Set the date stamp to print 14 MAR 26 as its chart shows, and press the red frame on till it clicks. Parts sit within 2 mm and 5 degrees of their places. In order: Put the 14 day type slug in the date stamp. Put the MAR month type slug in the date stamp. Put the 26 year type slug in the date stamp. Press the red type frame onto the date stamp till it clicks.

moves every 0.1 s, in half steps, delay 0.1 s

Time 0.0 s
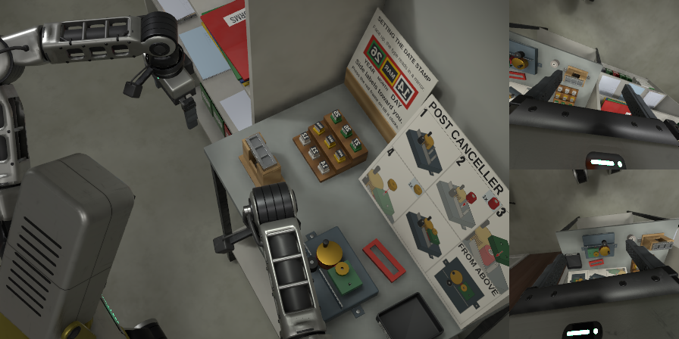C562 R498779353500600500443500582110e509734283 L451780436500600500443500582110e380730427

hold
B502500504
B506500513
B512500526
B519501539
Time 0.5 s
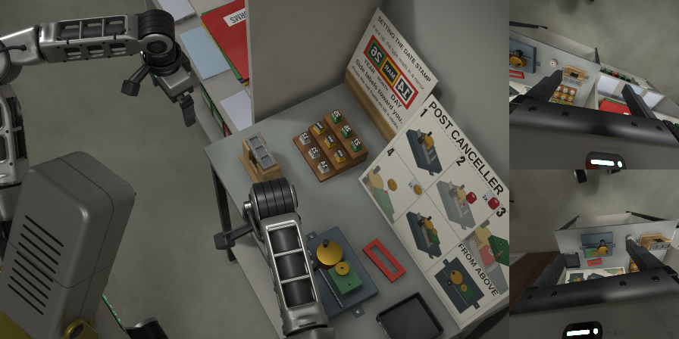C562 R499779358500600500440500580110e513734289 L448780439500600500440500580110e377730427

R501500504 L498502502 B525501551
B529501560
L498500502 B531502567
R498500500 B533503571
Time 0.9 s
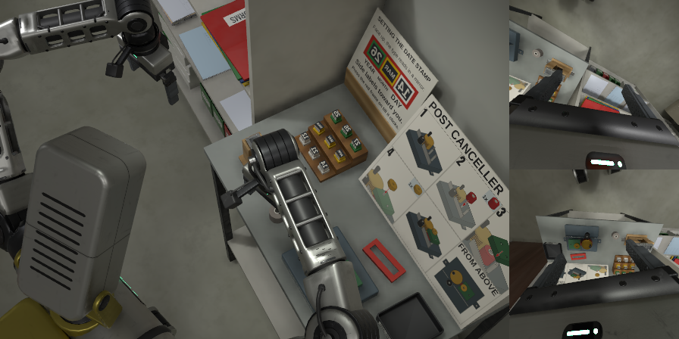C562 R499779383500600500426500568110e525734316 L435780452500600500427500568110e367730428

B535503573
B535502573
B533502571
B530502566
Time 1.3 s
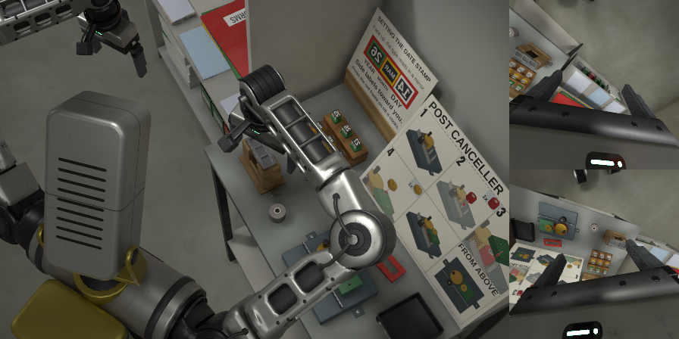C562 R493779412500600500413500550110e533734353 L415780466500600500413500550110e354730427

B527502558
B523501548
B518500537
R502500498 B512500525
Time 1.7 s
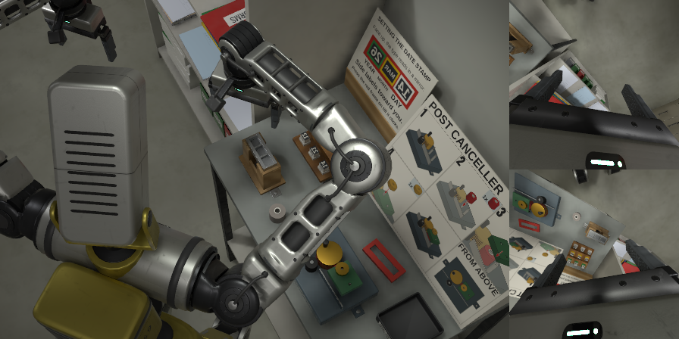C562 R485779431500600500407500536110e534734379 L400780472500600500407500536110e345730425

L502500498 B505500512
R502500498 L504500499
hold
hold
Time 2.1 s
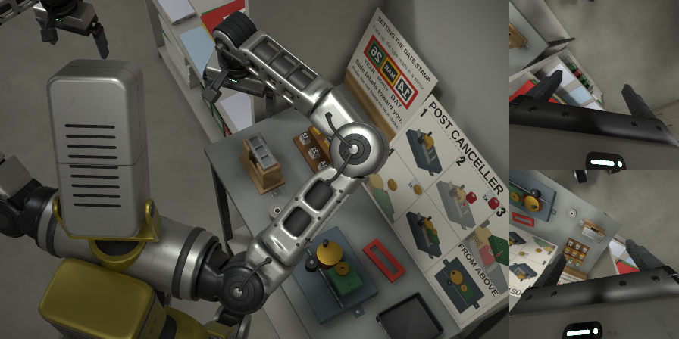C562 R484779433500600500406500534110e534734382 L398780473500600500406500534110e345730424

L498500500
L498500500
hold
hold
R509510502500510500460
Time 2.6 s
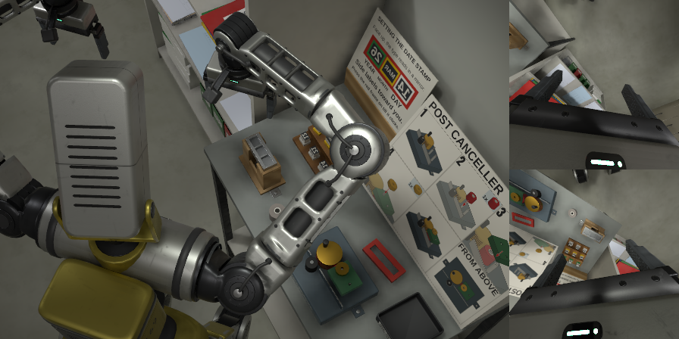C562 R484779433500600500406500534110e534734382 L398780473500600500406500534110e345730424

R515522503500522500460
R521528503500530500460
R523532503500534500460
R524534505500536500460
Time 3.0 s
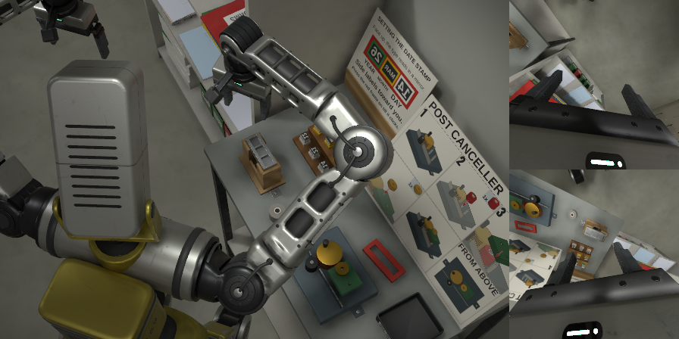C562 R488784434500600500413500550052e537737381 L398780473500600500406500534110e345730424

R526534504500536500489
R526532504500536500500
R525532502500536500500e510504490
R524532505500536500500
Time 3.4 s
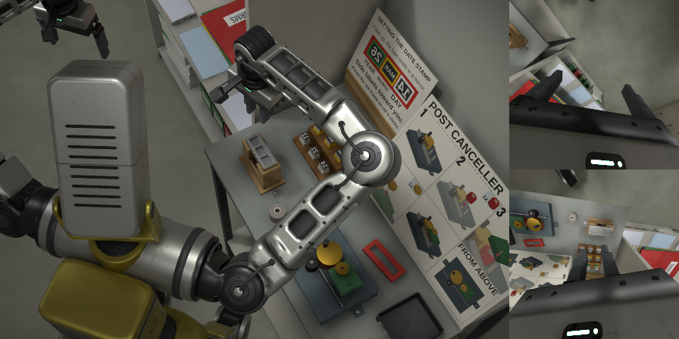C562 R493791435500600500430500572026e539739379 L398780473500600500406500534110e345730424

R524532505500536500500
R526534504500534500500
R526534504500534500500
R526532504500536500500
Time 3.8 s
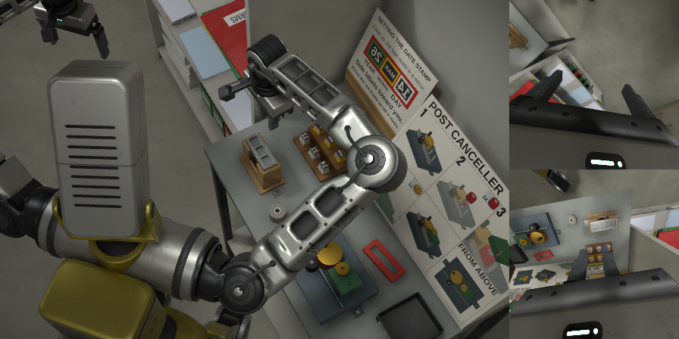C562 R499799436500600500452500588026e542741378 L398780473500600500406500534110e345730424

R523532503500536500500
R525534502500536500500
R526534504500534500500e507506494
R526532504500534500500
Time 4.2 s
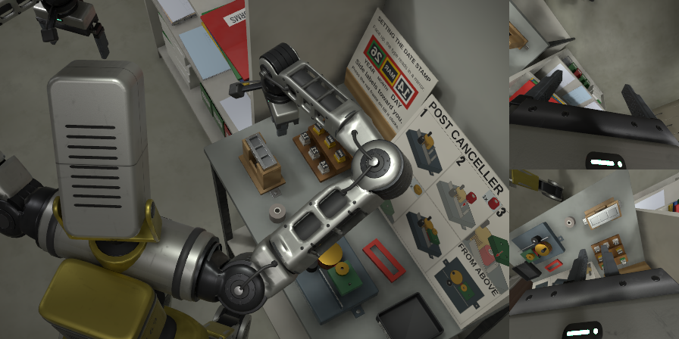C562 R504806437500600500479500598026e544743377 L398780473500600500406500534110e345730424

R524532505502536500500
R524534505500536498500
R526534504500536500500
R526532504500536500500
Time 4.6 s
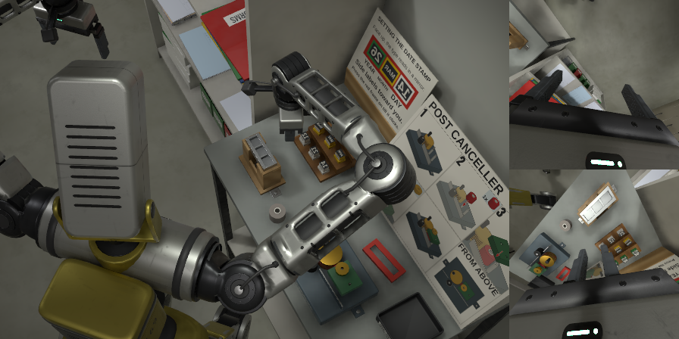C562 R510814438500600500506500600026e545746376 L398780473500600500406500534110e345730424

R526532504500534500500
R524532505500534500500
R524532505500536500500
R525532502500536500500e502506502
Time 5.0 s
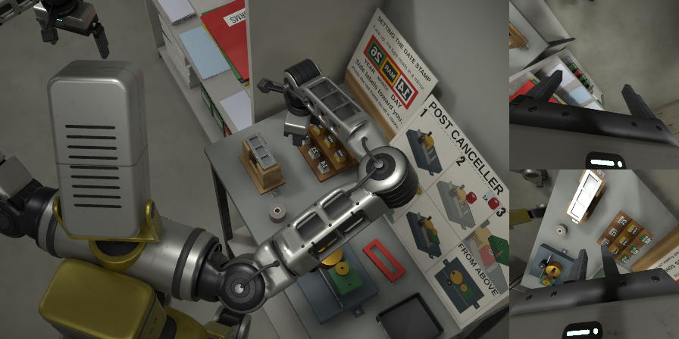C562 R515821439500600500533501595026e547749376 L398780473500600500406500534110e345730424

R525534502502536500500e502506502
R524532505502534500500e508520500
R524534505500534500500e512532499
R526534504500536500500
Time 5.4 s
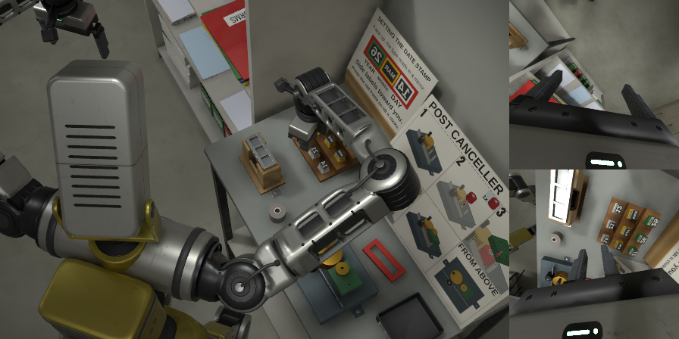C562 R521828440500600500557500582026e548753376 L398780473500600500406500534110e345730424

R526532504500536498500
R524532505500536498500
R521534503500534500500e506522501
R519536502500534500500e510532498
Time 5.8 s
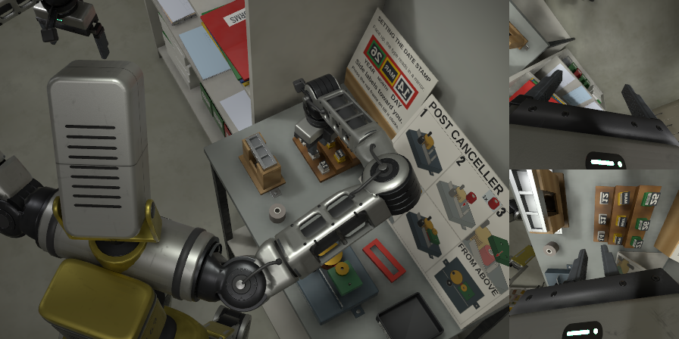C562 R526836441500600499578500563026e549757377 L398780473500600500406500534110e345730424

R517538502500534500500
R515548503500522500500
R511556504502508500500
R506550501
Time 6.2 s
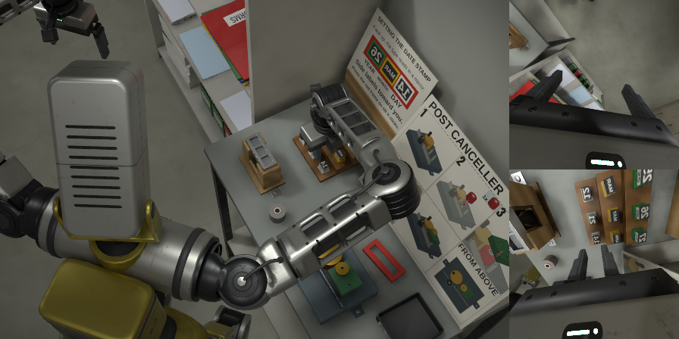C562 R530846441500600499589500547026e550764378 L398780473500600500406500534110e345730424

R504538499
R502520500
R500506500
hold
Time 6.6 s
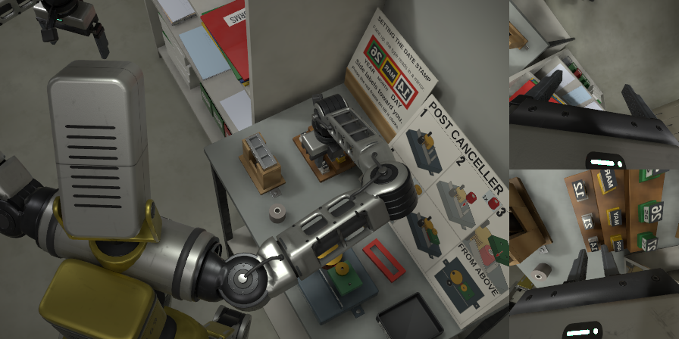C562 R530852441500600500589500546026e550766379 L398780473500600500406500534110e345730424

hold
R498512502
R498524502
R500528500
R500524500
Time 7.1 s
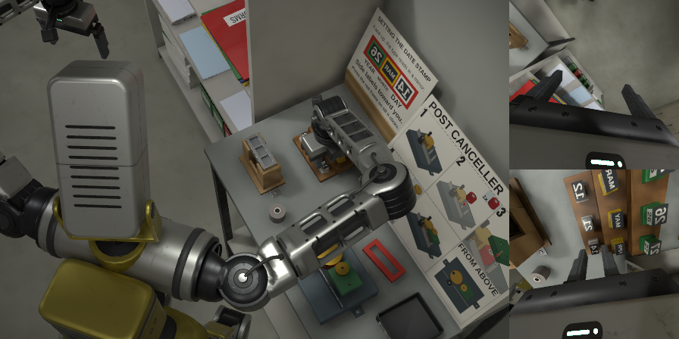C562 R530856442500600500589500546026e550768381 L398780473500600500406500534110e345730424

R500514500
hold
R500500500
hold
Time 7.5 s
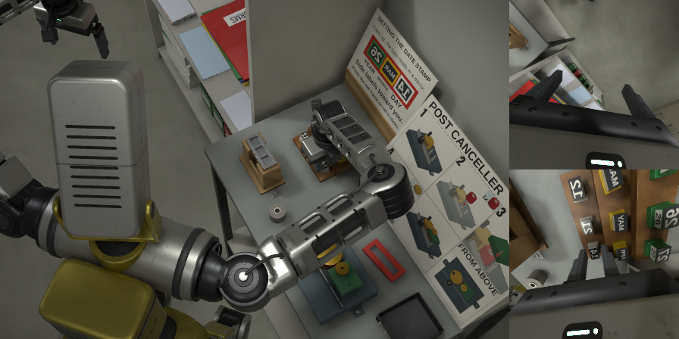C562 R530858442500600500589500546026e549769381 L398780473500600500406500534110e345730424

R500500500500500500474
hold
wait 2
R500498500
R500484500
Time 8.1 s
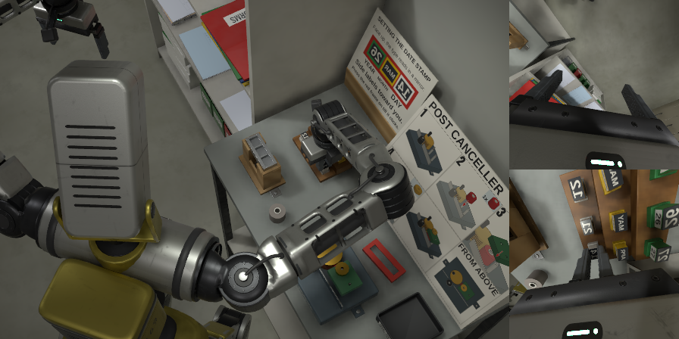C562 R530858442500600500589500546014e549769381 L398780473500600500406500534110e345730424

R500466500
R500442500
R498422500
R492414500e501458485
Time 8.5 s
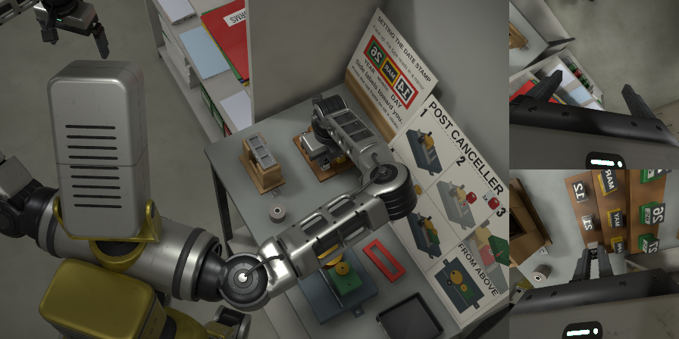C562 R530849442500600500589500546014e551764378 L398780473500600500406500534110e345730424

R481414498e496456491
R457428493e491460498
R430444489
R413462489
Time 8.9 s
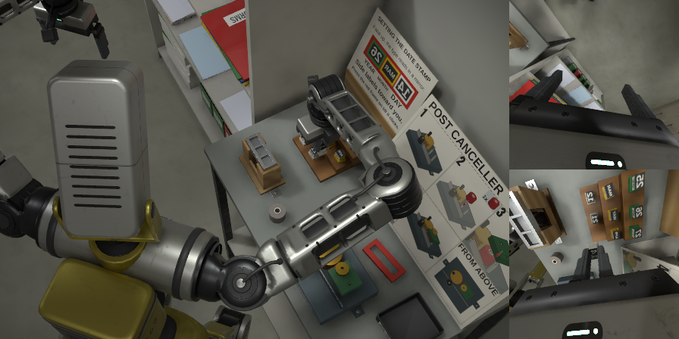C562 R523831441500600500589500546014e549755377 L398780473500600500406500534110e345730424

R405478487
R403488487
R409496488
R439516491
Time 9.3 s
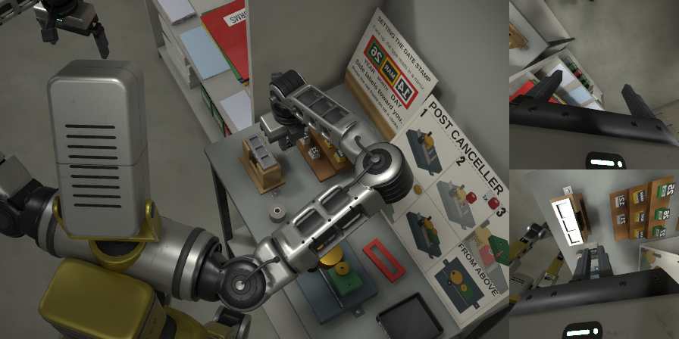C562 R502827438501600500589499546014e543751384 L398780473500600500406500534110e345730424

R468536495
R487538499e493510514
R496528501e494506510
R500514500
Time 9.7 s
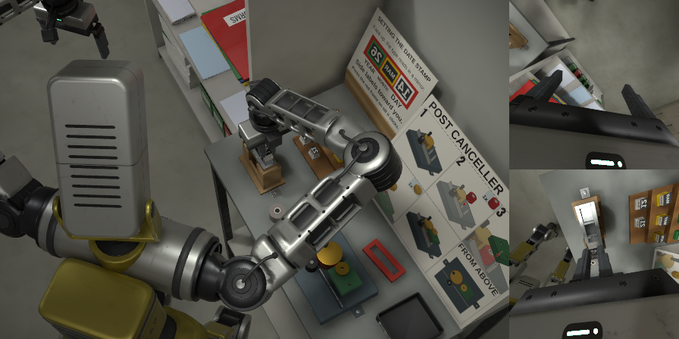C562 R496833437500600500589500546014e541753387 L398780473500600500406500534110e345730424

hold
hold
hold
R500506500
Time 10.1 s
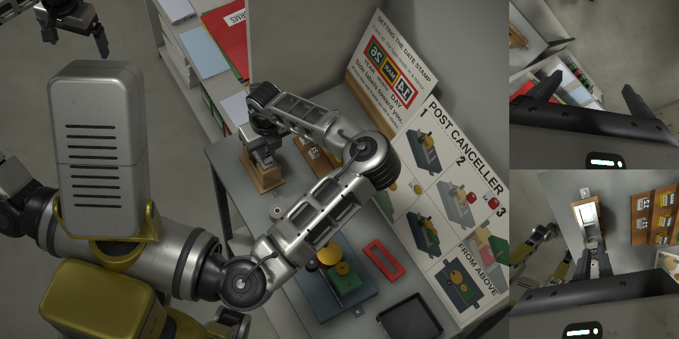C562 R496834437500600500589500546014e541753387 L398780473500600500406500534110e345730424

R502512502
R502514502
R500510500
R500510500
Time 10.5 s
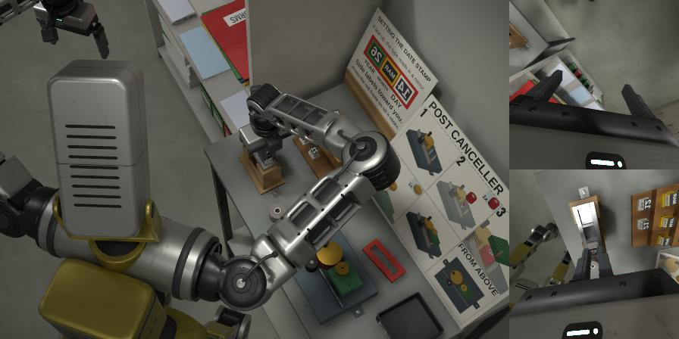C562 R496837437500600500589500546014e541754388 L398780473500600500406500534110e345730424

R500512500
R500510500
R500506500
R500504500
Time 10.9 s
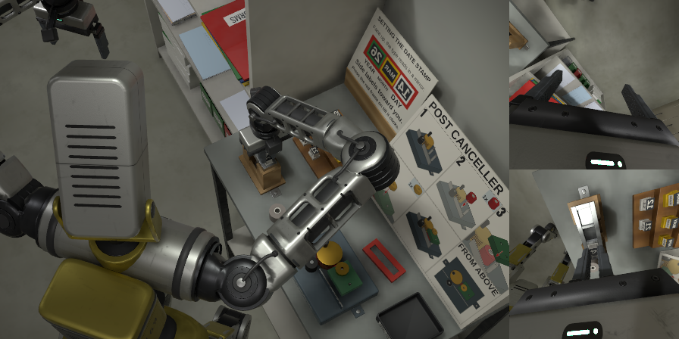C562 R496839437500600500589500546014e541756388 L398780473500600500406500534110e345730424

hold
hold
R500502500500500500512
hold
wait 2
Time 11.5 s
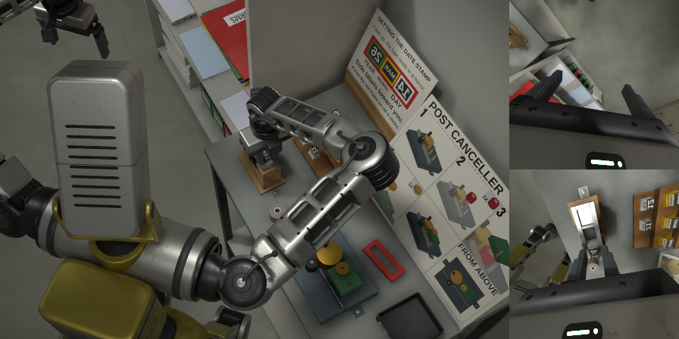C562 R496839437500600500589500546026e541756388 L398780473500600500406500534110e345730424

R500492500
R500478500
R512466509500496500500
R531464528500492500500
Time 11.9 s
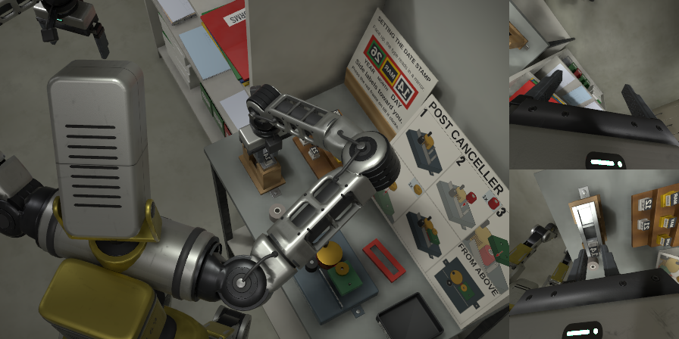C562 R497835438500600500588500547026e541754387 L398780473500600500406500534110e345730424

R550476546500490500500
R563498560498490500500
R572512566500490500500
R575516567500492500500
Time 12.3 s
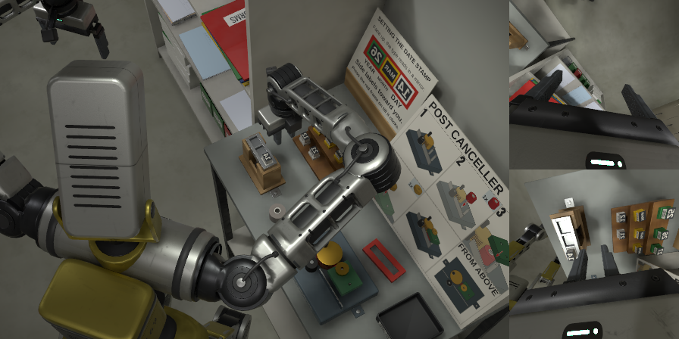C562 R510833450500600500584500554026e542757388 L398780473500600500406500534110e345730424

R572520566500492500500
R572524566502490500500
R562536556502492498500
R542552540502494498500
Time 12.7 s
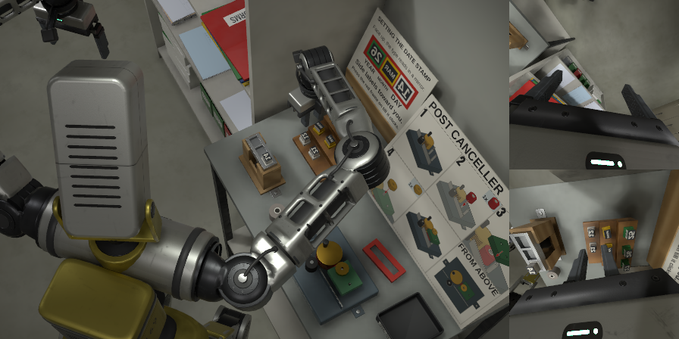C562 R525839464500600499581501559026e537766395 L398780473500600500406500534110e345730424

R524554523
R511544512
R503528503
R500514500
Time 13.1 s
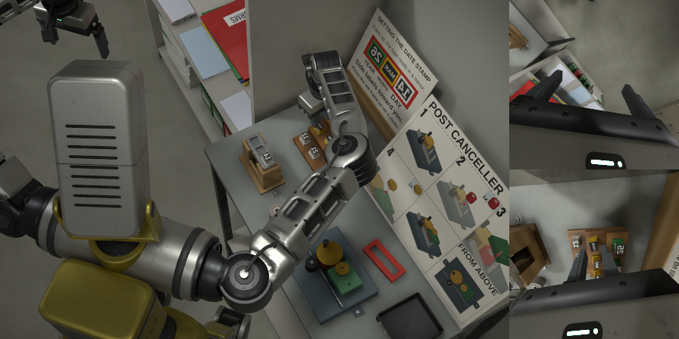C562 R529848467500600500580500560026e535772398 L398780473500600500406500534110e345730424

R500504500500500500500
R500500500
hold
R498506500
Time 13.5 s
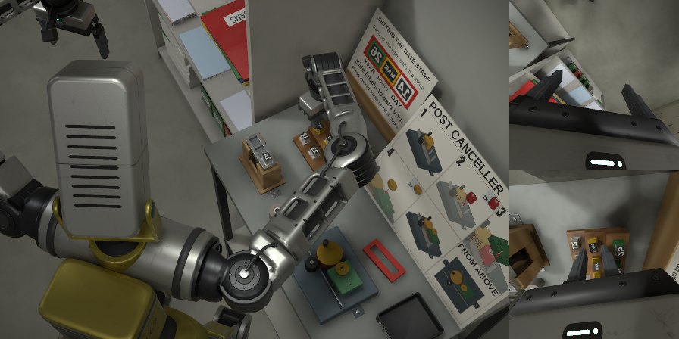C562 R529849467500600500580500560026e535773398 L398780473500600500406500534110e345730424

R500516500e497504503
R500524498e495506505
R500524500
R500518500
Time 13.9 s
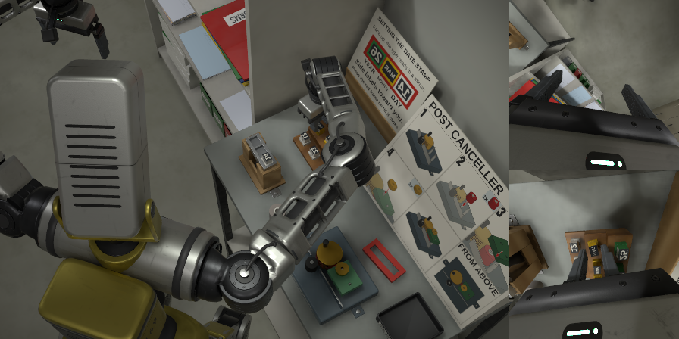C562 R528853467500600500580500560026e534774399 L398780473500600500406500534110e345730424

R500508500
hold
hold
R500500500500500500474
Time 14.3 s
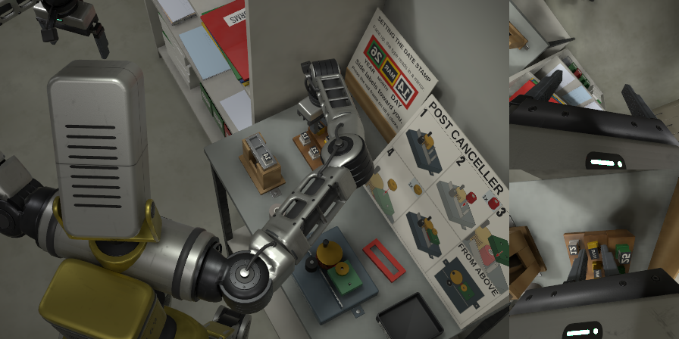C562 R528854467500600500580500560026e534775399 L398780473500600500406500534110e345730424

hold
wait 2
R500498500
R500484500500502500500
R500466500
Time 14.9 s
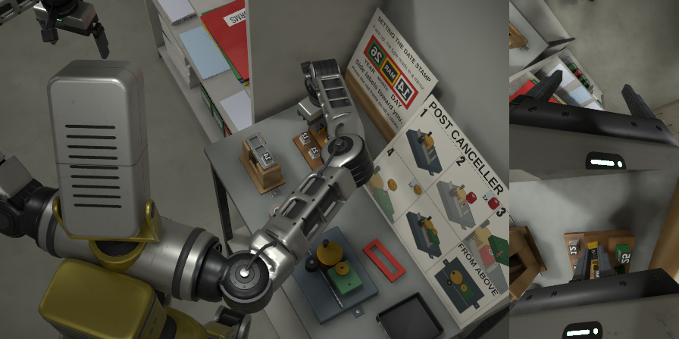C562 R528854467500600500580500560014e534774399 L398780473500600500406500534110e345730424

R500440500500504500500
R495420497500506500500
R478416486500508500500
R459426472498510500500
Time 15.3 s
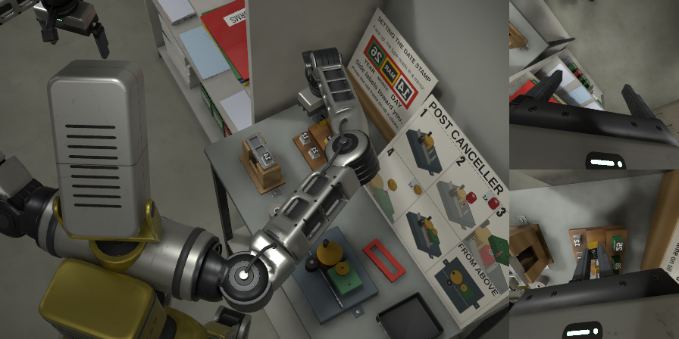C562 R527839466500600500582500557014e536765396 L398780473500600500406500534110e345730424

R437448459498508500500
R421470450500508500500
R414482446500508500500e504464483
R413486444498508502500e499466488
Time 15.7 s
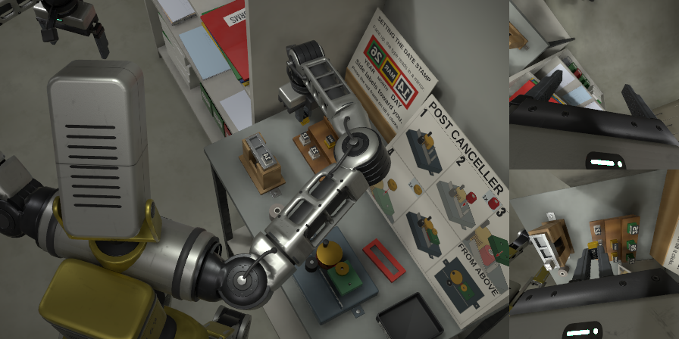C562 R513829457501600501586499551014e539756391 L398780473500600500406500534110e345730424

R414490446498508502500
R421498450498506500500
R443518464500504500500
R469536480
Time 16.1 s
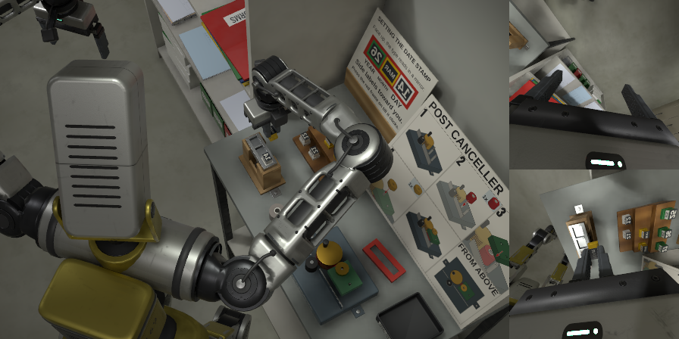C562 R495828445501600500588499547014e537752391 L398780473500600500406500534110e345730424

R488540491
R495530497
R498514500
hold
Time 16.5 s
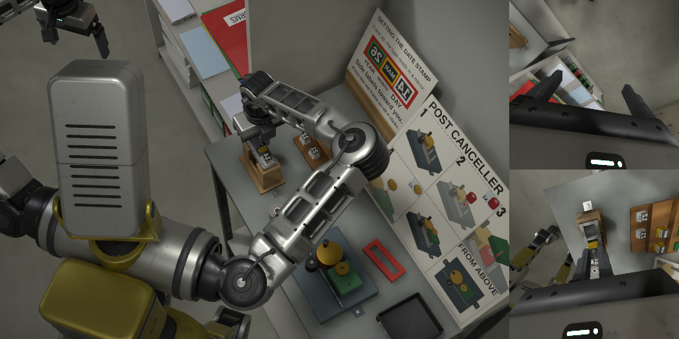C562 R492835443500600500589500546014e537755392 L398780473500600500406500534110e345730424

hold
R502504500
R502506500
R502508500
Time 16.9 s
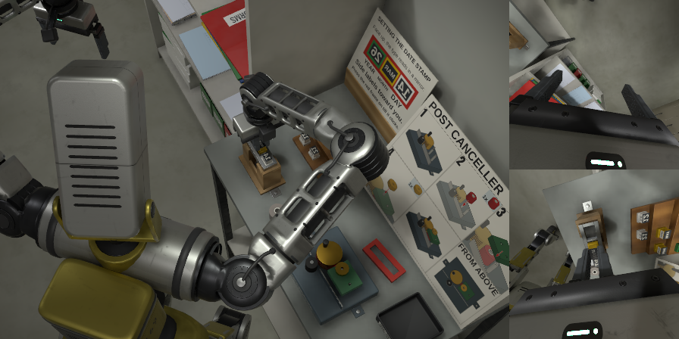C562 R493836443500600500588500547014e537755393 L398780473500600500406500534110e345730424

R500508500
R500510500
R500512500
R500512502
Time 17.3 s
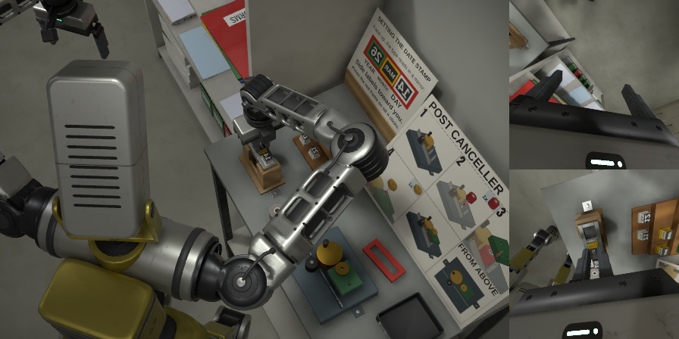C562 R493838443500600500589500547014e537756393 L398780473500600500406500534110e345730424

R500508502
R500504500
hold
hold
R500500500500500500512
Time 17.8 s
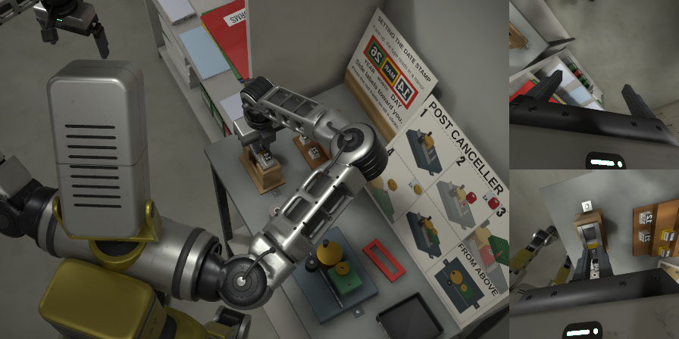C562 R493839443500600500589500547014e537757393 L398780473500600500406500534110e345730424

hold
hold
hold
R500492500
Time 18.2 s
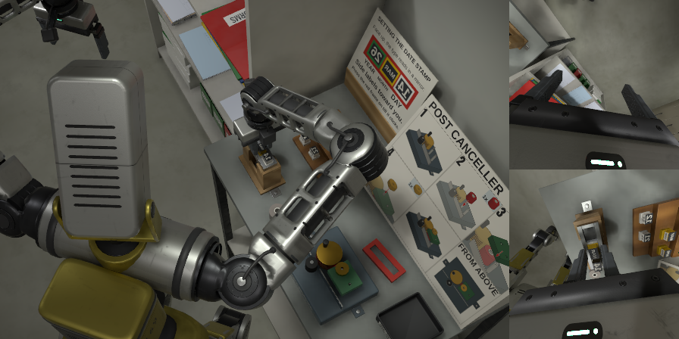C562 R493839443500600500589500546026e537757393 L398780473500600500406500534110e345730424

R500478500
R513466505500498500500
R536460512
R562468521498496500500
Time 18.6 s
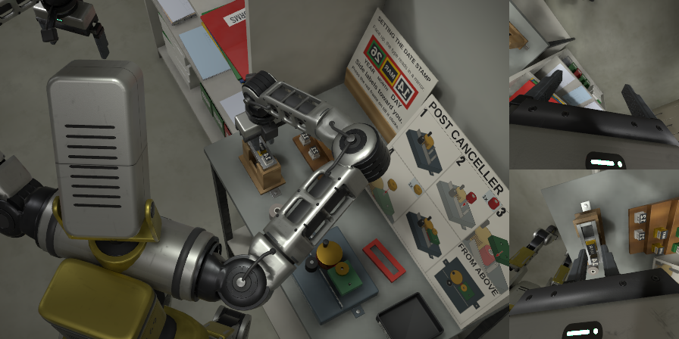C562 R496832445500600500588500547026e538754391 L398780473500600500406500534110e345730424

R582488528
R592502532500496500500e517512486
R593506532e514512489
R593504532502496500500e511516493
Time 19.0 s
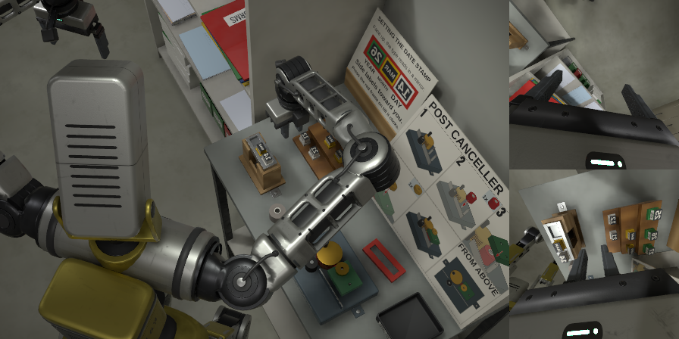C562 R515831452500600500587500550026e542757387 L398780473500600500406500534110e345729424

R593506532500496500500
R595508532500496500500
R593510532
R580524527500498498500
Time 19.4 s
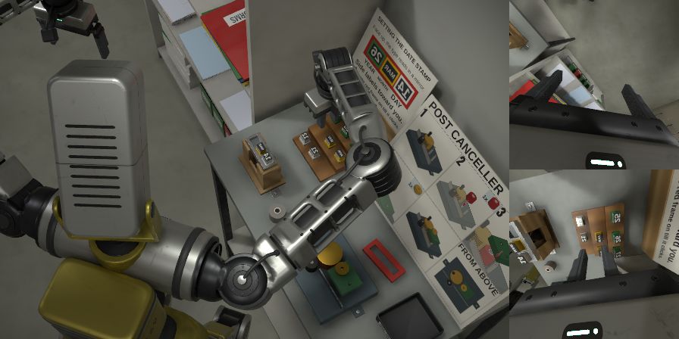C562 R536833459499600500585501552026e543762389 L398780473500600500406500534110e345730424

R556544520502498498500
R530552514
R512544508
R502526502
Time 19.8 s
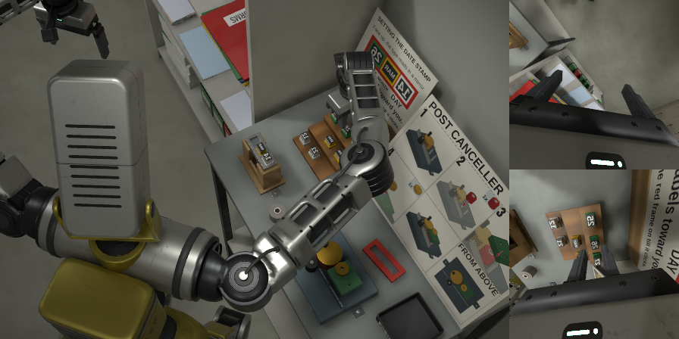C562 R545843462500600500585500553026e541769392 L398780473500600500406500534110e345730424

R500510500
R500502500500500500500
hold
hold
R500510500
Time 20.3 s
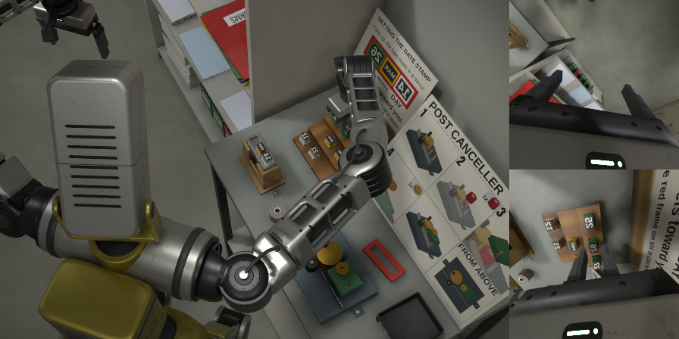C562 R545844462500600500585500553026e541770392 L398780473500600500406500534110e345730424

R500522500
R500526498
R500524500
R500514500
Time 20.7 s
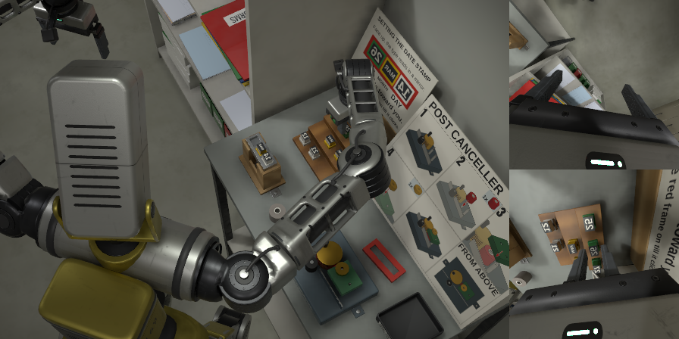C562 R545848462500600500585500553026e540773393 L398780473500600500406500534110e345730424

R500504500
hold
hold
R500500500500500500474
hold
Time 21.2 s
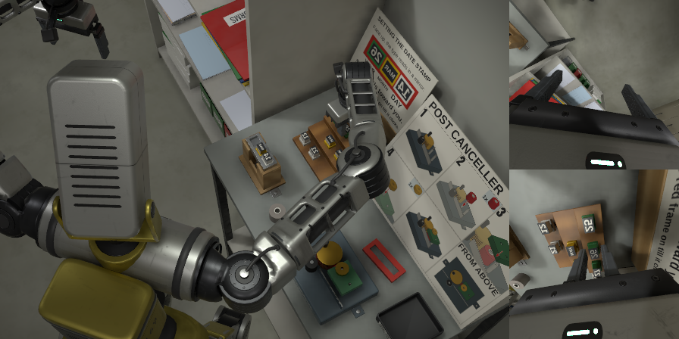C562 R545850462500600500585500553021e540773393 L398780473500600500406500534110e345730424

hold
hold
R500492500
R500478500
R498456498500502500500
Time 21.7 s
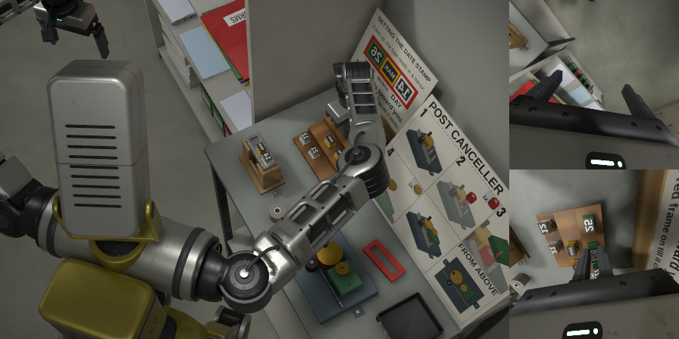C562 R545848462500600500585500553014e541772392 L398780473500600500406500534110e345730424

R489432498
R470426495500502500500
R444436488500504500500e502450489
R422456483498504500500
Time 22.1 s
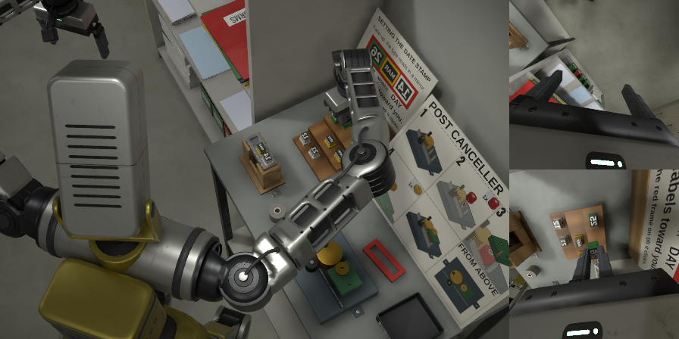C562 R540834461500600500586500552014e542762389 L398780473500600500406500534110e345730424

R408476482498504500500
R401488481
R401490480500502502500
R401490480500504502500
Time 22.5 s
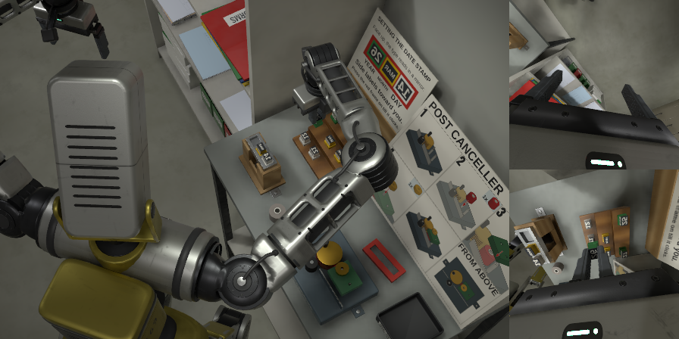C562 R520829456501600500587500549014e540757390 L398780473500600500406500534110e345730424

R401492480
R401492481500502500500
R406496483500502500500e467480524
R425510484498502500500
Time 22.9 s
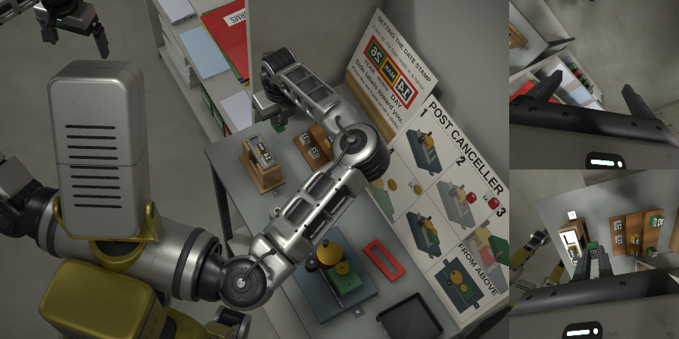C562 R498827452500600500588499547014e534753394 L398780473500600500406500534110e345730424

R455530490
R481540496
R496534499
R500520500
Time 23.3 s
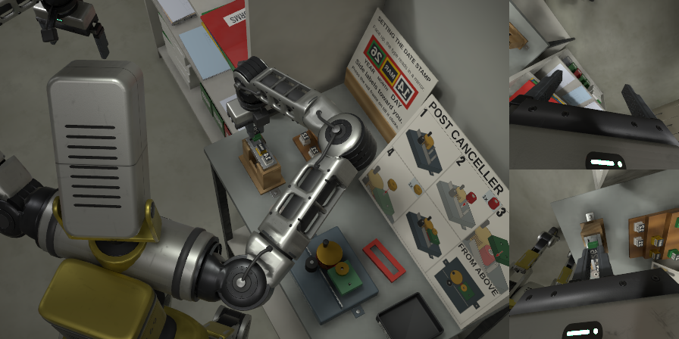C562 R489834450500600499588500547014e532755397 L398780473500600500406500534110e345730424

R500508500
hold
hold
R500502500500502500500
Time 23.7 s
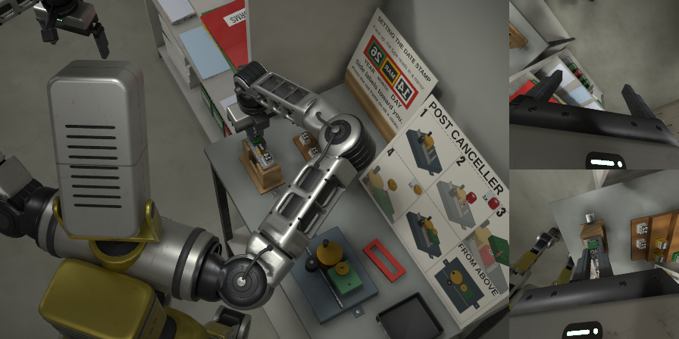C562 R489835450500600499588500547014e532756397 L398780473500600500406500534110e345730424

R500506500
R500508500
R500508500
R500510500
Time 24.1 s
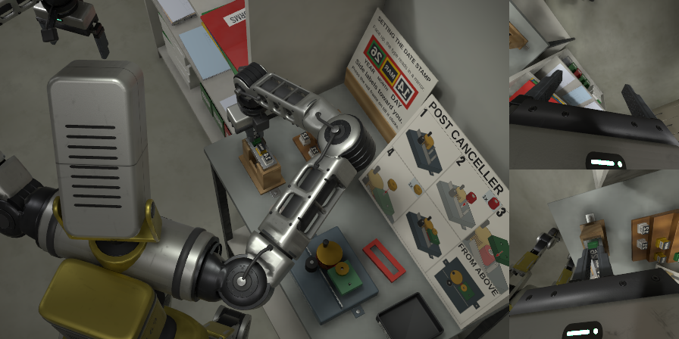C562 R489837450500600499589500546014e531756398 L398780473500600500406500534110e345730424

R502512500
R500516500
R500516500500500500500
R500504500
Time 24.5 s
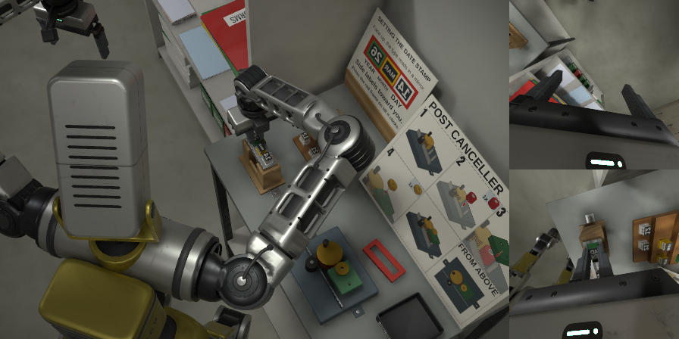C562 R489839450500600499589500546014e531757398 L398780473500600500406500534110e345730424

hold
hold
R500500500500500500539
hold
hold
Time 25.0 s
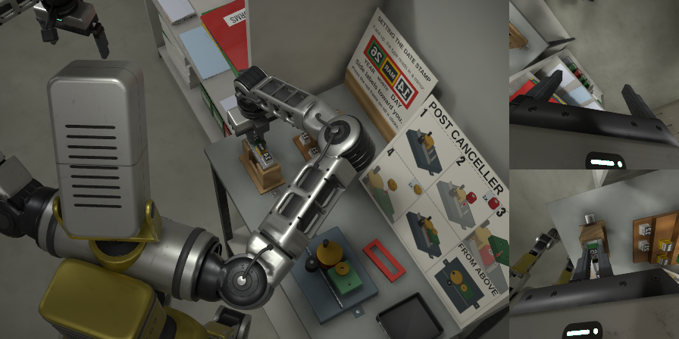C562 R489839450500600500589500546029e531757398 L398780473500600500406500534110e345730424

hold
R500498500
R500484500
R505468495500498500500
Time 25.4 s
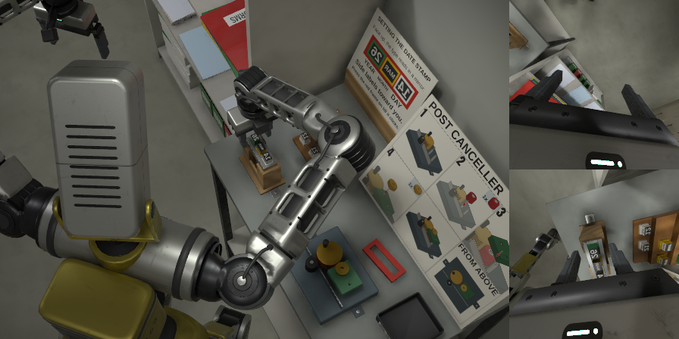C562 R489839450500600500589500546053e532757398 L398780473500600500406500534110e345730424

R525462476500496500500
R549466456500496500500
R568482439500496500500
R576500429500494500500e560492423
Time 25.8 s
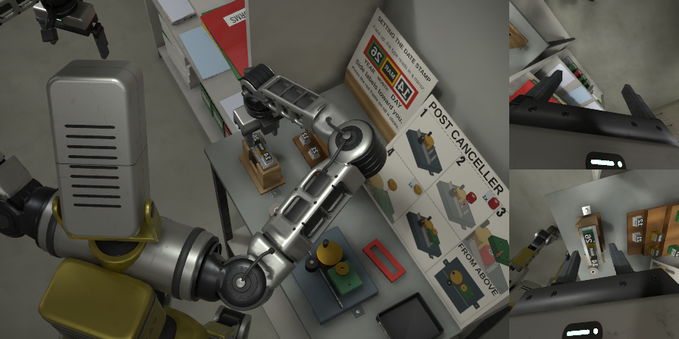C562 R497831443500600500588500548053e541753387 L398780473500600500406500534110e345730424

R578508427498494500500
R580508426498496500500
R580510426500496500500
R579510424500494500500e549540399
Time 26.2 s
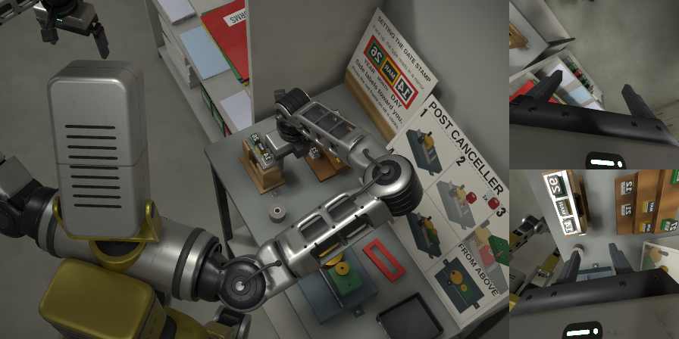C562 R514833427500600500586500552053e554755367 L398780473500600500406500534110e345730424

R579508424e540544395
R580510426498496498500e530548390
R580508426498494498500
R580508426
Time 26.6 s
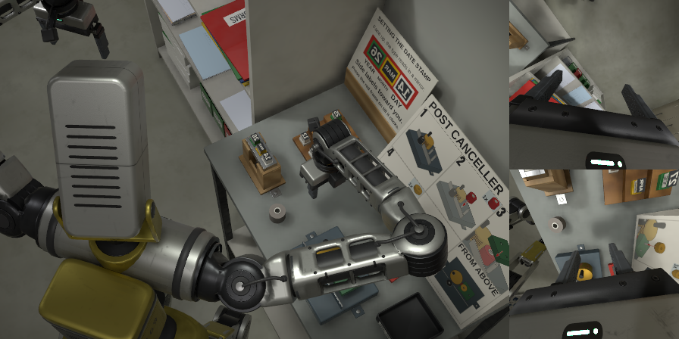C562 R532835411500600500583500555053e561766343 L398780473500600500406500534110e345730424

R580508426500496500500
R580510426500494500500
R580514428500494498500
R577520431498496498500
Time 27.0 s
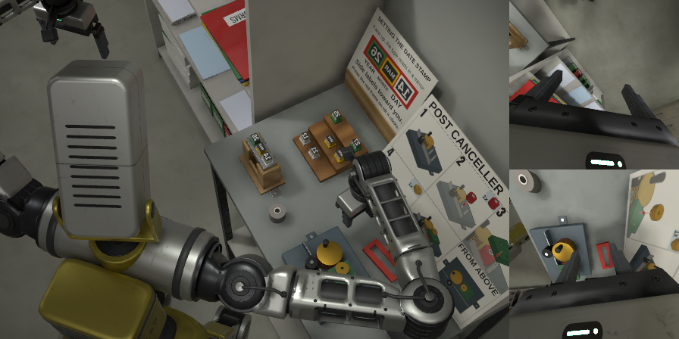C562 R550837394500600501581500558053e558776320 L398780473500600500406500534110e345730424

R559540445498496500500
R541558462
R524570480
R510574491500500498500
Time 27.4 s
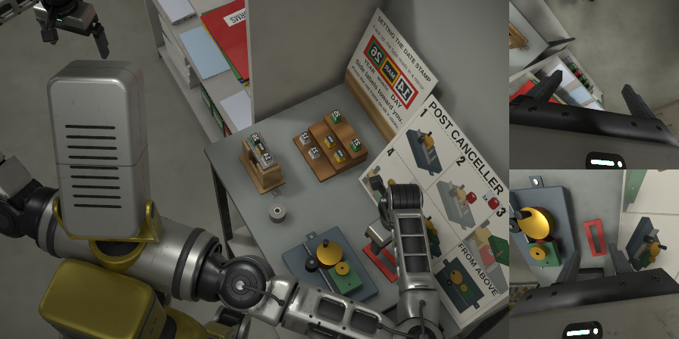C562 R561847383499600500580501560053e556779313 L398780473500600500406500534110e345730424

R502562500
R500544500
R498522500
R500506500
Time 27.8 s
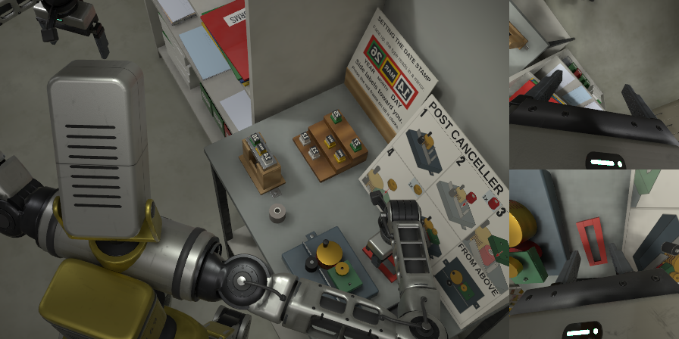C562 R562859383500600499580500560053e557778316 L398780473500600500406500534110e345730424

R500500500
hold
R500502500
R500514500
R500526500
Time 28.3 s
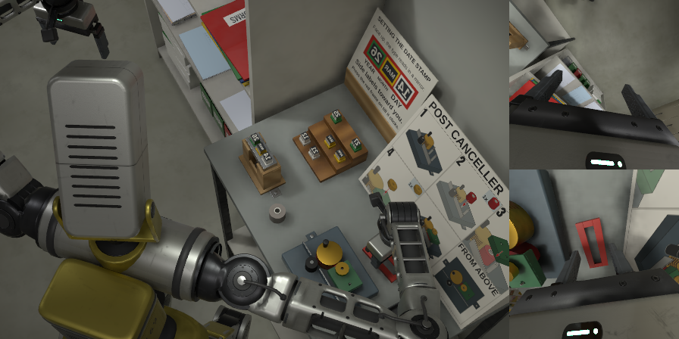C562 R562860383500600500580500560053e557778316 L398780473500600500406500534110e345730424

R500530500
R500526498
R500514500
R500504500
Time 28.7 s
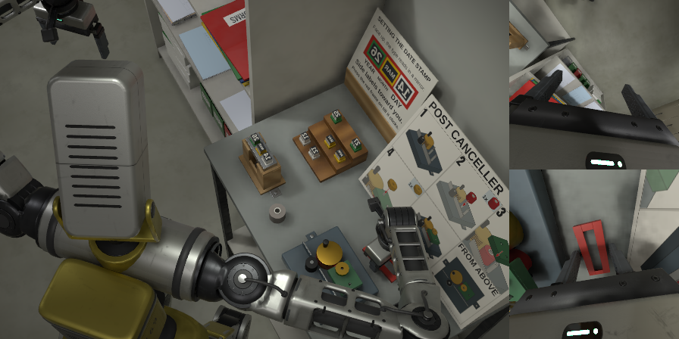C562 R562866383500600500580500560053e558778319 L398780473500600500406500534110e345730424

hold
hold
R500500500500500500460
R500500500500500500460
R500500500500500500460
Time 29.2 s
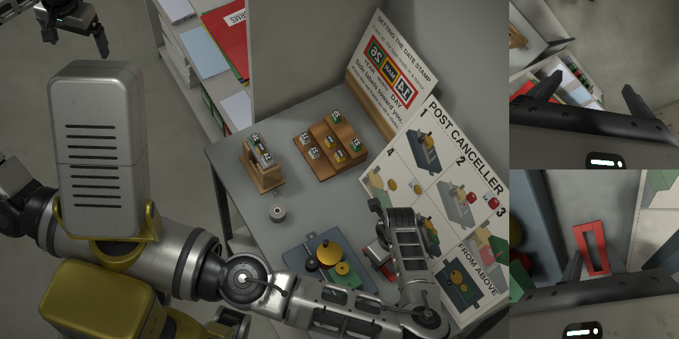C562 R562866383500600500580500560042e558778319 L398780473500600500406500534110e345730424

R500500500500500500490
R500490500500500500490
R500476500500502500490
R500452500502502500500
R500426502502502500500
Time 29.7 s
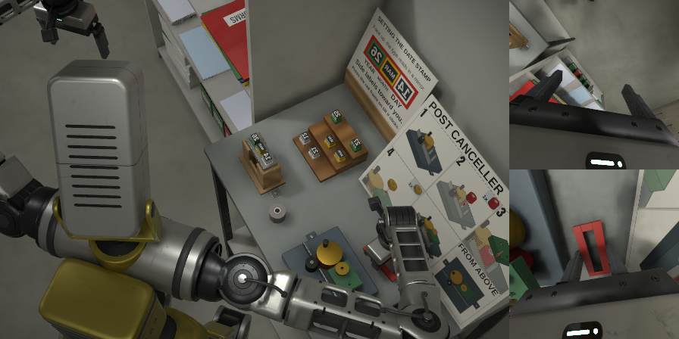C562 R562862383500600500580500560042e557778316 L398780473500600500406500534110e345730424

R500410502500504500500
R498406502500504500500
R488410511500504498500
R471416525502504498500
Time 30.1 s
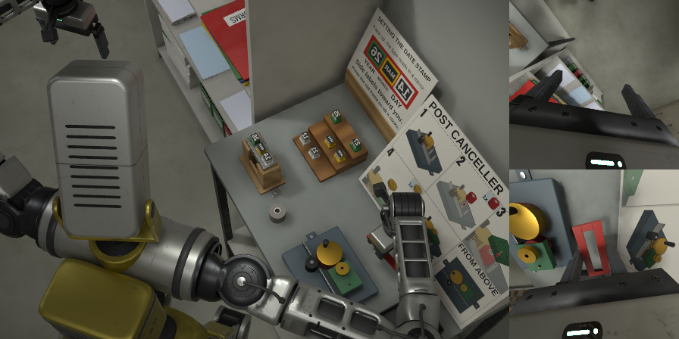C562 R562842383501600501582498557042e555779311 L398780473500600500406500534110e345730424

R450438542502504500500
R433466558500504500500
R423486569500504500500
R420494572502504500500
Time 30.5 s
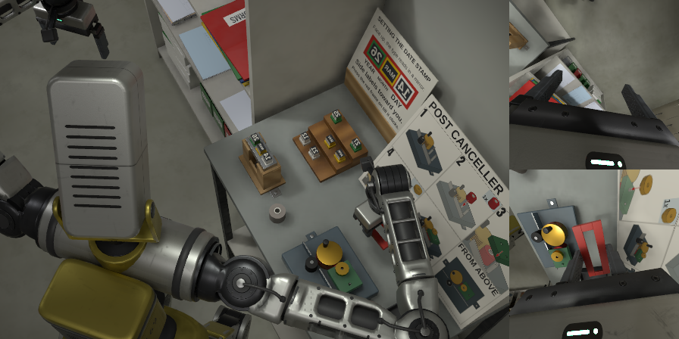C562 R550831394502600502584497555042e559774324 L398780473500600500406500534110e345730424

R418496572502504500500
R418496572502504500500
R419496570502504500500e500468598
R419496570504504501500e487468606
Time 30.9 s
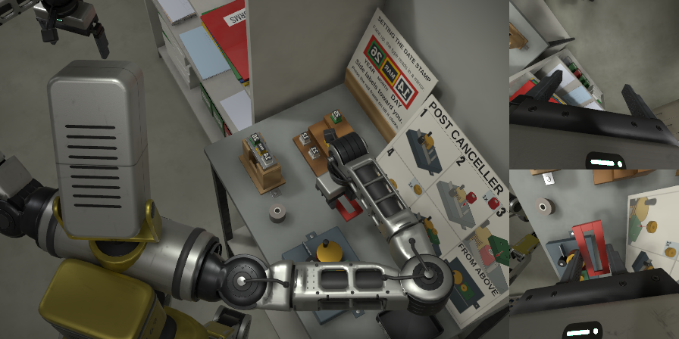C562 R532830410503600503585496552042e561768346 L398780473500600500406500534110e345730424

R420494572504504499500e481474605
R419496570502504500500e471478605
R420496572502504500500
R422496571502504500500
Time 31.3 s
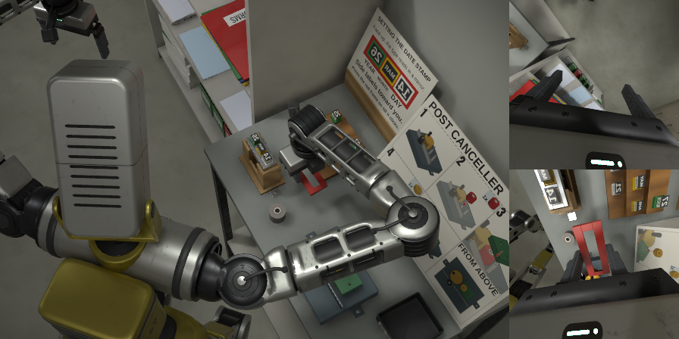C562 R514829425504600504587495549042e554762370 L398780473500600500406500534110e345730424

R421496569502504500500
R423498567504504499500
R437512555
R459532536502502500500
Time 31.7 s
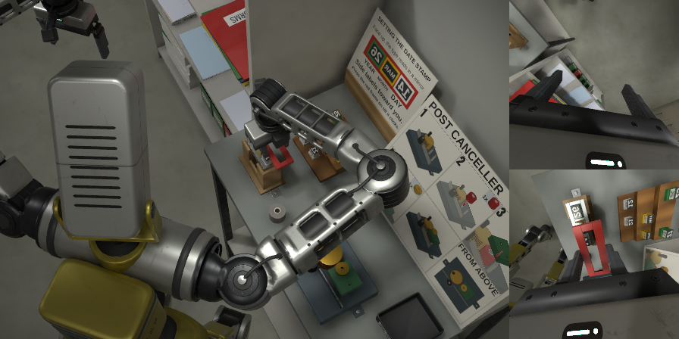C562 R496829440505600505588493546042e543762388 L398780473500600500406500534110e345730424

R482540519
R495536505
R500522500
hold
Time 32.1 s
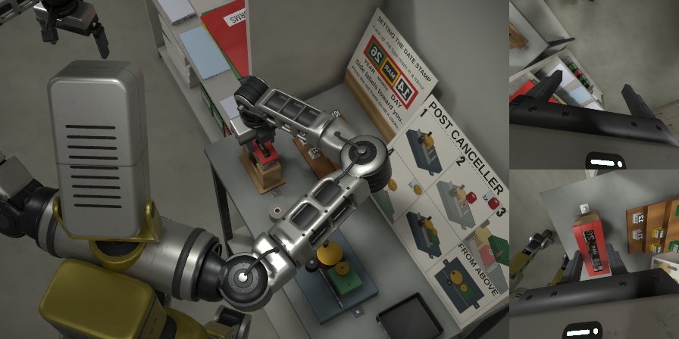C562 R492836444505600506589493546042e540766392 L398780473500600500406500534110e345730424

hold
R500500500
hold
R500502500
R502506500
R502508500e500496500
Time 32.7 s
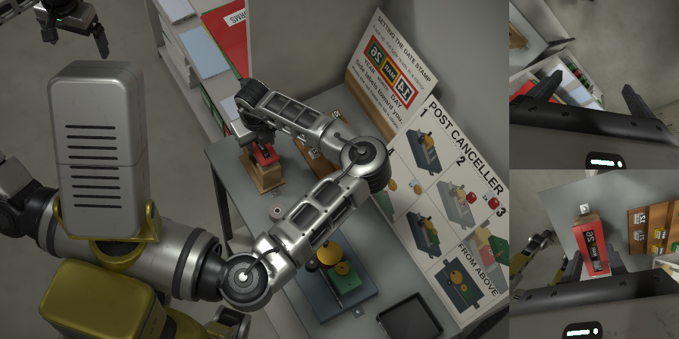C562 R492837443505600506589493546042e541766392 L398780473500600500406500534110e345730424

R502508500
R500508500
R500508500
R500506500
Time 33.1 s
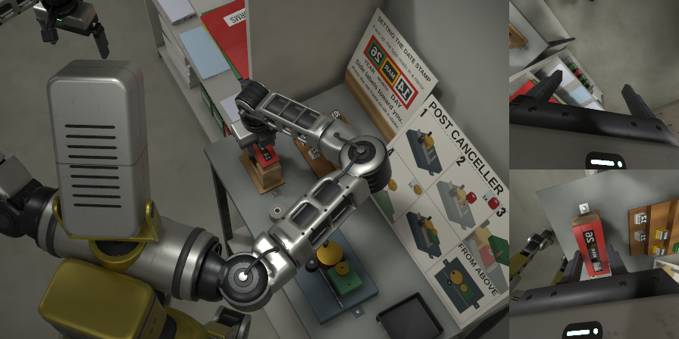C562 R493839443505600506589493546042e540766392 L398780473500600500406500534110e345730424

hold
hold
hold
R500500498500500502500
R497502497
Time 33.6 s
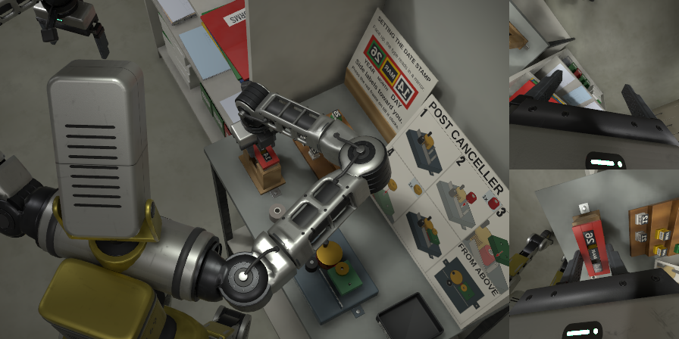C562 R493840443505600506589493546042e541766392 L398780473500600500406500534110e345730424

R497504497
R500504500
R500504502
R501502504498500500500
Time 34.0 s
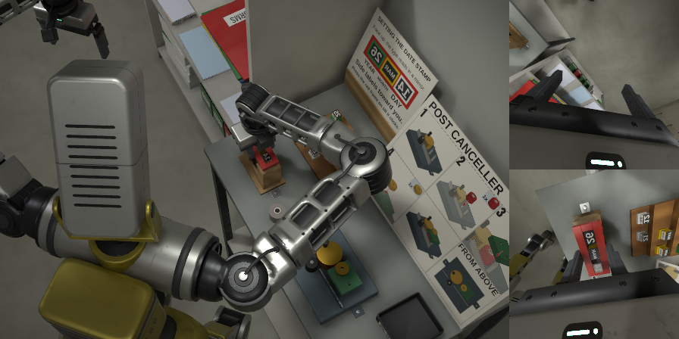C562 R492840443504600506589493546042e541767392 L398780473500600500406500534110e345730424

R500502502497500503500
R500504500493500506500
R500504500491500506500
R500506500493500506500
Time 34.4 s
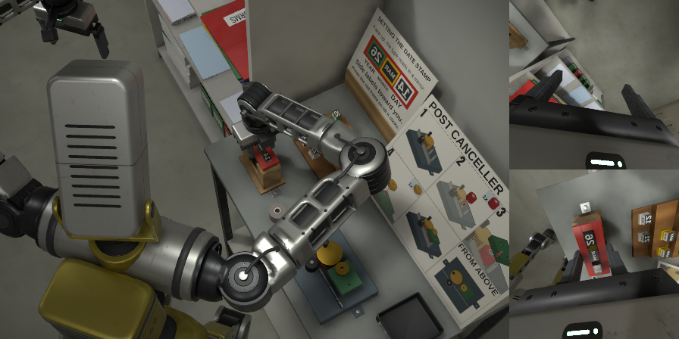C562 R492841443501600502589498546042e540768392 L398780473500600500406500534110e345730424

R500510500
R500514500
R500518500
R500526498
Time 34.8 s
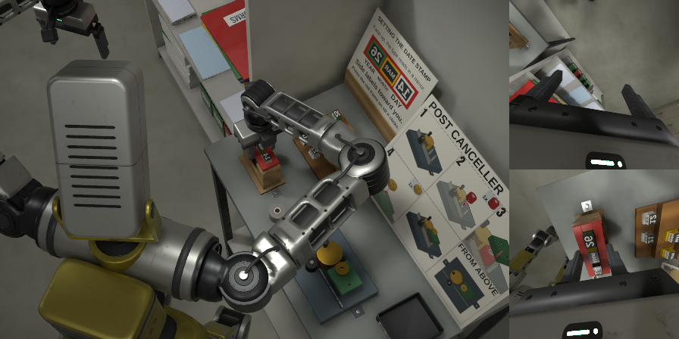C562 R492842443500600500589500546042e540769393 L398780473500600500406500534110e345729424

R500526498498500500500
hold
R500516498
R500508498
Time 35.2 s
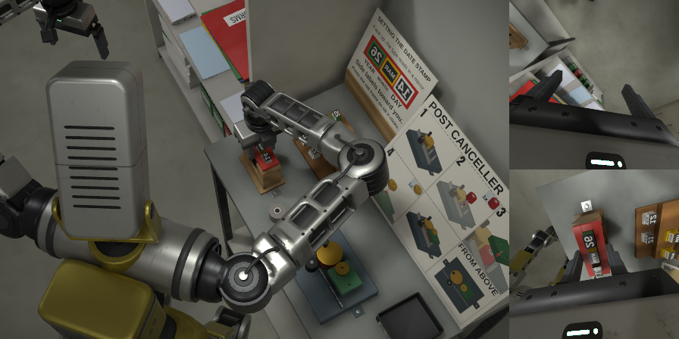C562 R492842443500600500589500546042e540769393 L398780472500600500406500534110e345730424

R500500498
R500494498
hold
R500494502
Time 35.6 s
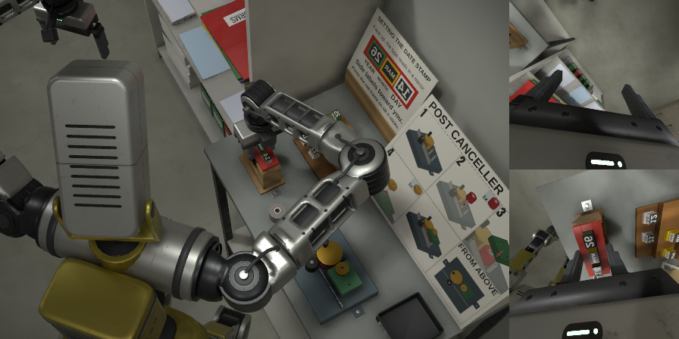C562 R492842443500600499589501546042e540769393 L398780473500600500406500534110e345730424

hold
hold
R500502500
R500506500
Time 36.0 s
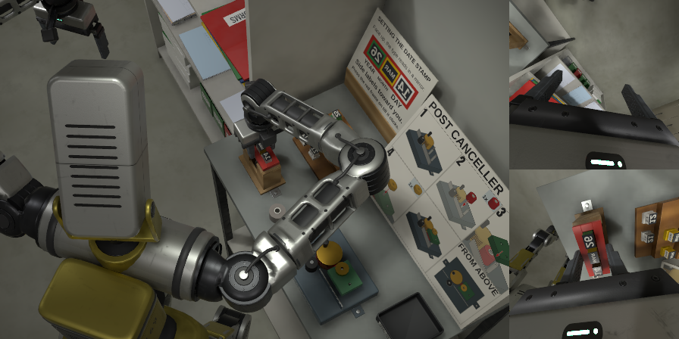C562 R492842443500600499589501546042e540769393 L398780473500600500406500534110e345730424

hold
hold
R500500500500500500523
hold
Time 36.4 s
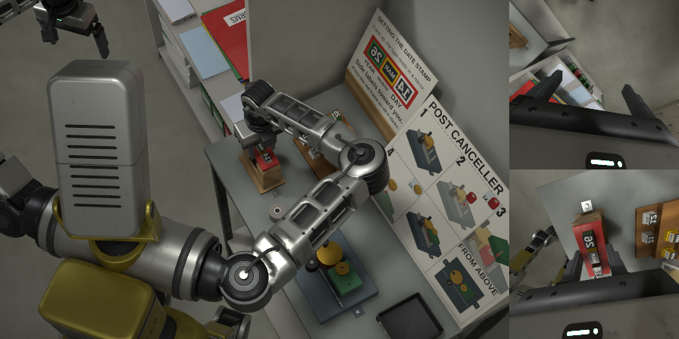C562 R492842443500600500589500546054e540769392 L398780473500600500406500534110e345730424

hold
hold
hold
R500490500
R500474498
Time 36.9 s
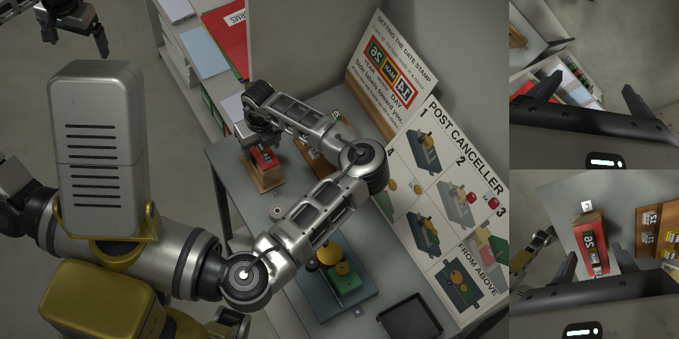C562 R492842443500600499589501546065e540769392 L398780473500600500406500534110e345730424

R497454497
R492440494
R479438480
R463444465
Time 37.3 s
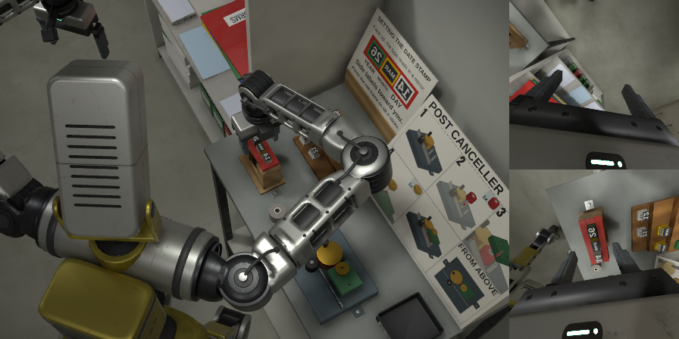C562 R490830441500600500589500546065e541763391 L398780473500600500406500534110e345730424

R453456457e493466497
R450468454
R461480464
R477488479
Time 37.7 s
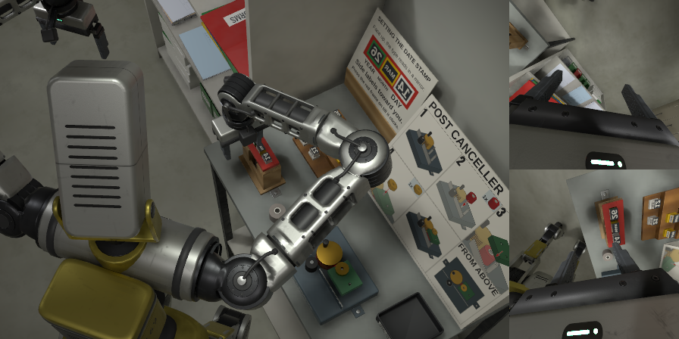C562 R481822432500600500589500546065e539757391 L398780473500600500406500534110e345730424

R490494490
hold
hold
hold
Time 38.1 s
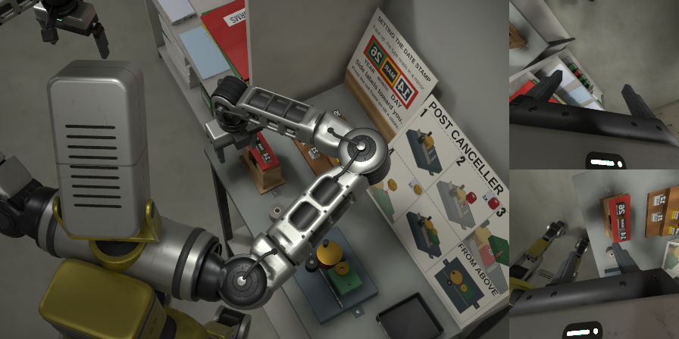C562 R479821431500600500589500546065e539757391 L398780473500600500406500534110e345730424

hold
hold
hold
hold
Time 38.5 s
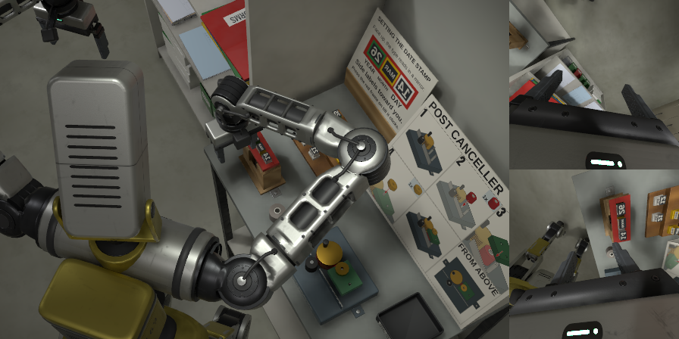C562 R479821431500600499589500546065e539757391 L398780473500600500406500534110e345730424

hold
hold
hold
hold
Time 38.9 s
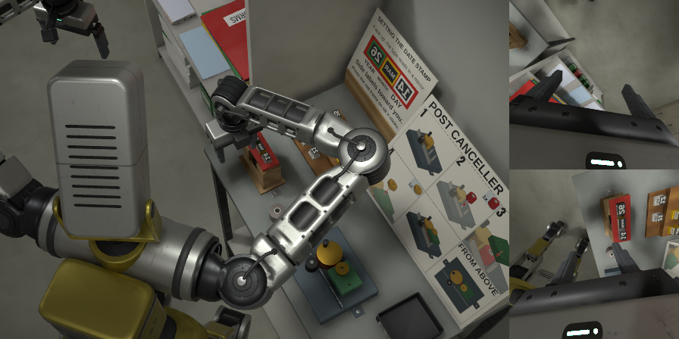C562 R479821431500600499589500546065e539757391 L398780473500600500406500534110e345730424

done
